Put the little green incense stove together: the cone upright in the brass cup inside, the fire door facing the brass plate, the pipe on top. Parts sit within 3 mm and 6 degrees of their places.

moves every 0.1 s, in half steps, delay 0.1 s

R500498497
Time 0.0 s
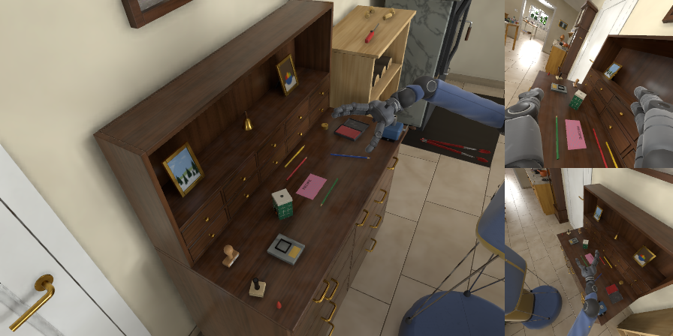C543 R570698501417507445448459574152t500408677i515590678m485590678e741736539

R500494497
R500486497e503488500
R499474496e503474500
R499464496e503462500
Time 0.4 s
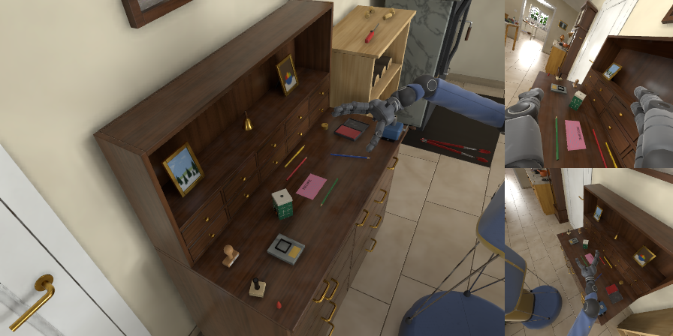C543 R570697501417507445448459574152t500408677i515590678m485590678e741735539

R499456496e501458502
R499446498e500456503
R499446498e500454503
R500454497e503456500
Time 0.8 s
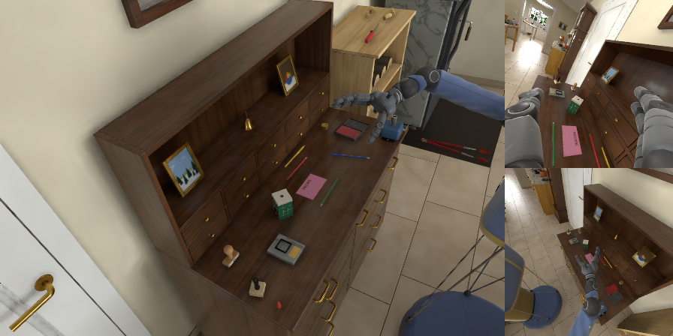C543 R570687501417507445448459574152t500408677i515590678m485590678e741727539

R500458497e504458499
R500456497e503458500
R499458496e503458500
R499458496e503458500
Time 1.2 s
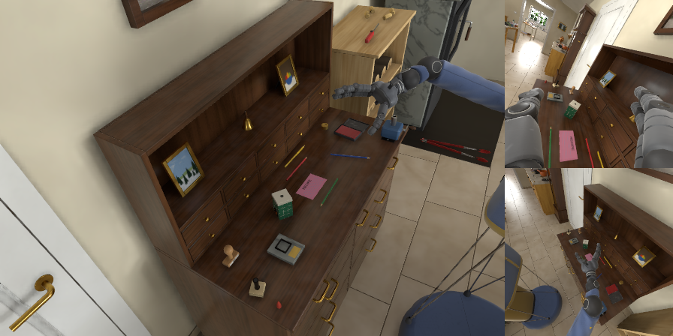C543 R570677501417507445448459574152t500408677i515590678m485590678e740718539

R500456497e503458500
R500458497e503458500
R500458497e503458500
R499458496e503458500
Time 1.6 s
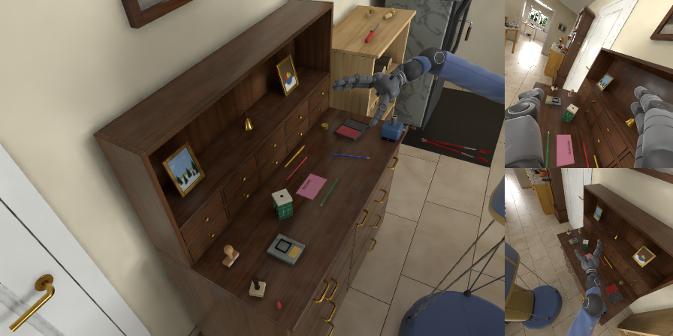C543 R570669501417507445448459574152t500408677i515590678m485590678e740709539

R499458496e503458500
R499460496e503460498
R500456497e502458499
R500456497e503458500
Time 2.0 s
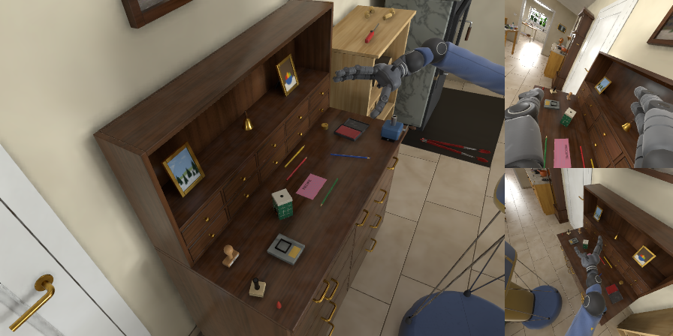C543 R570660501417507445448459574152t500408677i515590678m485590678e740700539

R500458497e503458500
R498462497e504460499
R498470497e506462495
R499480496e508474497
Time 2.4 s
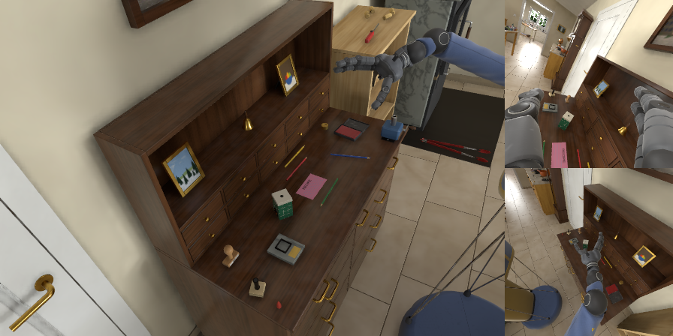C543 R570652501417507445448459574152t500408677i515590678m485590678e740691539

hold
hold
hold
hold
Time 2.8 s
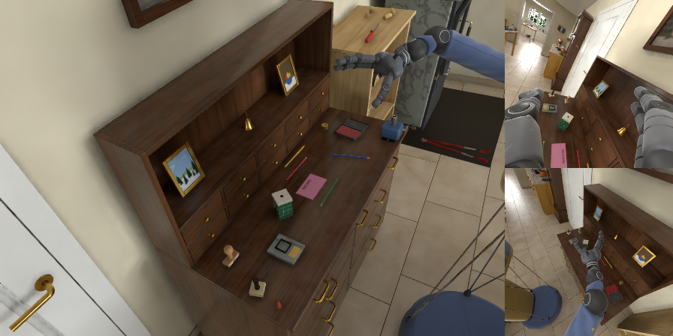C543 R570651501417507445448459574152t500408677i515590678m485590678e741688539

hold
hold
B500505500
B500512501
B500521502
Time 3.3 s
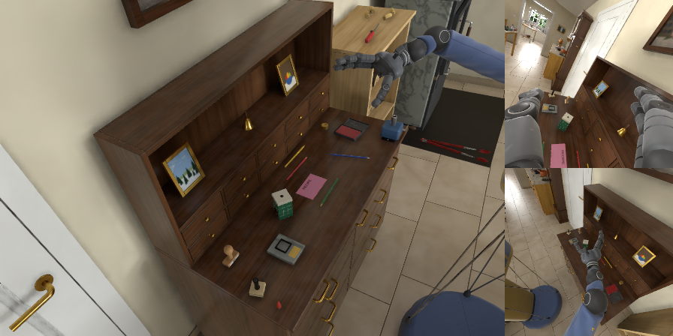C543 R569651500417507445448459575152t500408677i515590678m485590678e740688538

B500529503
B500537504
B499543505
B499550505
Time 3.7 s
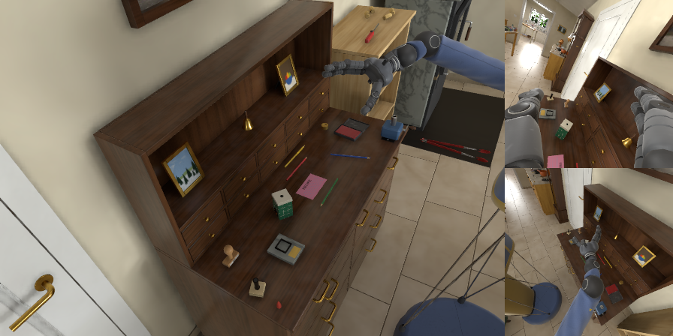C543 R557651490417507444447459574152t500408677i515590678m485590678e729688531

B499556506
B499561507
B499565507
B500568507
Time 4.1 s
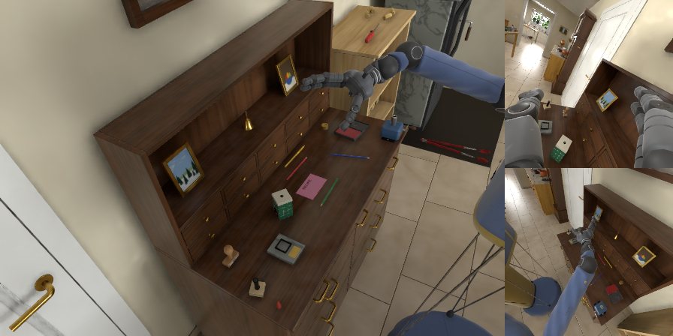C543 R537651472418507443445459573152t500408677i515590678m485590678e709688517

B500570507
B499572507
B499572508
B499572508
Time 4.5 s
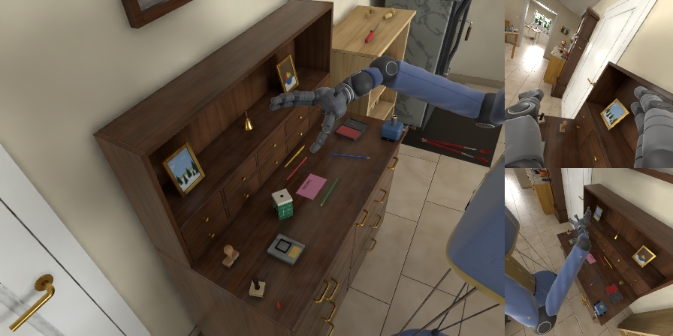C543 R512651449419507441444459572152t500408677i515590678m485590678e684688498

B499570507
B499567507
B499563507
B499558506
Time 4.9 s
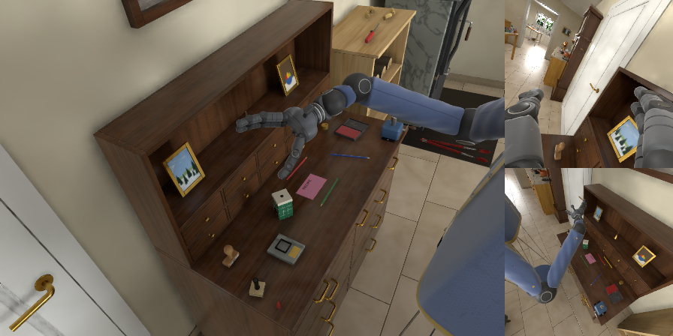C543 R488650426421507440442459570152t500408677i515590678m485590678e659688479

B500553505
B500547505
B500540505
B500532504
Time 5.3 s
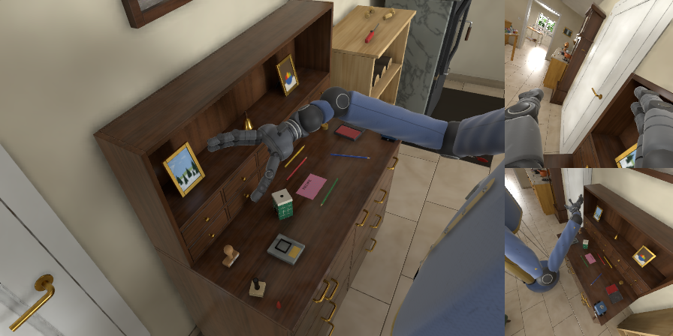C543 R471651409422507438441459570152t500408677i515590678m485590678e640688463

B500524502
B499517501
hold
hold
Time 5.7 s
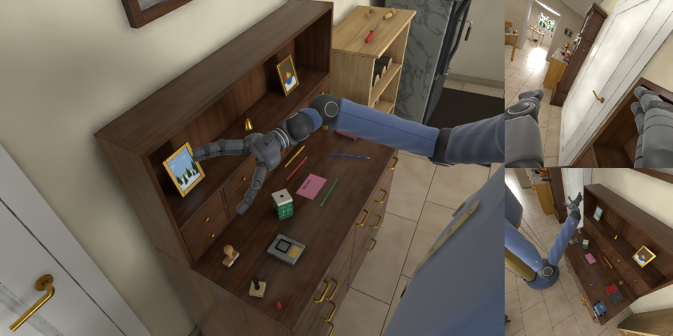C543 R464651402422507438441459569152t500408677i515590678m485590678e631688456

hold
hold
hold
hold
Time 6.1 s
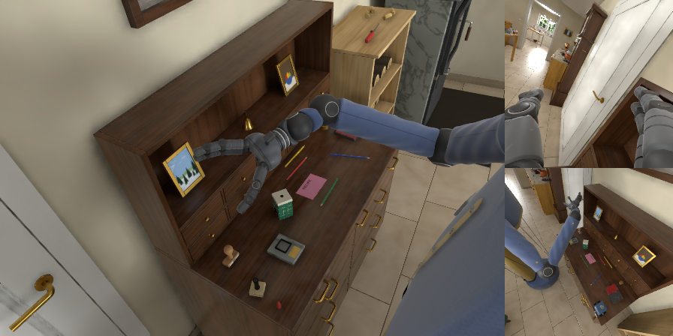C543 R464651402422507438441459569152t500408677i515590678m485590678e631688455

hold
hold
hold
R508504504500502500500t500506500i500494500m500494500
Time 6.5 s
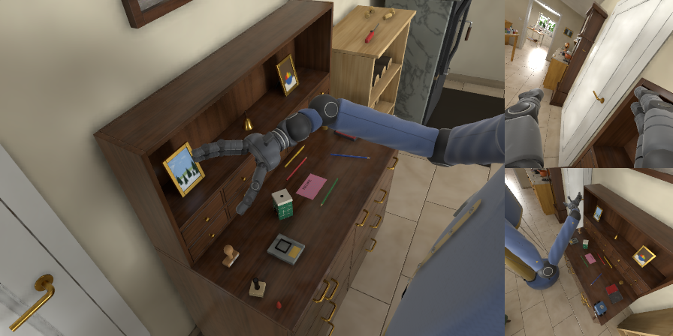C543 R464650402422507438441459569152t500408677i515590678m485590678e630688455

R518512514502504499500t500512500i500488500m500488500
R533522530503510498500t500511500i500489500m500489500
R548534546502514496500t500509499i500490499m500490499
R559542560501518494500t500507499i500490499m500490499
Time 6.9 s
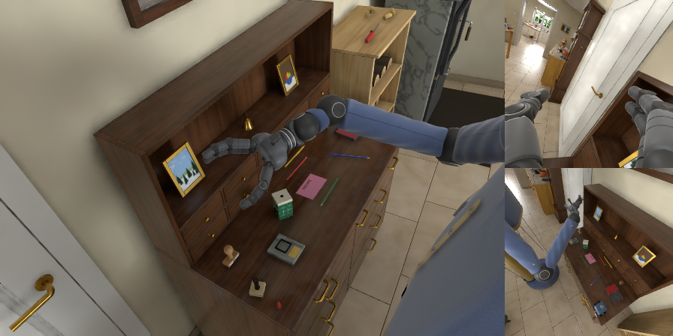C543 R469654407419509442444459572136t500420677i515578679m485578679e637688455

R563544565502520493500t500506500i500489500m500489500
R562546571504522492500t500506500i500488500m500488500
R559546573504524492500t500507500i500488500m500488500
R557546574502526493500t500508500i500488500m500488500
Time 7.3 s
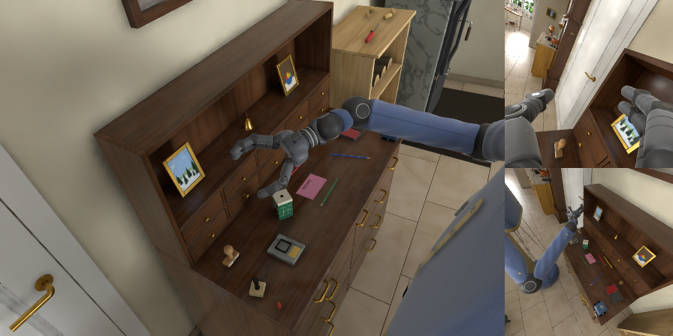C543 R482665423412515455453460579114t500428677i515564678m485564678e659684452

R557544574502528493500t500508500i500488500m500488500
R557542574501530492500t500508500i500488500m500488500
R556542576503530490500t500509500i500488500m500488500
R554542577503530490500t500509500i500488500m500488500e578466477
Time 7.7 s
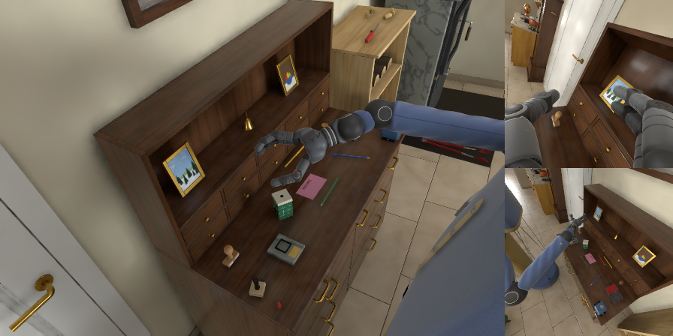C543 R495675440406520474468461587090t500438677i515550678m485550678e679679447

R553542578500532490500t500510500i500488500m500488500e571468478
R553542578500534490500t500509500i500488500m500488500
R551542579500534490500t500511500i500495500m500495500
R551542579499534488500t500512500i500495500m500495500
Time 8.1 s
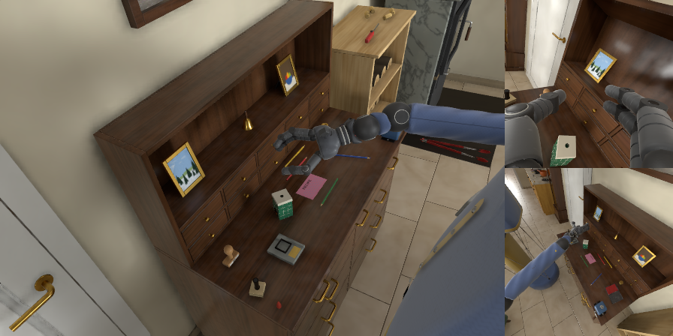C543 R506685458404528496486463592064t500449677i515536678m485536678e694673442

R550542580497534490500t500512500
R550540580497536490500t500507500i500499500m500499500
R550542580497536490500t500505499i500494499m500494499
R548540582495536491500t500503500i500499500m500499500e519496483
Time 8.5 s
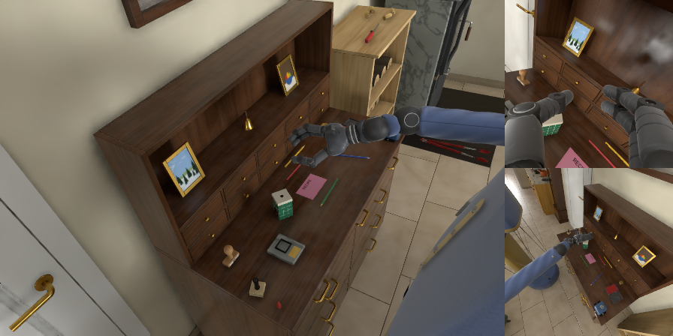C543 R517694477408535519506465594049t500462677i515533678m485533678e702671437

R546542583494536489500t500506499i500496499m500496499e515500486
R545540584494536489500t500512497i500492498m500492498
R545540584495536491500t500502500i500502500m500502500
R545542584494534492500t500498501i500504501m500504501
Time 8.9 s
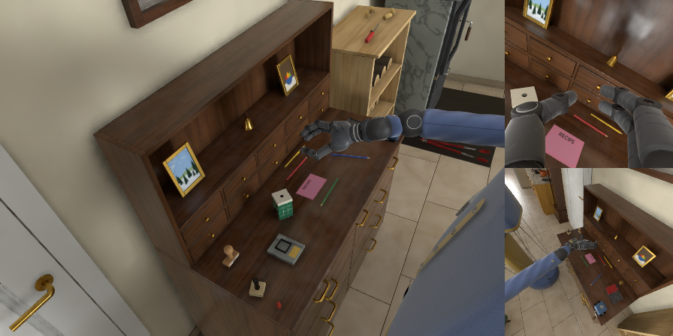C543 R528703496418543539526468591034t500470675i515527677m485527677e705671434

R545542584493534491500
R543540585491536492500e484516499
R542540587492534493500
R542542587492532493500
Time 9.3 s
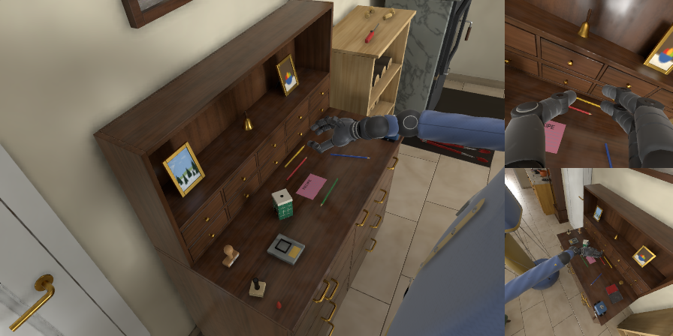C543 R538713515432550554546471584043t500466676i515532678m485532678e703674432

R540542585492532493500
R539540586492532493500e466524506
R537540587492532496500e463524511
R537542590492530496500e459524512
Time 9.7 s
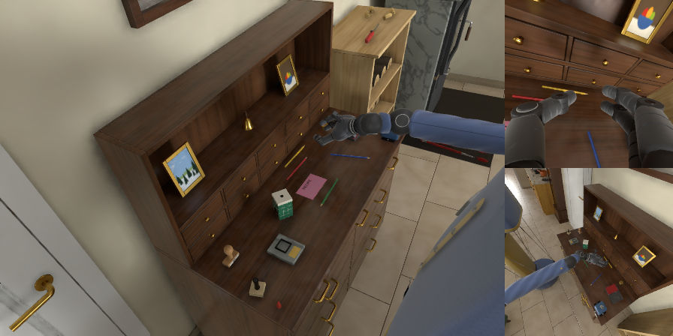C543 R547723535448555565563473573043t500466676i515532678m485532678e698679433

R536542589492528496500e454526513
R534540590493526498500e451524515
R534542590493524498500e448522518
R530542591493524498500e442520520
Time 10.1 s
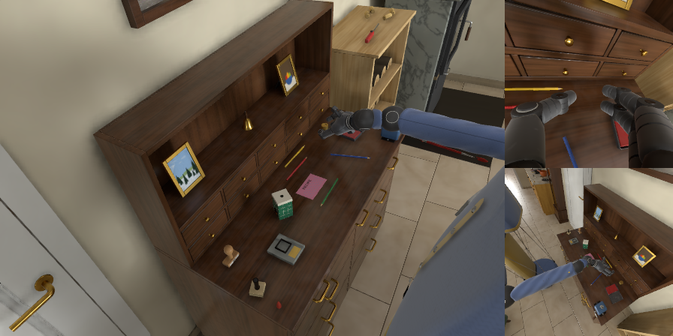C543 R556733555462560570575476561043t500466676i515532678m485532678e689684435

R526544589493522498500e437518523
R519542584496516498500e440516526
R512536574497512500500e444510526
R503526553
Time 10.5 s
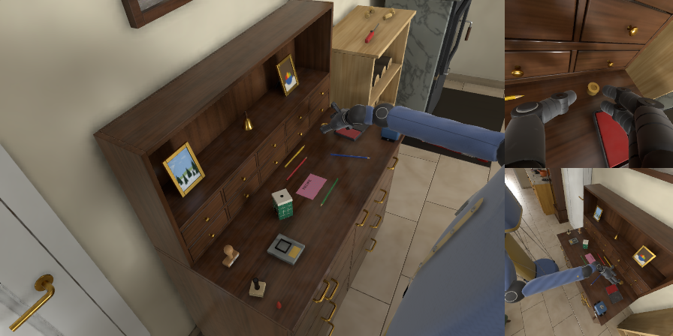C543 R562743574473564572583477552043t500466676i515532678m485532678e678687440

R496516531
R495506509
hold
hold
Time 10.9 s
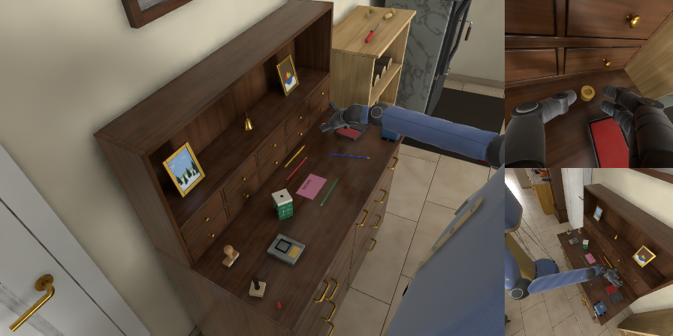C543 R562746581474564572584478550043t500466676i515532678m485532678e672688443

hold
hold
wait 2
R499492496
hold
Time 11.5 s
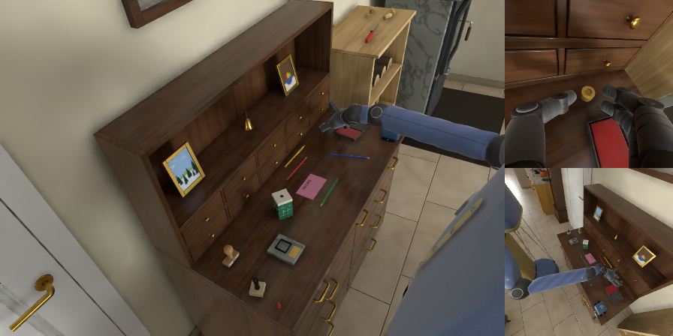C543 R561746581474564572584478550043t500466676i515532678m485532678e671688443

hold
hold
R498498504
R494502512
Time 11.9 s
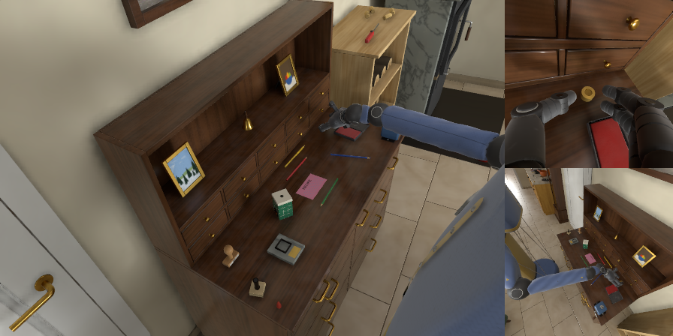C543 R561746580474564572583478550043t500466676i515532678m485532678e671688443

R490512523
R488522530
R490524526t500505499i500497499m500497499
R494522515t500502500i500498500m500498500
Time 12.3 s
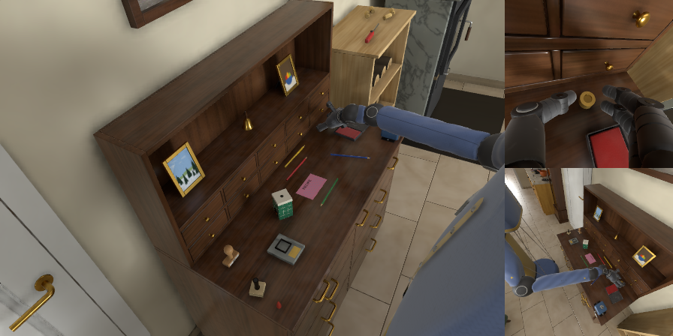C543 R559750586474564572583478550043t500466676i515532678m485532678e666689445

R498514507t500506499i500495499m500495499
R500510503t500500501i500499501m500499501
hold
hold
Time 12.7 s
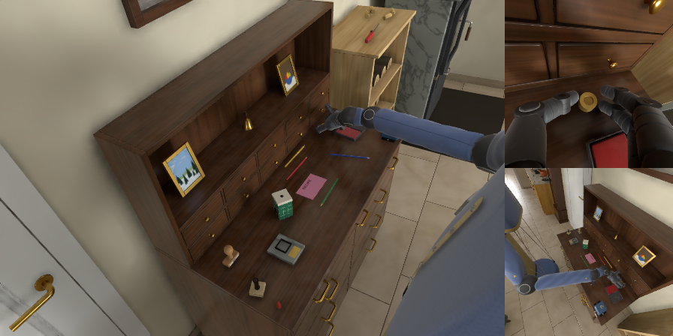C543 R559754588474564572583478550036t500470676i515529678m485529678e663690445

Rt500499500
hold
Rt500505500i500495500m500495500
Rt500509500i500492500m500492500
Rt500504499i500497499m500497499
Rt500503500i500496500m500496500
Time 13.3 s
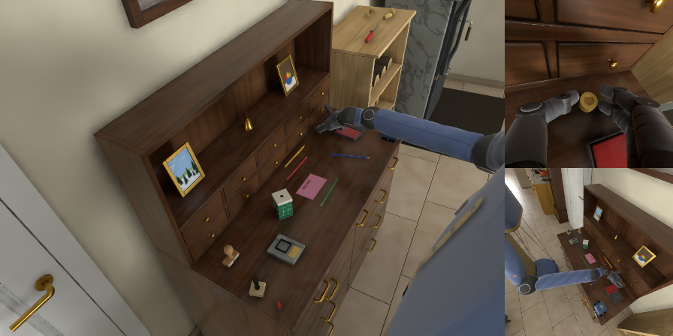C543 R558754588474564572583478550031t500473677i515526679m485526679e662690445

Ri500494500m500499500
Rt500499500i500495500
Rt500501500i500499500m500498500
Rt500504499i500499499m500496499
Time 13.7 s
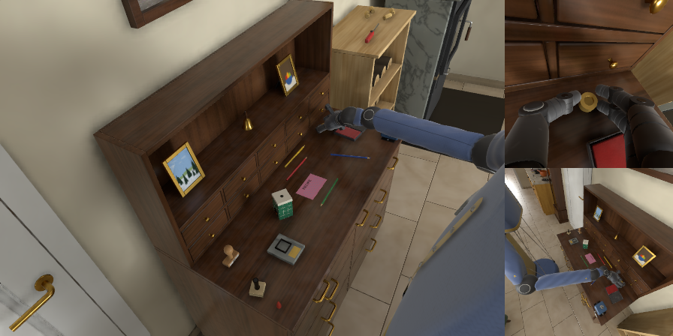C543 R558754588474564572583478550025t500474677i515520678m485525679e662690445

Rt500505499
R500486497e501494507
R500476490t500504499i500499500m500495499e508492507
R502468463500498500500t500504499i500499500
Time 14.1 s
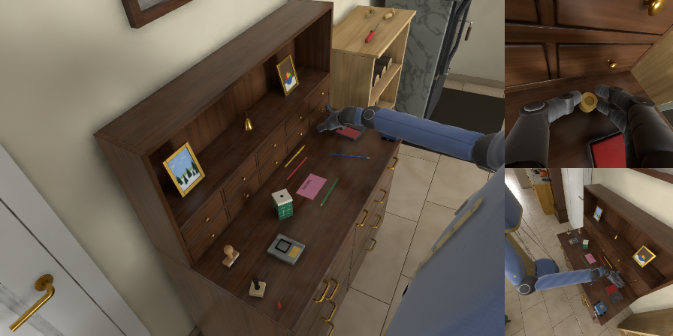C543 R559753588474564572584478550023t500476677i515520677m485524679e663689446

R500472432500496500500i500498500
R495474408500492500500t500505498m500493498
R487476399500490500500t500506498i500498499e552500470
R481480393500488500500i500498499m500492497e551496471
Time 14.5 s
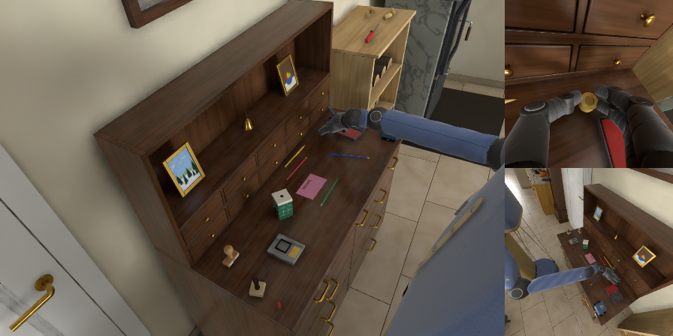C543 R558748573471564571581478554021t500477676i515518677m485524679e672690441

R479484395500488500500t500507498i500498499m500491497e545498470
R475488393500486500500i500498499m500490497e542500470
R474488394500484500500t500508497i500498499e539498472
R474488394500484500500e538498473
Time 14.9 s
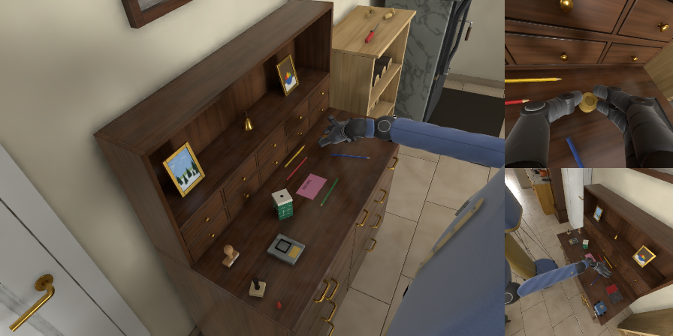C543 R553745551465564568576477561020t500478676i515516676m485524679e683689435

R474490394500484500500e533498474
R471492394500484500500e532498476
R471492394500482500500e528496478
R469492395500482500500e527496479
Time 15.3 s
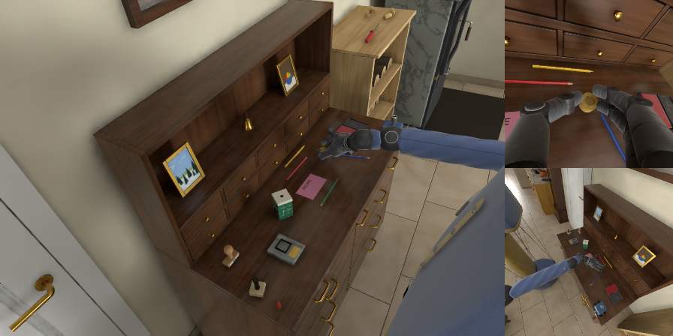C543 R547743528457564564569477569019t500478676i515515676m485524679e690688429

R469492395498482501500e523498480
R469492395498482501500e521498481
R469494395500484500500e518500481
R468494396501484502500e514502482
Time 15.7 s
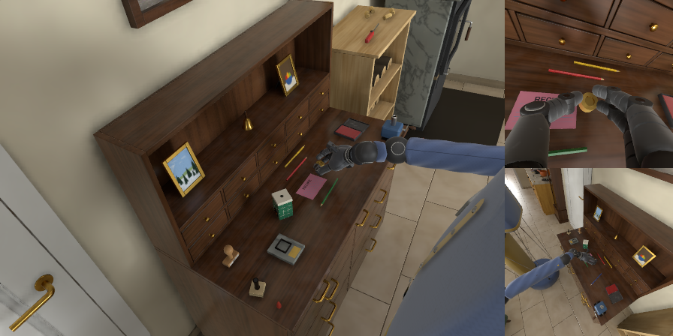C543 R541742506449564557559478577019t500478676i515515676m485524679e695688424

R468498396500482500500e511504481
R467496399500482500500e509506483
R466496397500482500500e505508481
R465496396500482500500e503510480
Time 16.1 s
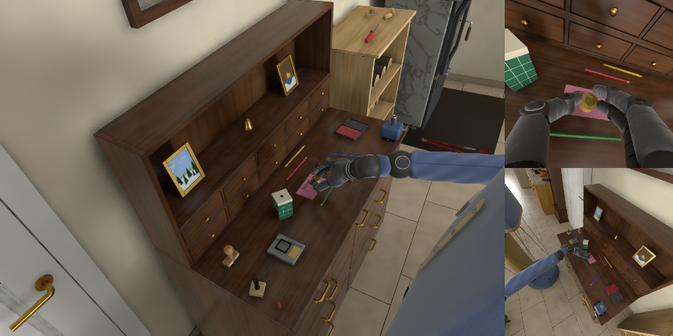C543 R534742484443564551549477584019t500478676i515515676m485524679e697690420

R465496396500482500500e500512480
R465496399498484501500e496516478
R463496400498484501500e493520475
R462498398500484500500e489524473
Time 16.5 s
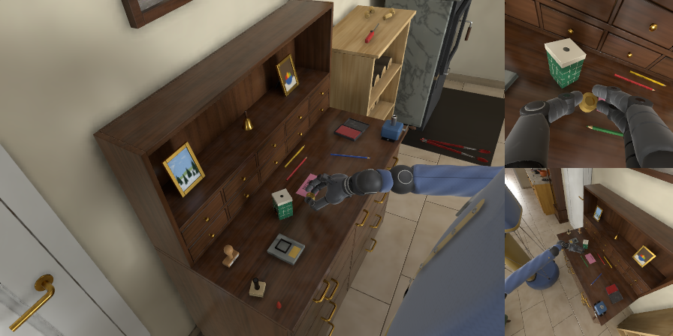C543 R526741462437564543539478589019t500478676i515515676m485524679e696693415

R460500397500486500500e487528470
R462500398500486500500e483530468
R459500398501486502500e479530463
R457500399500488500500
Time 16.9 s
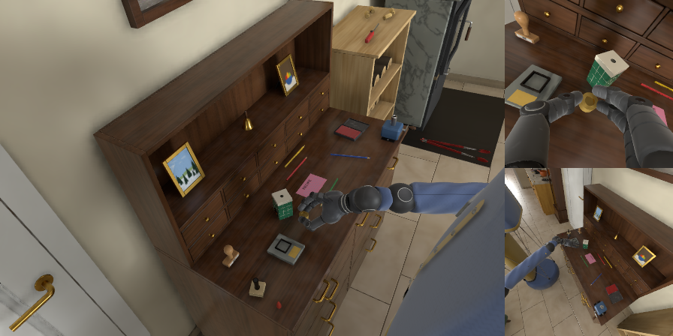C543 R518741440433564537529477593019t500478676i515515676m485524679e692700407

R455502403498488501500
R453504413498490501500
R453504430500494500500
R463504458
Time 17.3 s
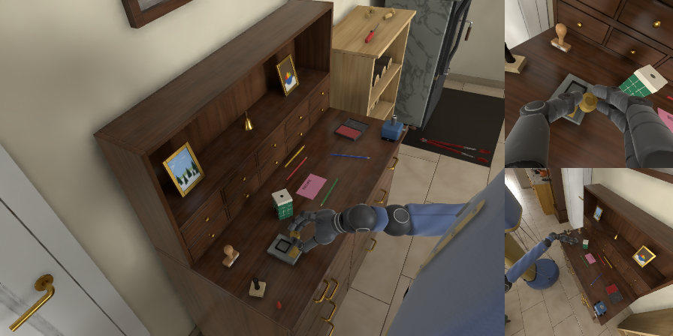C543 R508743421430564531522478595019t500478676i515515676m485524679e684709397

R473506485t500506498m500489496
R486504498
hold
hold
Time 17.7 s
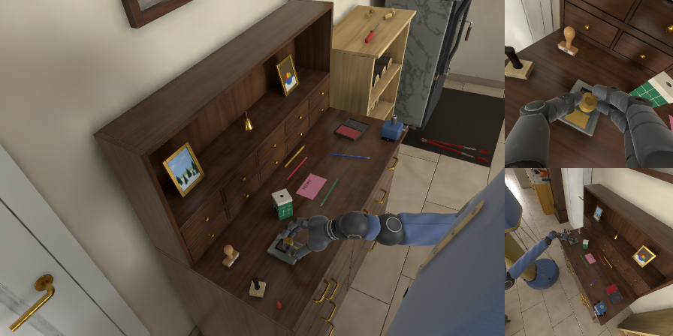C543 R503744418430564531521478595019t500478676i515515676m485524678e678714392

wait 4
R500498497
hold
hold
R491500502e495498514
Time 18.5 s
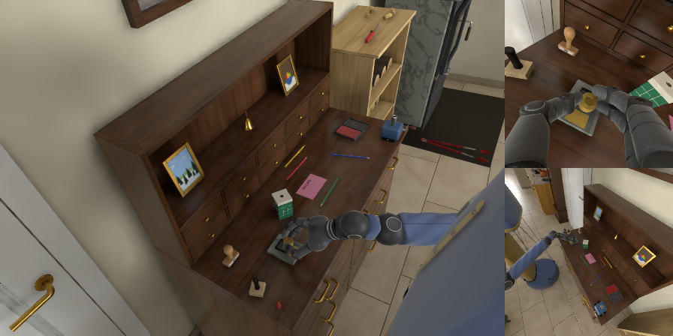C543 R503744418430564531521478595019t500478676i515515676m485524678e678714392

R479504506
R478514507
R482524503
R491522502
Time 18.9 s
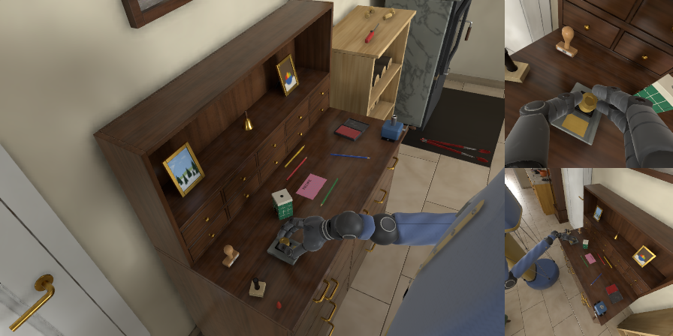C543 R499746420430564531521478595019t500478676i515515676m485524678e675715393

R499514498
R502506496
R500500497
hold
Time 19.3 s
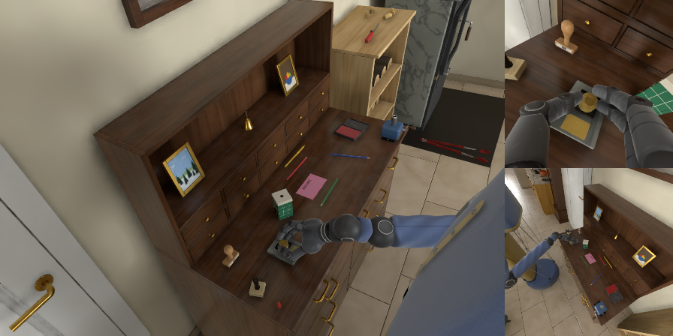C543 R499749420430564531521478595019t500478676i515515676m485524678e674715393

hold
hold
Rt500505499m500492498
Rt500502499m500497499
Rt500499500i500501500m500501500
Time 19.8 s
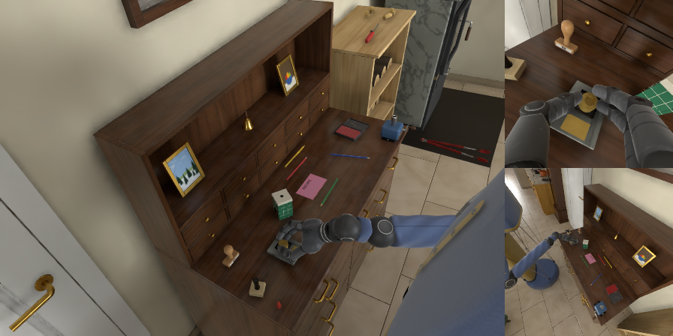C543 R499749420430564531521478595019t500477676i515515676m485524678e674715393

Rt500498500i500502500m500502500
Rt500497500i500504500m500503500
Rt500496500i500505500m500504500
Rt500495500i500510502m500505500
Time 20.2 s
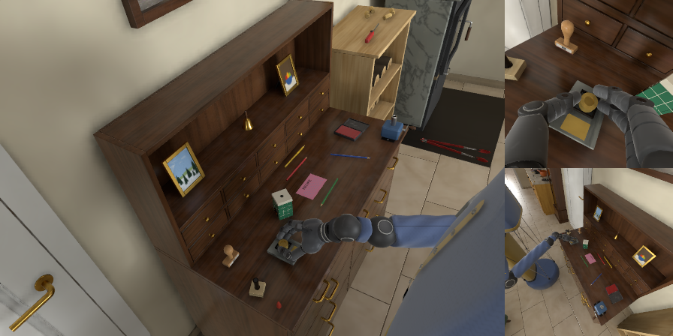C543 R499749420430564531521478595025t500475676i515517676m485527679e674715393

Rt500495500i500510502m500502500
Rt500497500
Ri500505501
hold
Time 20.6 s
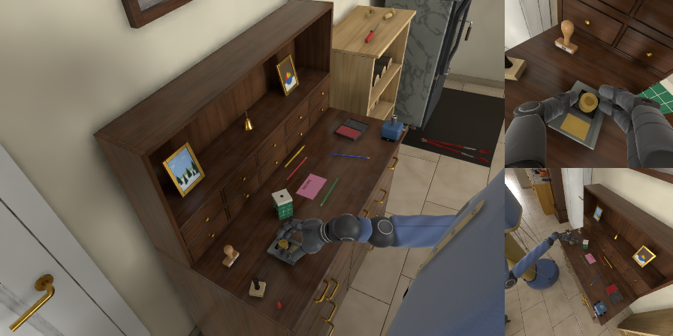C543 R499749420430564531521478595036t500470676i515527678m485530679e674715393

R499496498
R499494498
hold
R499492496
R499484496
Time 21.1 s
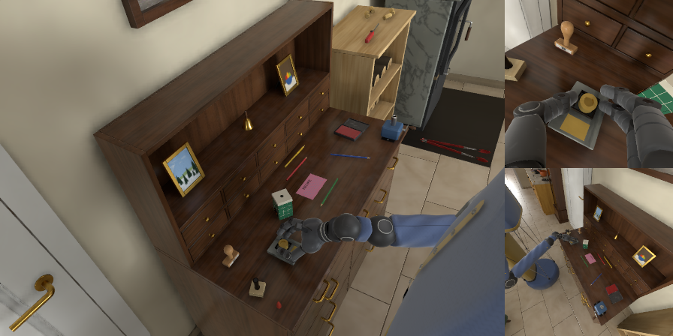C543 R498749420430564531521478595037t500469676i515529678m485530679e674715393

R499474493t500504500i500496500m500495499
R505468474502496499500i500495500m500494499
R507466447504492499500t500505500i500495500m500494500e513496497
R510474419506482498500t500501500i500499500m500499500e519494495
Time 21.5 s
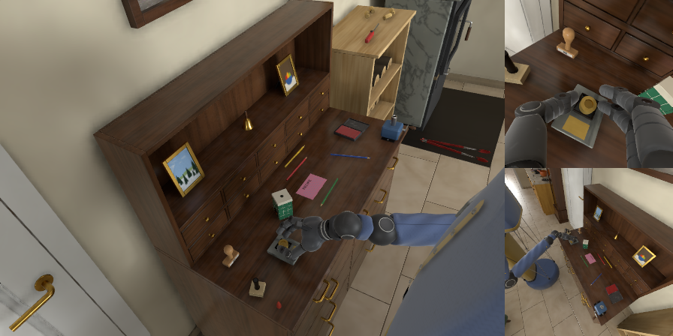C543 R499745418430564530520477595031t500472676i515527678m485526678e674715393

R511486400508474497500t500504499i500497499m500497499e525492496
R511498393509468495500t500501500i500499500m500499500e526488500
R509502394512466496500t500504499i500497499m500496499e523486507
R509506394513464497500t500506498i500495499m500495499e521488507
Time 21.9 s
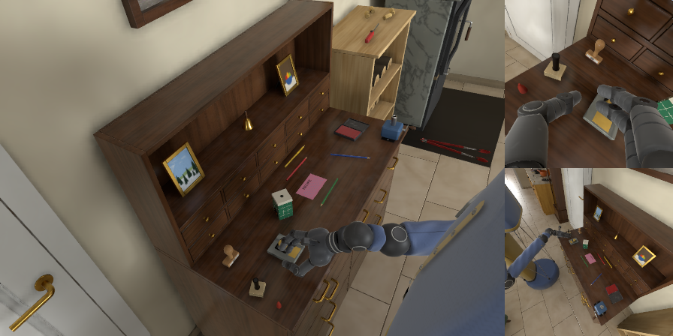C543 R501741398427564521503472596025t500476676i515523678m485523678e678714391

R506508397512466499500t500500501i500499500m500499500
R503510402509470498500t500502500i500498500m500498500
R498512413506476501500t500497502i500502501m500503501
R492514438503486500500
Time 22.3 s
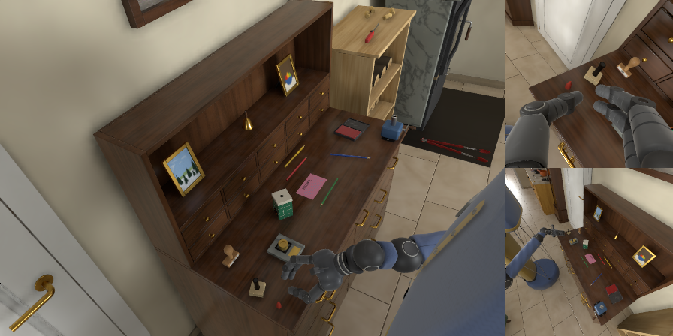C543 R503743377424564509480464591020t500478676i515521677m485520677e680714389

R490512465502494499500
R493506485500496500500t500499500
hold
hold
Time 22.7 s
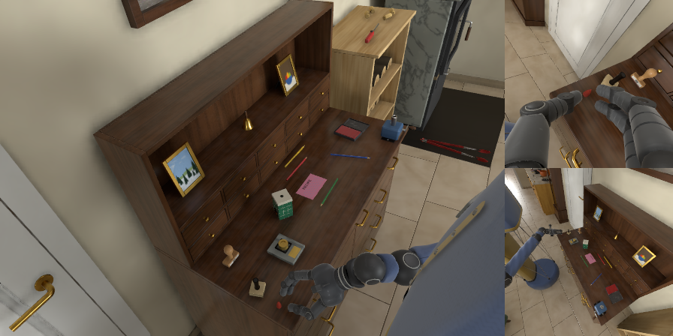C543 R501746368423564505474462589023t500476677i515522678m485522678e679715385

R500498497
R498498497
R492500496
R483506498
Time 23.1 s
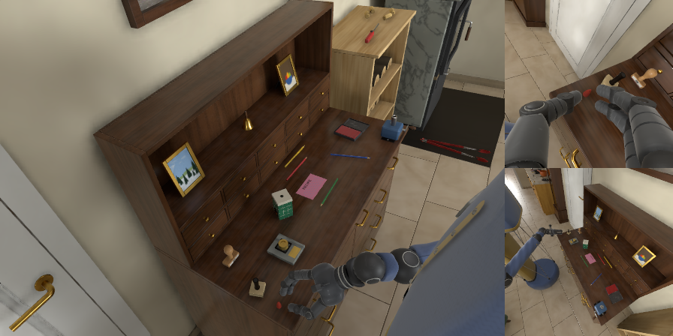C543 R501746368423564504473462589023t500476677i515522678m485522678e679715386

R472516499
R463524501t500503500i500497500m500497500
R467526500t500503499i500498499m500498499
R479524499t500503500i500497500m500497500
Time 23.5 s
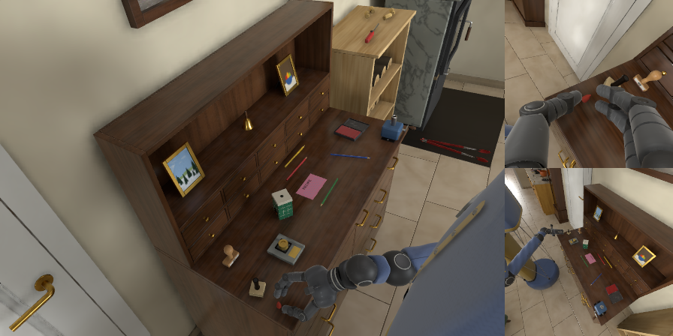C543 R495749368423564504473462589023t500477677i515522678m485522678e673718385

R488520497t500502500
R493512498t500505498i500497499m500497499
R499506498t500501500i500499500m500499500
Rt500499500
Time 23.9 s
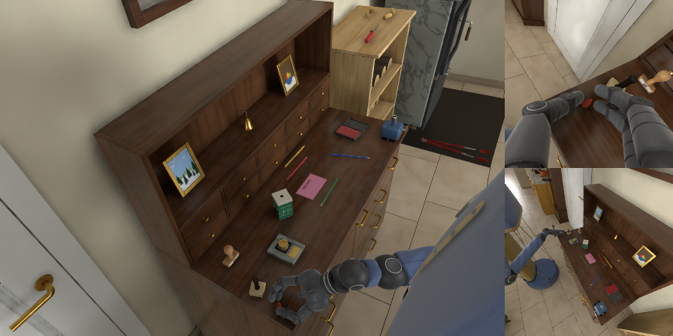C543 R492754368423564504473462589016t500481676i515519678m485519678e670719384

Rt500498501i500501501
hold
Rt500501500i500498500m500498500
Ri500498500m500499500
Rt500501500m500498500
Rt500501500i500499500m500499500
Rt500502500i500497500m500498500
Rt500504500i500495500m500496500
hold
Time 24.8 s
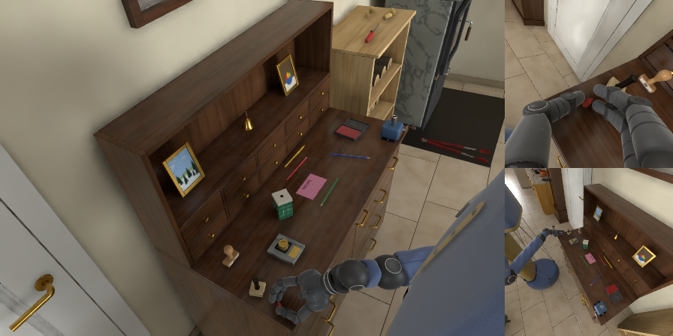C543 R492754369423564504473462589012t500482676i515517678m485517678e671719384

Rt500504500i500495500m500496500
Rt500504500i500495500m500496500
Rt500501500i500495500m500501500
R500498497500502500500i500499500m500499500
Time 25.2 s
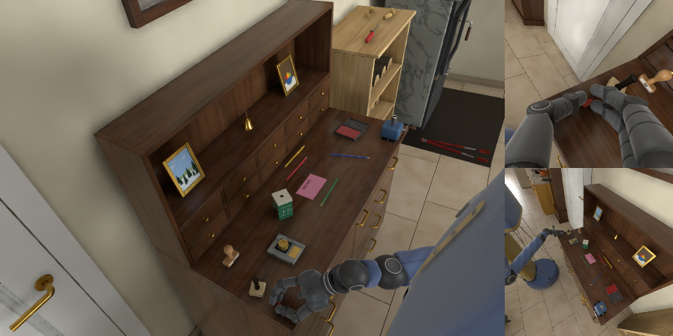C543 R492754369423564504473462589004t500486676i515511678m485513678e671719384

Rt500501499i500500499m500498499
Rt500502499i500500499m500496499
hold
hold
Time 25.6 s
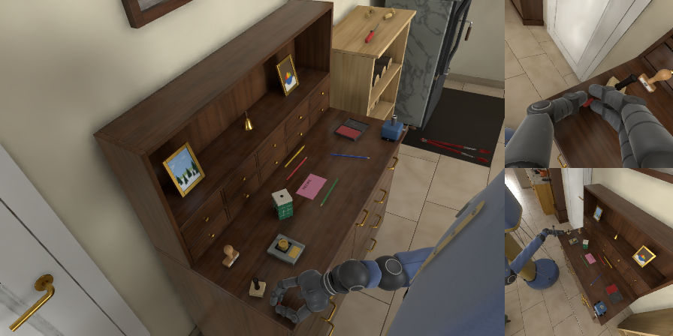C543 R492754368423564505474463589003t500486676i515509677m485514678e671719383

hold
hold
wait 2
R498488497
R500478500e500496513
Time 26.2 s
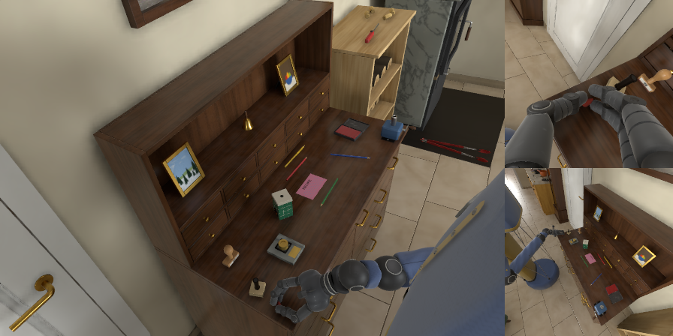C543 R492754368423564505474463589002t500486676i515509677m485513678e671719383

R512468519500504500500e512490521
R523462540500508500500
R532464561500516500500
R537468575500524500500
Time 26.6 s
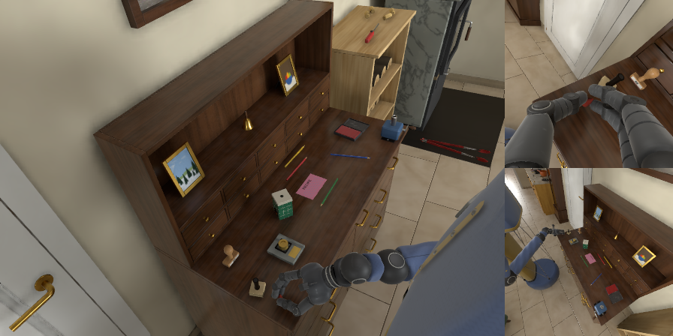C543 R494748373424564507477463590002t500486676i515509677m485513678e673718386

R542474584500530500500
R540476585498534501500e530494474
R540482585498536501500e522498470
R537486587500534500500e514500472
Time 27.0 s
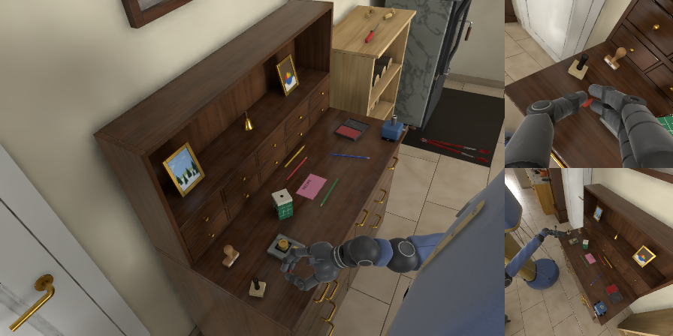C543 R503743391426564521495464593002t500486676i515509677m485513678e679715384

R530492581500528500500e508500481
R521496570501522502500e504498495
R511500550503514500500
R500504530502508499500
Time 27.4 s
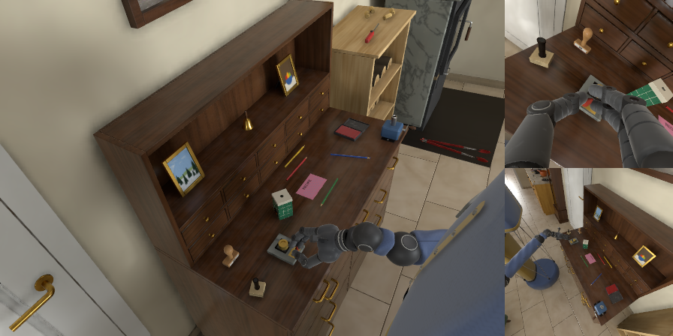C543 R509741409431564534514465593002t500486676i515509677m485513678e682715382

hold
hold
hold
hold
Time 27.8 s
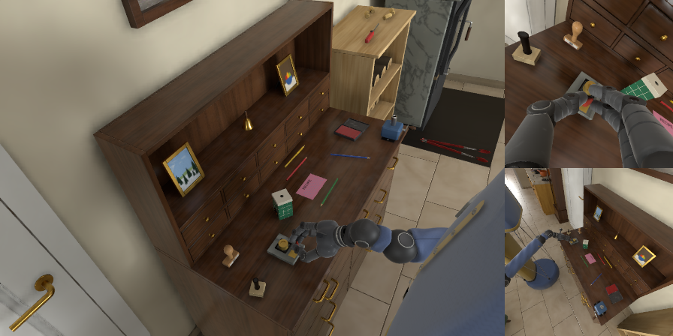C543 R509742413433564537517465592002t500486676i515509677m485513678e681715382

R491498505
R479500512
R460502521
R450504526
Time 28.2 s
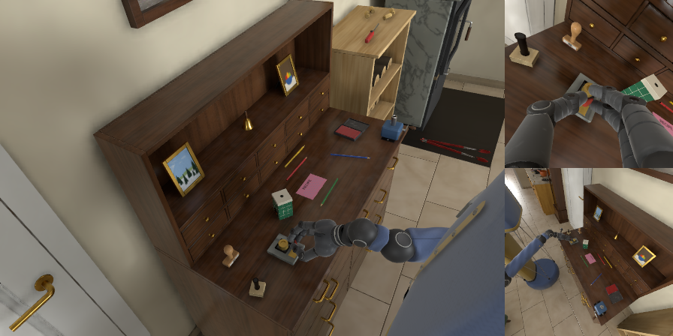C543 R507742414433564537517465592002t500486676i515509677m485513678e678716383

R456508524
R470514513e482502522
R488514504e497496515
R499512498e505496506
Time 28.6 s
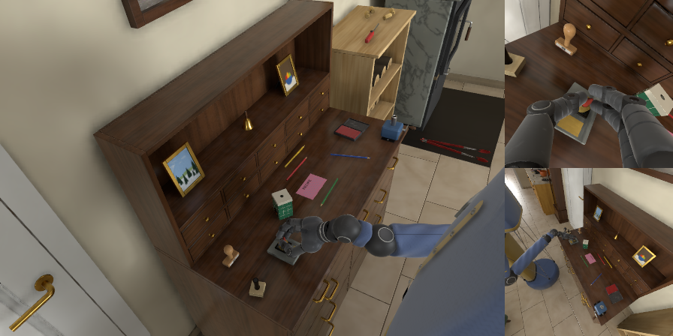C543 R498744420433564537517465592002t500486676i515509677m485513678e670719387

R500506497e506498501
hold
hold
hold
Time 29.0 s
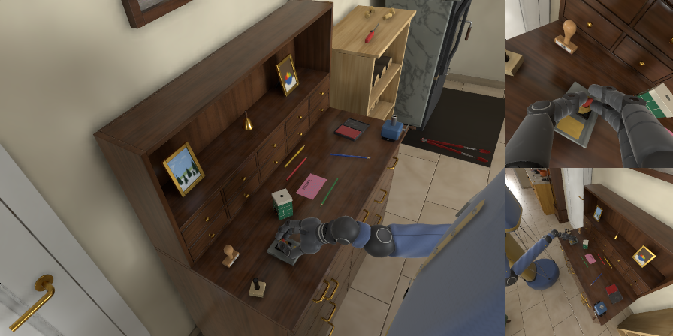C543 R498746420433564537517465592002t500486676i515509677m485513678e670718387

R501498494
Rt500501500m500498499
Rm500499500
R500496497t500499500i500501500m500501500
R500494497t500497500i500503500m500502500
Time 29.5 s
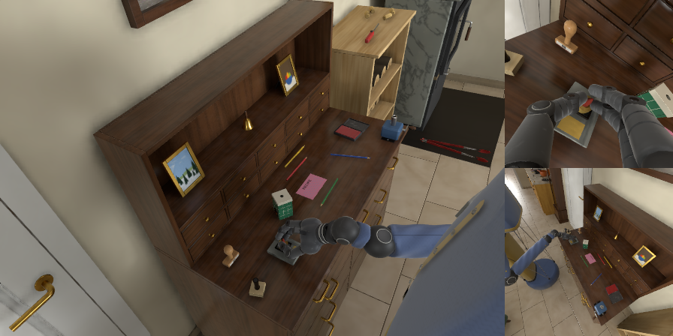C543 R498746420433564537517465592002t500486676i515509677m485513678e670718387

R500492497t500496500i500504500m500504500
R499490496t500495500i500505500m500505500
R499488496t500495500i500509501m500505500
R500482497m500504500
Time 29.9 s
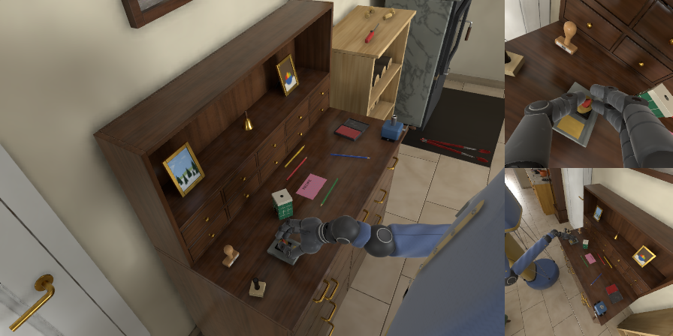C543 R498745420433564537517465592010t500482676i515512677m485517678e670718387

R498476501
R490470513t500499500
R482466529498504501500t500496500i500505500m500504500
R479470539495516504500t500488500i500513500m500512500
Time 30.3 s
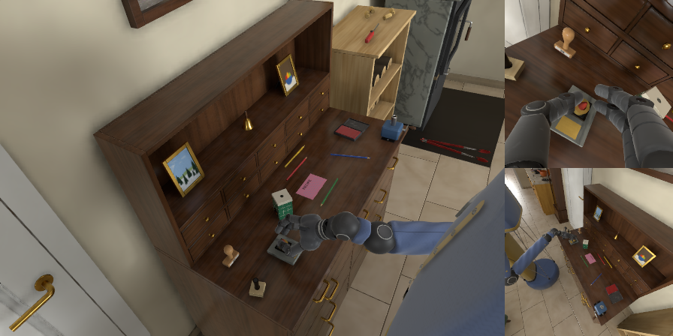C543 R498741421433564537517464592019t500479676i515520678m485521678e669719388

R483476541492528506500t500480500i500520500m500519500e452520484
R488480537489534509500t500475500i500524500m500524500e448524475
R493482533490534510500t500479500i500521500m500521500
R498484530492534509500
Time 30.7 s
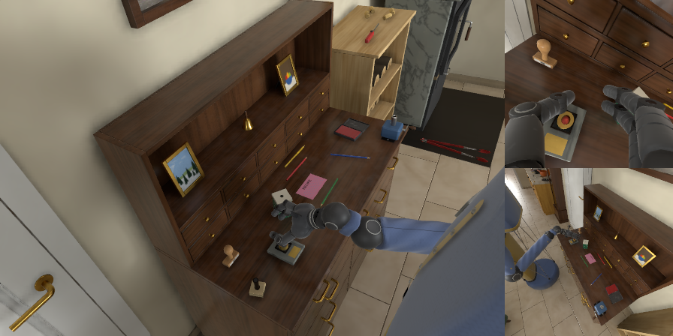C543 R494735430437564544534471590055t500460677i515538678m485538679e659722386

R502484529493536511500
R505484529493536511500
R506484528495536509500e428518462
R508486527496536511500e427516461
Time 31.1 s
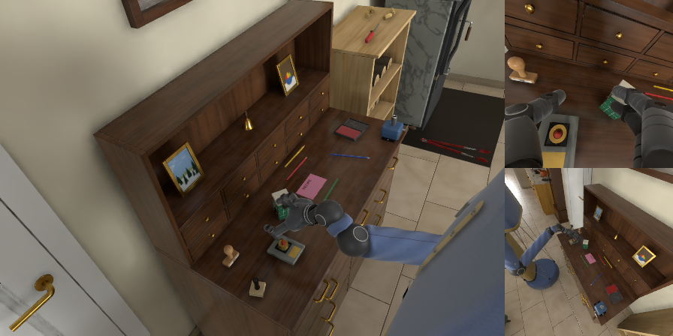C543 R494732437444562554556481580081t500447676i515551678m485551678e647727378

R511488524496536511500e429516454
R516486523497536510500e431514447
R518486524499536511500e431512424
R523492523499536511500e435510399
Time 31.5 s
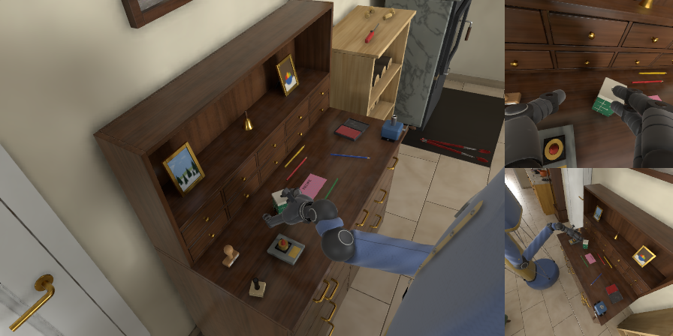C543 R496729444453560565576489565081t500447676i515551678m485551678e634730370

R529498518499536511500e440506390
R533506507501532512500e456500390
R532516498502528509500e469496395
R525520493502520506500e481494416
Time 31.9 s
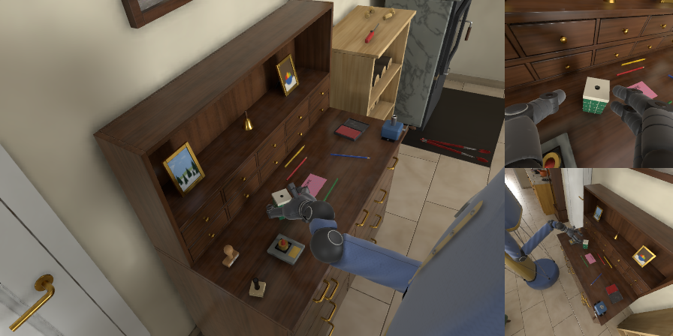C543 R502729448464557574589498545081t500447676i515551678m485551678e623731349

R515516491502512503500e493492445
R508510491e500496470
hold
hold
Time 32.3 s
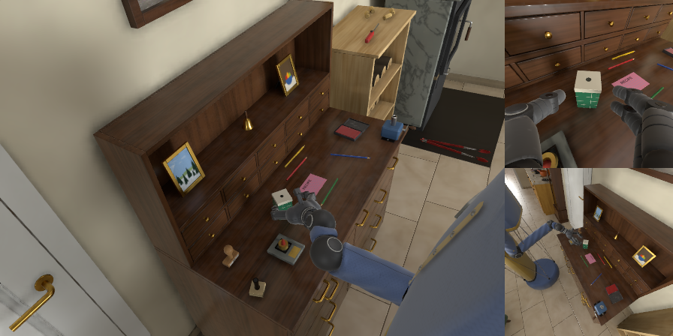C543 R505732447470556577593500536081t500447676i515551678m485551678e620730336

hold
R496500508
R492504522
R483514541
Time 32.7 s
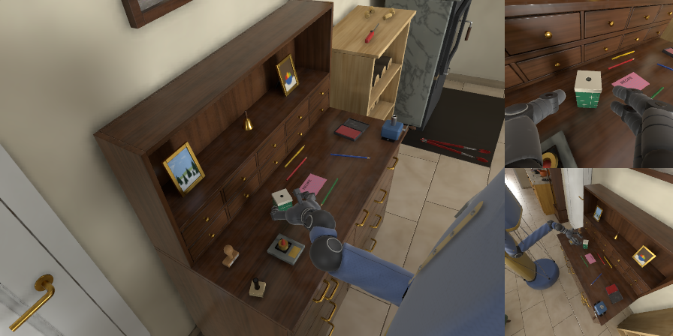C543 R505732448470556577593500536081t500447676i515551678m485551678e620730336

R478522553500498500500t500504500i500496500m500496500
R479532544t500505500i500495500m500495500
R486534528t500505500e511504534
R494526512t500502500i500499500m500499500
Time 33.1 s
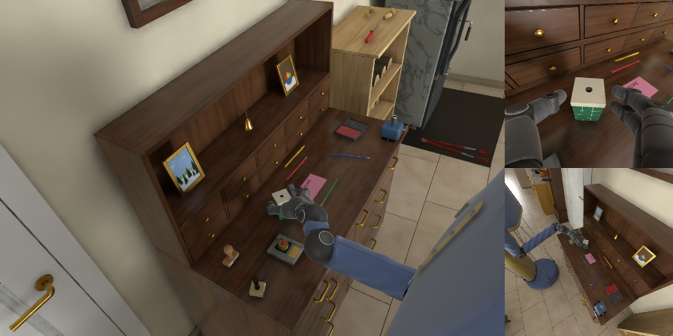C543 R501738458470556577593500536076t500450677i515549678m485549678e618731344

R498516504t500503500i500498500m500498500
R500508500t500501500
Rt500502500i500498500
hold
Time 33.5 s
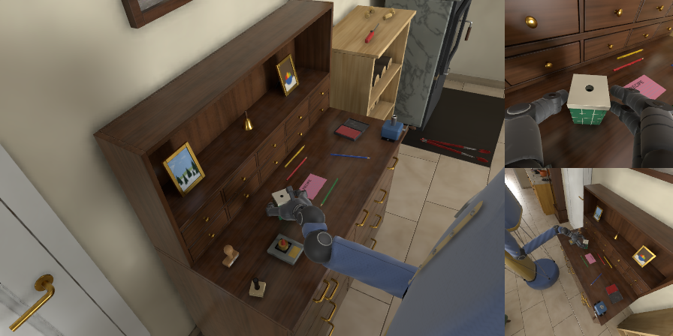C543 R500742460470556577593500537071t500453677i515546678m485546679e620731347

hold
Rt500505500i500495500m500495500
hold
Rt500505500i500495500m500495500
Rt500505500i500495500m500494500
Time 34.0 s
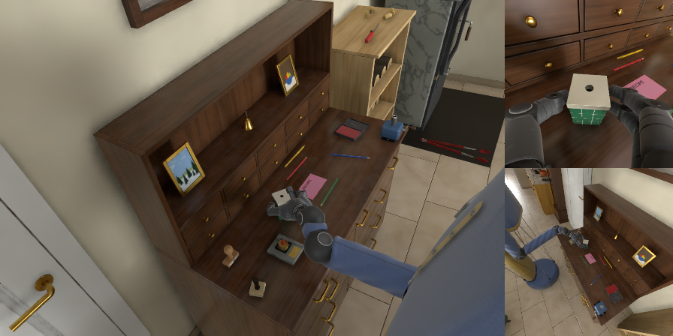C543 R500743460469556577593500537063t500457677i515542678m485543679e620731347

Rt500505500i500495500m500494500
Rt500505500i500494500m500494500
Rt500499500i500494500m500494500
Rt500504499i500497499m500496499
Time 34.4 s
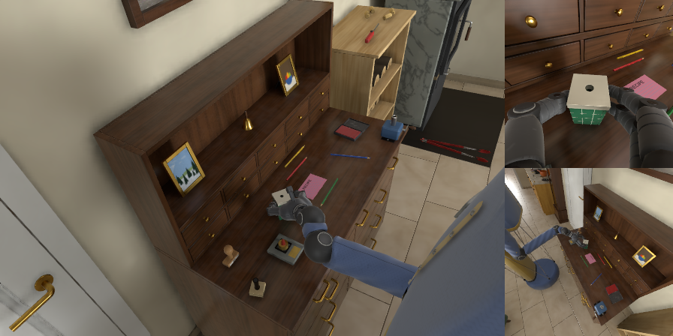C543 R500742460470556577593500537053t500460677i515536679m485536679e620731347

Rt500513497i500491498m500490498
Rt500522494i500487496m500486496
R499490498t500524493i500484496m500484495
R500480497i500483496m500482495
R499468488500494500500
R499460473502482499500
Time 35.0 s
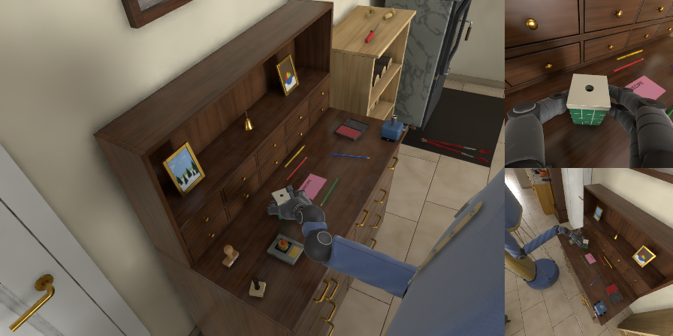C543 R500741460470556577593500537050t500463676i515535678m485535678e619731347

R502456466503470500500e579500530
R504464469501460502500e617494556
R503472475500456500500e634486576
R503478478500456500500e632480580
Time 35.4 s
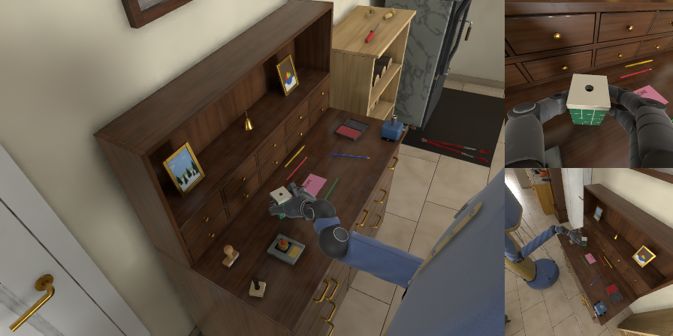C543 R500734455455556570584500554050t500463676i515535678m485535678e633731352

R500482480501460502500e620474579
R498484478501462502500
R500482480501462502500
R501486479498462501500
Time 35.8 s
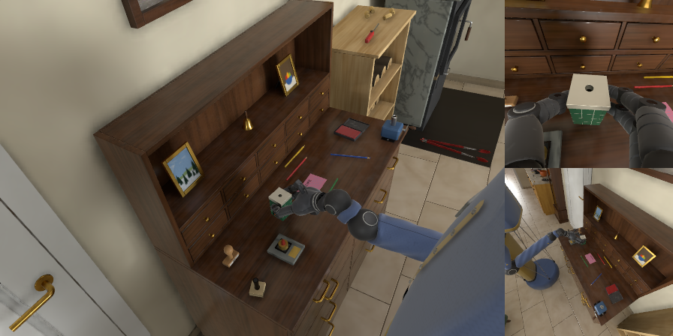C543 R500730450438556555566499575050t500463676i515535678m485535678e656726367

R503486480498462501500
R501488482498462501500
R500486480500456500500
R497484477500446500500
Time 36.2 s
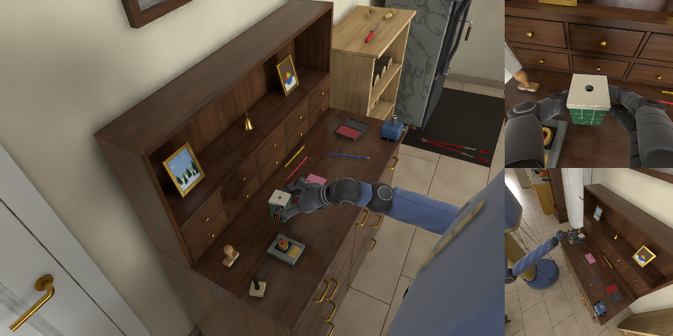C543 R500728446426556537544499590050t500463676i515535678m485535678e669719384

R499484476497438500500
R500484474497434500500
R501482472499434498500
R498482471499434498500
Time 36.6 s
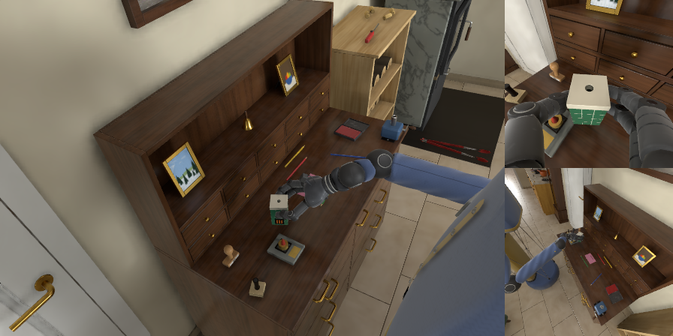C543 R499726440417556504504499600050t500463676i515535678m485535678e675707412

R497482470499434498500
R497484470499434498500
R496486468499434498500
R495486464499434498500
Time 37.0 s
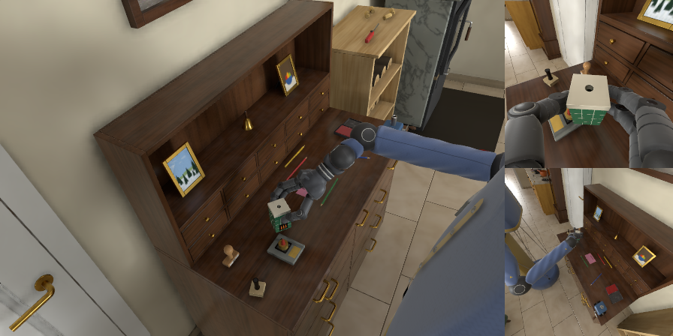C543 R499723433424556466459499591050t500463676i515535678m485535678e667697435

R493490462499438498500
R493498462499444498500
R496506468499456498500
R497510480499474498500e450478534
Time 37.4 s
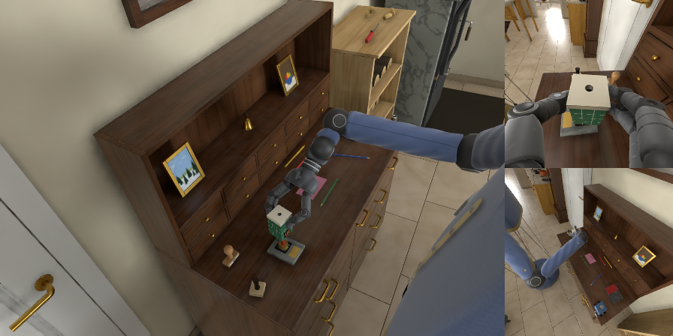C543 R499723425446556437424499565050t500463676i515535678m485535678e648690450

R498510491502488499500e480482523
Re493488513
R500498497500498500500
hold
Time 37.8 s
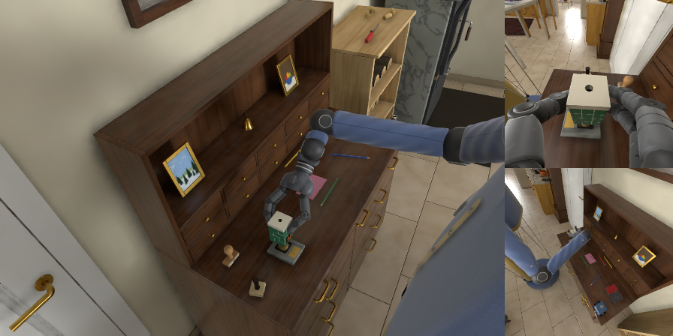C543 R499725422455556431416500555050t500463676i515535678m485535678e642687455

hold
R504508499500500503500e511494504
R510520500498500504500e525488506
R514536502496500508500e534480512
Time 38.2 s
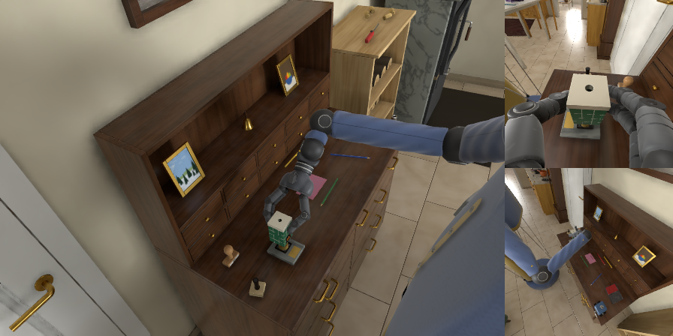C543 R499726422455556431416499554050t500463676i515535678m485535678e642687455

R512544503496500511500e538474516
R511538504497500510500e527482509
R506522501e513494500
R503510498e504500499
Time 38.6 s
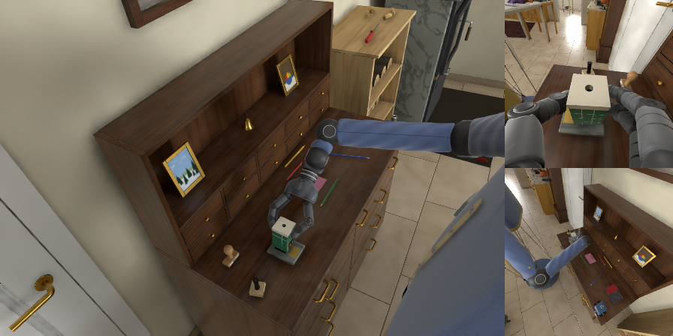C543 R501734423451551429416496554050t500463676i515535678m485535678e648683457

Re503500500
hold
hold
R499498498500502500500
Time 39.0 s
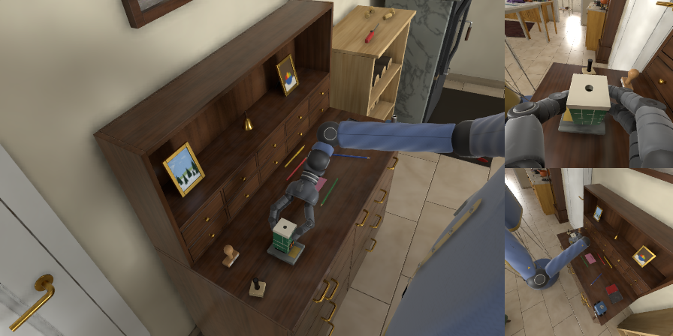C543 R502736423451551429416495555050t500463676i515535678m485535678e649683457

R500500497
R500500497500502500500
R500500497
R498500497
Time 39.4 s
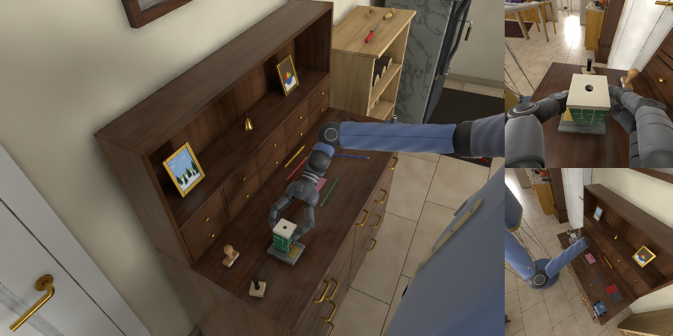C543 R502737424450550430417495556050t500463676i515535678m485535678e650683457

R495498496
R494496495
R495496496502500499500
R495498496502500496500
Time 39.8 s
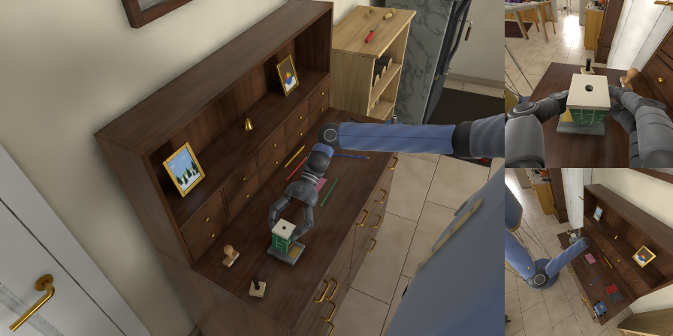C543 R501737423450550430417496556050t500463676i515535678m485535678e649684456

R495498496503500490500
R492500496503500490500
R495500496503500490500
R498500497
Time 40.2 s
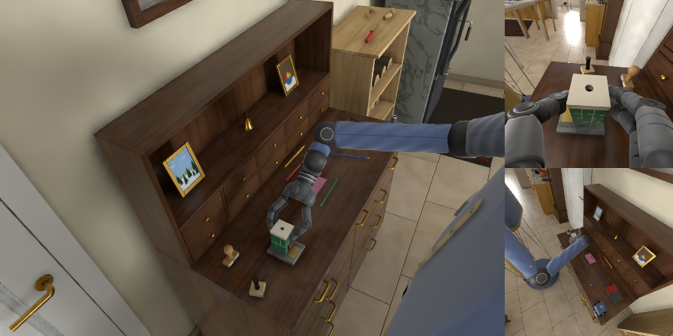C543 R500737423453554430417499556050t500463676i515535678m485535678e645683458

hold
hold
hold
R500500497
R499504498
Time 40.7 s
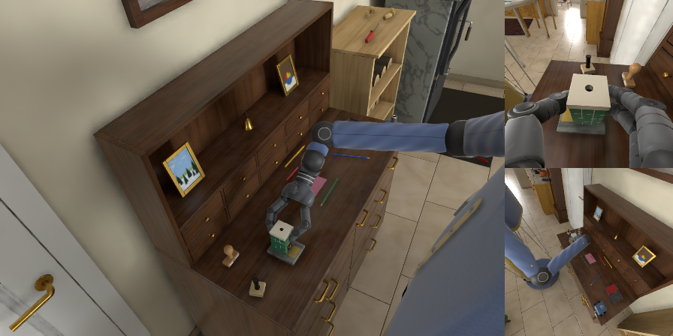C543 R499738423454556431417501556050t500463676i515535678m485535678e644683458

R499504498
R500502497t500517496i500487497m500487497
Rt500506499i500496499m500495499
R500498497t500499500i500501500m500501500
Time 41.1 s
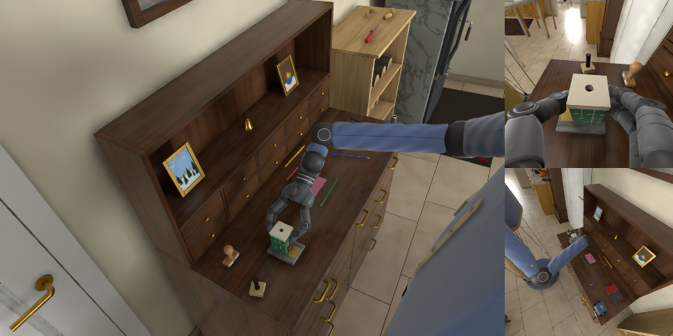C543 R499739423454556431417501556050t500463676i515536678m485535678e644683458

Rt500498500i500502500m500502500
Rt500497500i500503500m500503500
Rt500496500i500504500m500504500
Rt500489500i500510500m500510500
Rt500492500
Ri500506500
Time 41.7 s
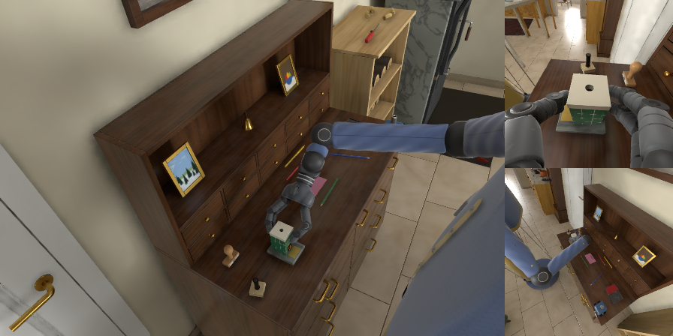C543 R499739423454556431417501556062t500456676i515541678m485541678e644684458

hold
hold
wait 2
R500496497
R500494497
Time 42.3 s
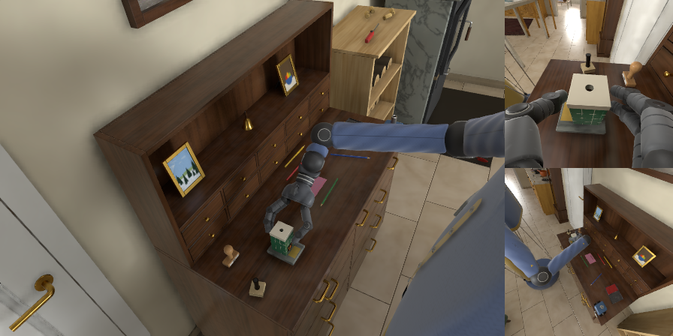C543 R499739423454556431417501556073t500451676i515547678m485547678e644683458

R500486497
R499474496
R499450496e502476519
R498432491502502499500t500504500i500496500m500496500e511456534
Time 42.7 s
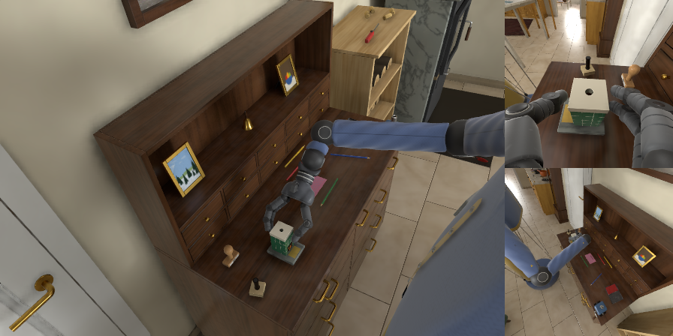C543 R499736423454556431417501556073t500451676i515547678m485547678e644683458

R493432468506510501500t500512500i500488500m500488500e529468521
R488444439512520503500t500512500i500488500m500488500
R484468424517526502500t500512500i500488500m500488500
R484488424518530504500t500511500i500488500m500488500
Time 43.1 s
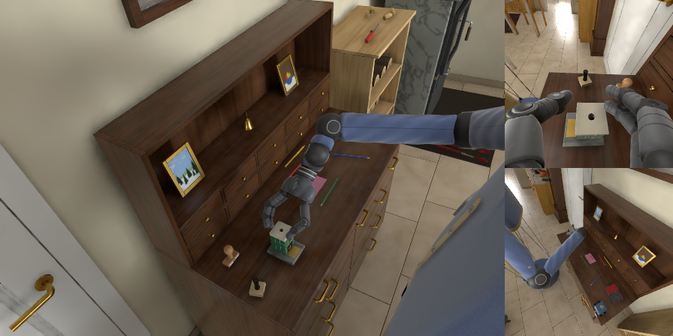C543 R497723415447560440423496564052t500462676i515537678m485537678e649678461

R482504428518532504500t500505499i500496499m500496499
R483512432518532504500t500502500i500497500m500497500
R483518435518530501500t500503499i500497499m500497499
R482522438520530500500t500511497i500490498m500490498
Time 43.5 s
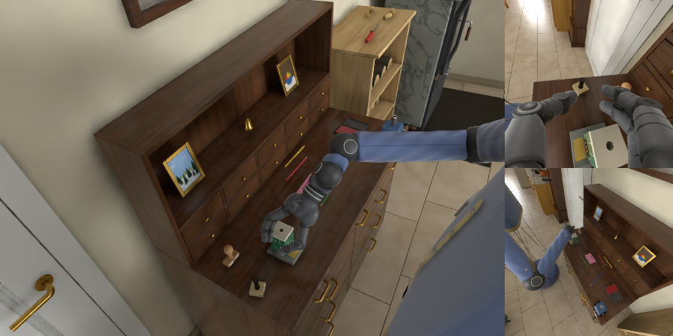C543 R493725401435566462439485578038t500469676i515530678m485530678e654686453

R479526437520532500500t500500501i500499500m500499500
R479532437519532498500t500506499i500495499m500494499
R480540442519528498500t500496502i500502501m500502501
R480546452516524498500t500498501
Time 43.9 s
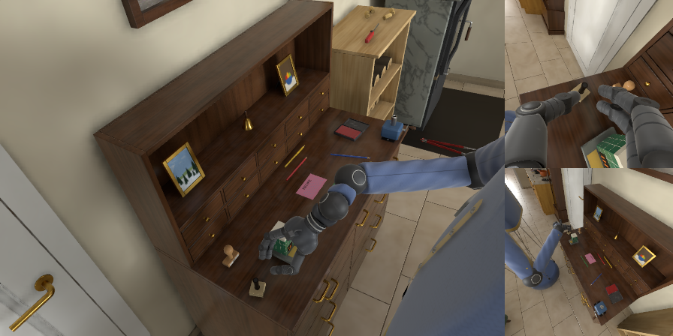C543 R488731389430570486457475587027t500475675i515524677m485524677e651699439

R486540468510516497500
R492530483506508498500
R495516496
hold
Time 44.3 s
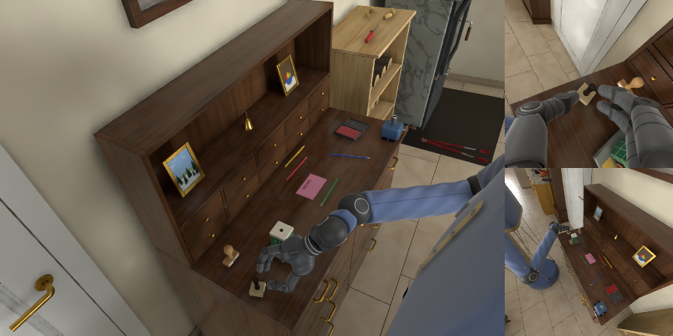C543 R486739384431572497465470588031t500472676i515526678m485526678e650709424

hold
hold
R492500496
R482502496
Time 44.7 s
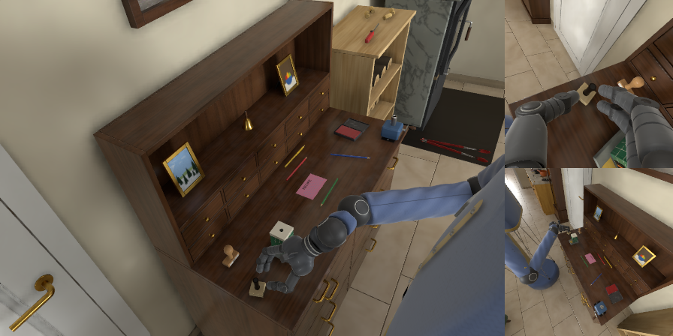C543 R485739384430572497465469588031t500472676i515526678m485526678e651710423

R468510494501500502500e479506499
R461516495t500504500i500497500m500497500
R465520497t500503500i500499500m500498500
R475518497t500509497i500494498m500493498
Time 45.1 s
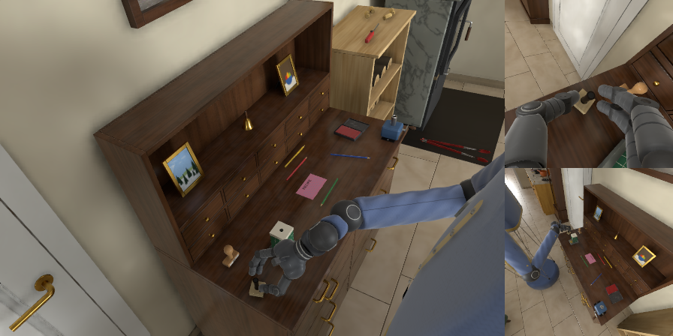C543 R478742383430571497465469588029t500474676i515525678m485525678e646711422

R488516497t500502500i500499500m500499500
R496512498t500508498i500494499m500494499
R499506498t500498501i500500501m500500501
Rt500503500i500498500m500497500
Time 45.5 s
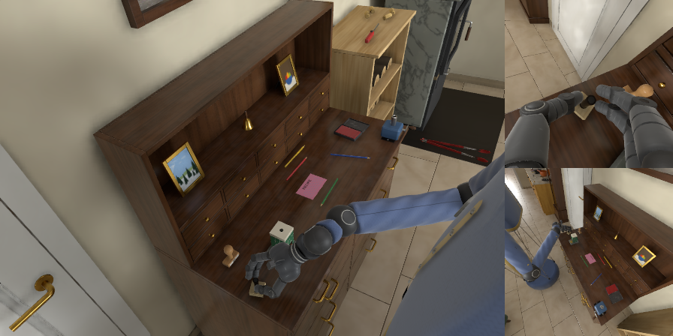C543 R476745383430571497465469588018t500480675i515521677m485521677e644713421

Rt500496502i500502501m500502501
Rt500497501
Rt500502501i500498501m500498501
Rt500504500i500496500m500496500
Rt500505500m500495500
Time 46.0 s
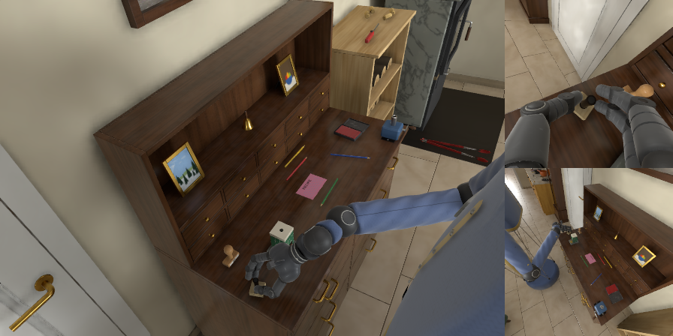C543 R476745383430571497465469588019t500479677i515521678m485520678e644713421

Rt500505500i500495500m500495500
Rt500505500i500496500m500495500
Rt500505500i500496500m500495500
Rt500499500i500495500m500500499
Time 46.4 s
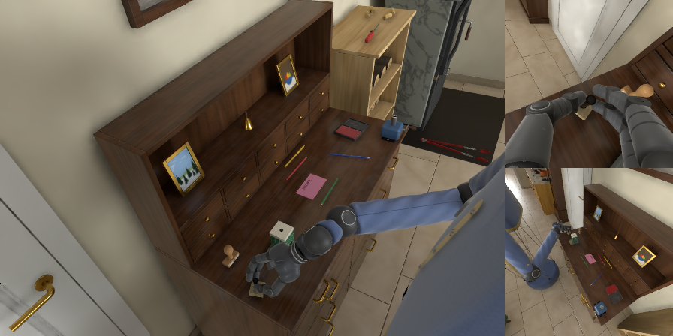C543 R476745383430571498465469588009t500484677i515515678m485516679e644713420

Rm500500499
Ri500495500
Ri500495500
Rt500501500i500500499
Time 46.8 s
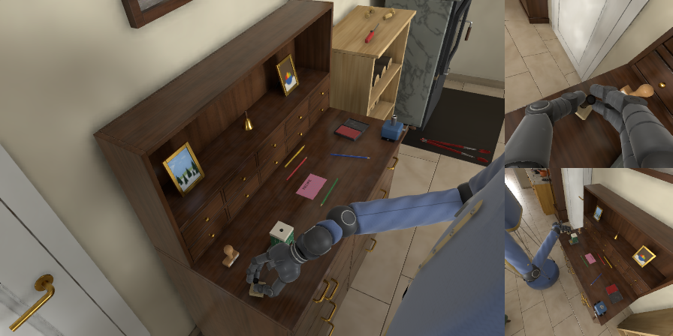C543 R476745383430571498465469588008t500483677i515510678m485516678e644713421

Rt500505498i500499499m500497499
Rt500507497i500498498m500495498
Ri500497499
hold
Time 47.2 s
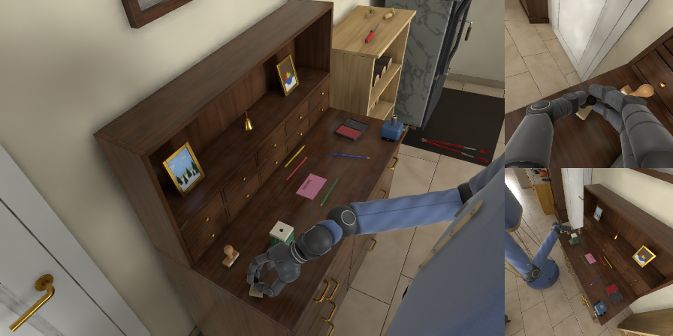C543 R476745383430571498465469588004t500485676i515509677m485516678e644713421

R500490497t500504499m500495499
R500480497
R500468497m500494498
R501460502t500502499i500501500m500496498
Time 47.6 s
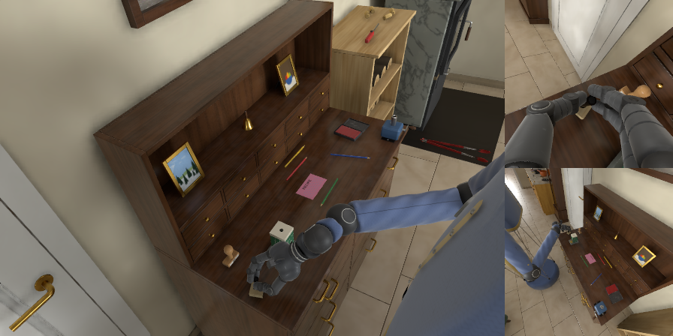C543 R476743383430571498465469588003t500486676i515507677m485516678e643713421

R510444513498504501500e492486526
R522428526498508501500
R535424541500512500500t500503499m500496499
R544428554502514499500i500499500m500495499
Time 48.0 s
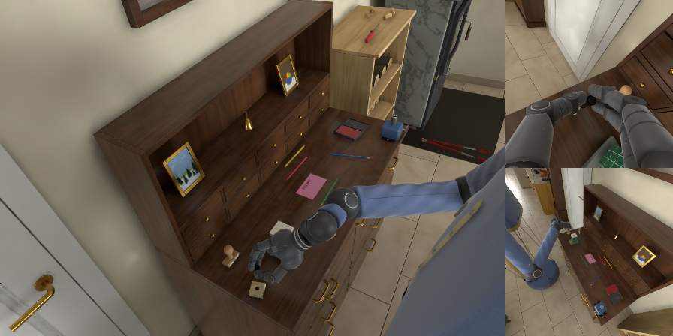C543 R479730388429571500469469590004t500485676i515508677m485516678e642711425

R550436565500518497500t500504499
R554444570499520498500e525454559
R553454572500518500500e536448560
R554462577502518499500i500499500m500494498e544446554
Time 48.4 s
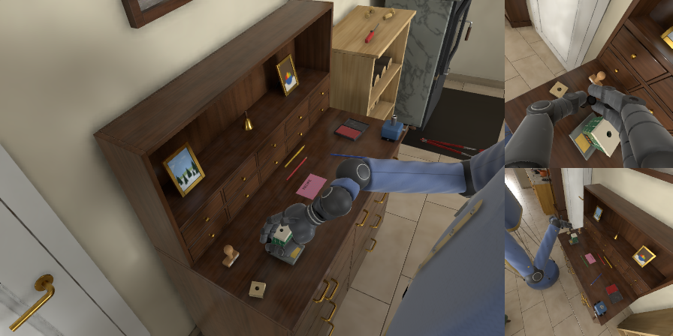C543 R490717402430571509481469593003t500486676i515508677m485516678e646703435

R547478575502516499500i500498500e551454539
R537494567500512500500e557462522
R519510544e545480503
R503516520e530496490
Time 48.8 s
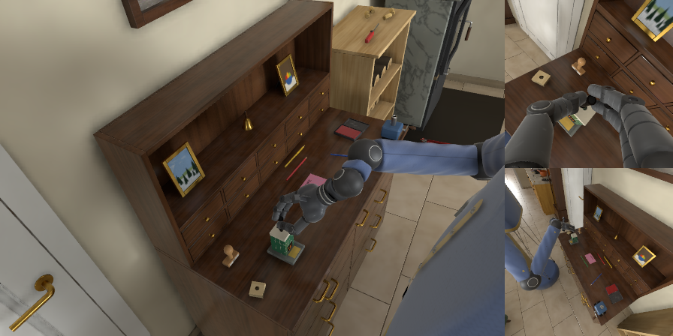C543 R499714418431571516490469595003t500485676i515507677m485515678e656694443

R496510505502502499500e514504489
Re506502495
R500498497
hold
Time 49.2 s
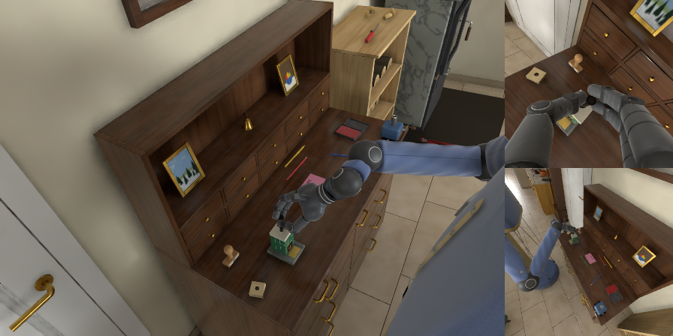C543 R499716420432571517491469595003t500485676i515507677m485515678e659694442

hold
hold
R499500496503500500500
R496502495504500499500
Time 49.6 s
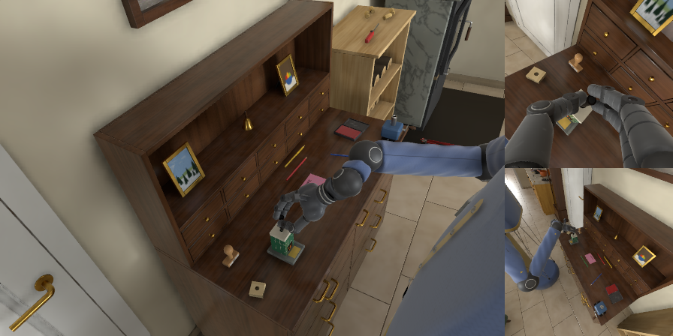C543 R499716420432571517491469595003t500485676i515507677m485515678e659694441

R498502497506500498500
R498500497507500499500
R499502496507500499500
R500502497
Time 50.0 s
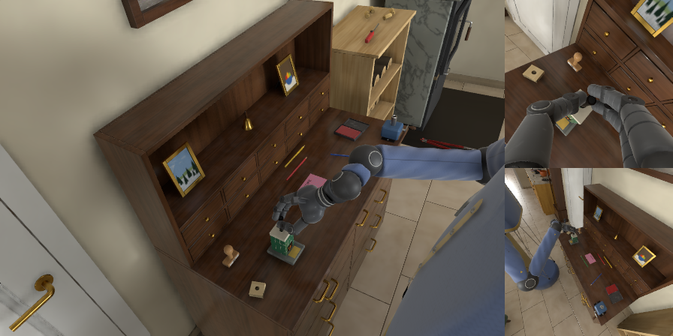C543 R499718420432571520491465593003t500485676i515507677m485515678e659696439

R499502498
R499502498
R499502496
R500502497502500499500
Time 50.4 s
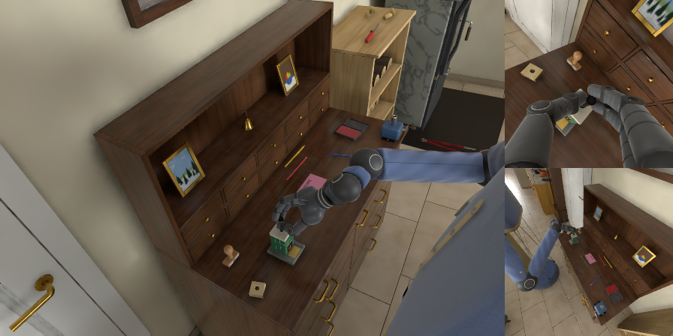C543 R498718420432571521491464593003t500485676i515507677m485515678e660697438

R500504497
R499506496
hold
hold
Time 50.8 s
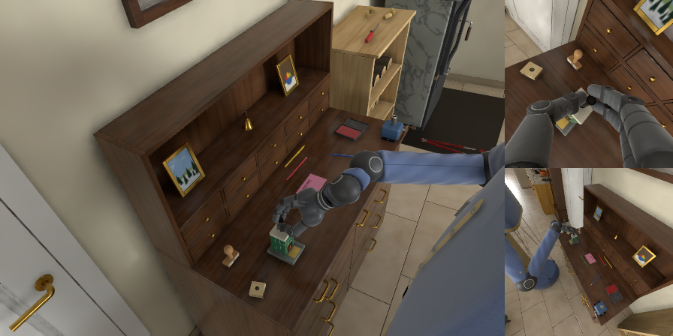C543 R498720420433571521490463593003t500485676i515507677m485515678e660698437

hold
hold
R500502497
R500506497
R500506497
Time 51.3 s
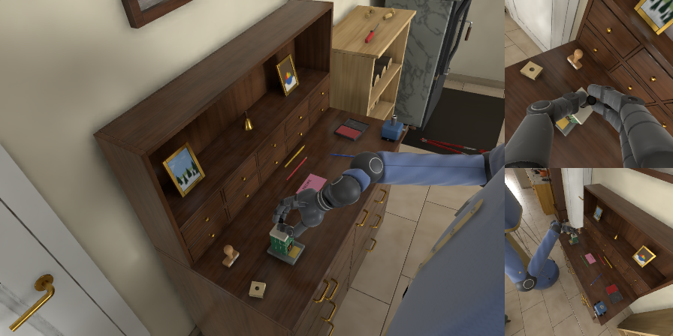C543 R499721420433571521490463593003t500485676i515507677m485515678e661698436

R500504497i500499499m500493498
hold
R500500497t500503499m500495498
Rt500501499i500500501m500499499
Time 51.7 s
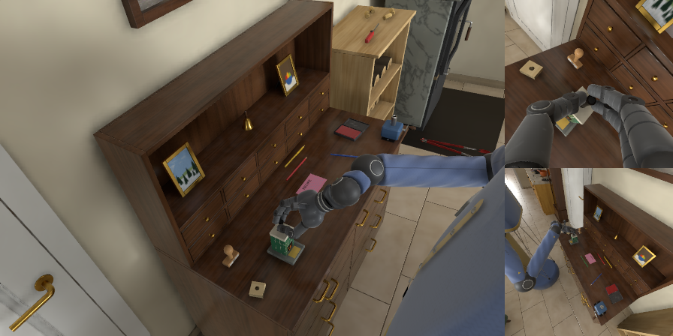C543 R499722420433571521490463593003t500485676i515507677m485515678e662698435

Rt500499500i500501501m500501500
Rt500498500i500503500m500502500
Rt500496500i500504500m500503500
Rt500495500i500505500m500505500
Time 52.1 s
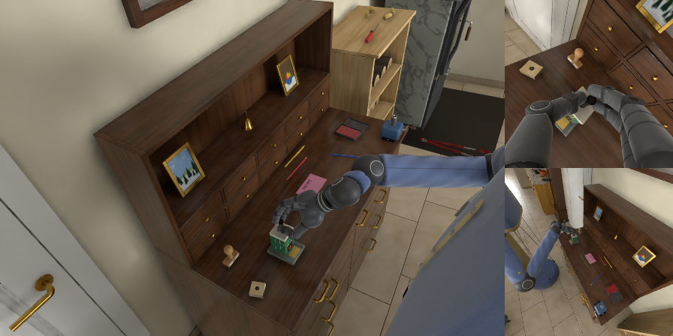C543 R499722420433571521490463593006t500484676i515508677m485517678e662699435

Rt500492500i500516501m500510500
Ri500514501m500507500
Ri500510501m500502500
hold
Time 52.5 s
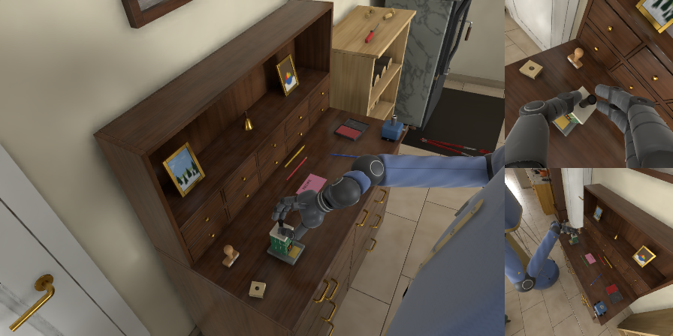C543 R499722420433571521490463593025t500476676i515522678m485525678e662699435

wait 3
R500496497
R500494497
R499486498
R500474497t500496500i500505500m500504500
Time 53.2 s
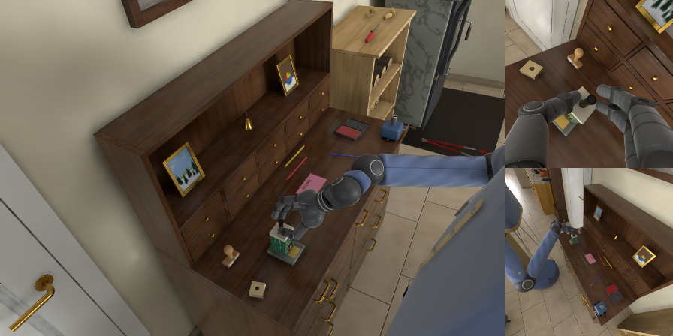C543 R499722420433571521490463593025t500475676i515523678m485523678e662698435

R510456500500498500500t500487500i500513500m500513500
R524442504500494500500t500483500i500516500m500517500
R540440512500482500500t500487500i500513500m500513500
R552444518500472500500
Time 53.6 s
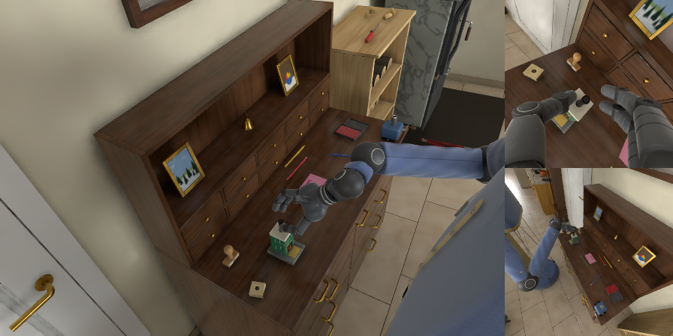C543 R501713420432570520489463592046t500464677i515534678m485534678e659694442

R555450518502468499500
R549458515500470497500
R537470509499478498500
R524482504500486500500
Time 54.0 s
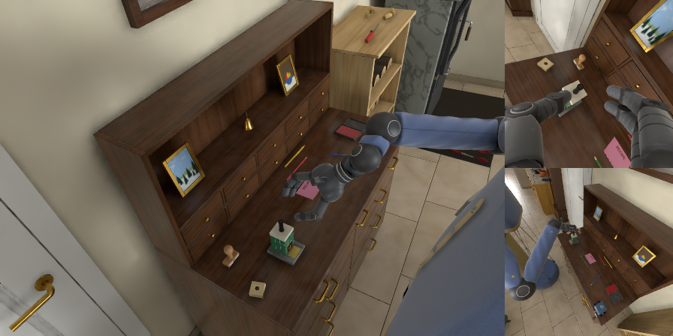C543 R512703424430571506470463588060t500458676i515540678m485540678e671677454

R511490501500494500500
hold
hold
hold
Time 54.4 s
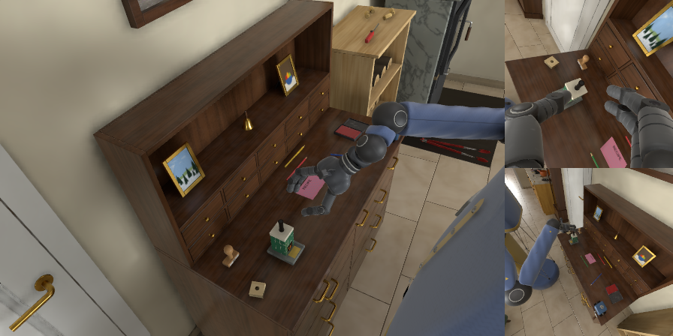C543 R515701425429571502465463586060t500458676i515541678m485540678e676672456

hold
hold
hold
hold
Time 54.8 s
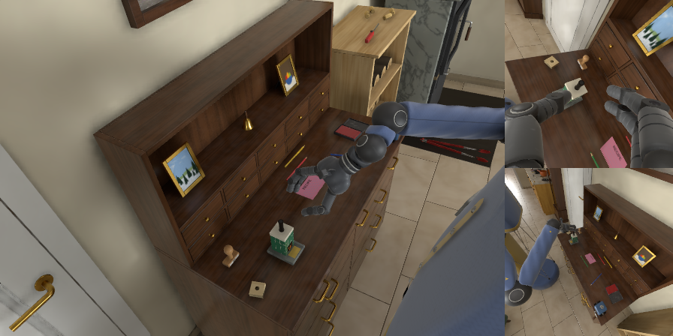C543 R515701425429571502465463586060t500458676i515541678m485540678e676672456

hold
hold
hold
hold
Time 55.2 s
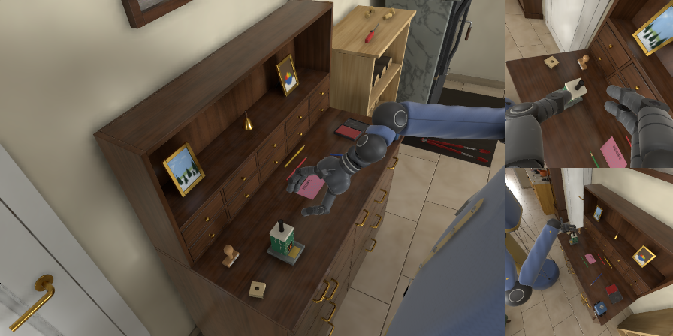C543 R515701425429571502465463586060t500458676i515541678m485540678e676672456

done
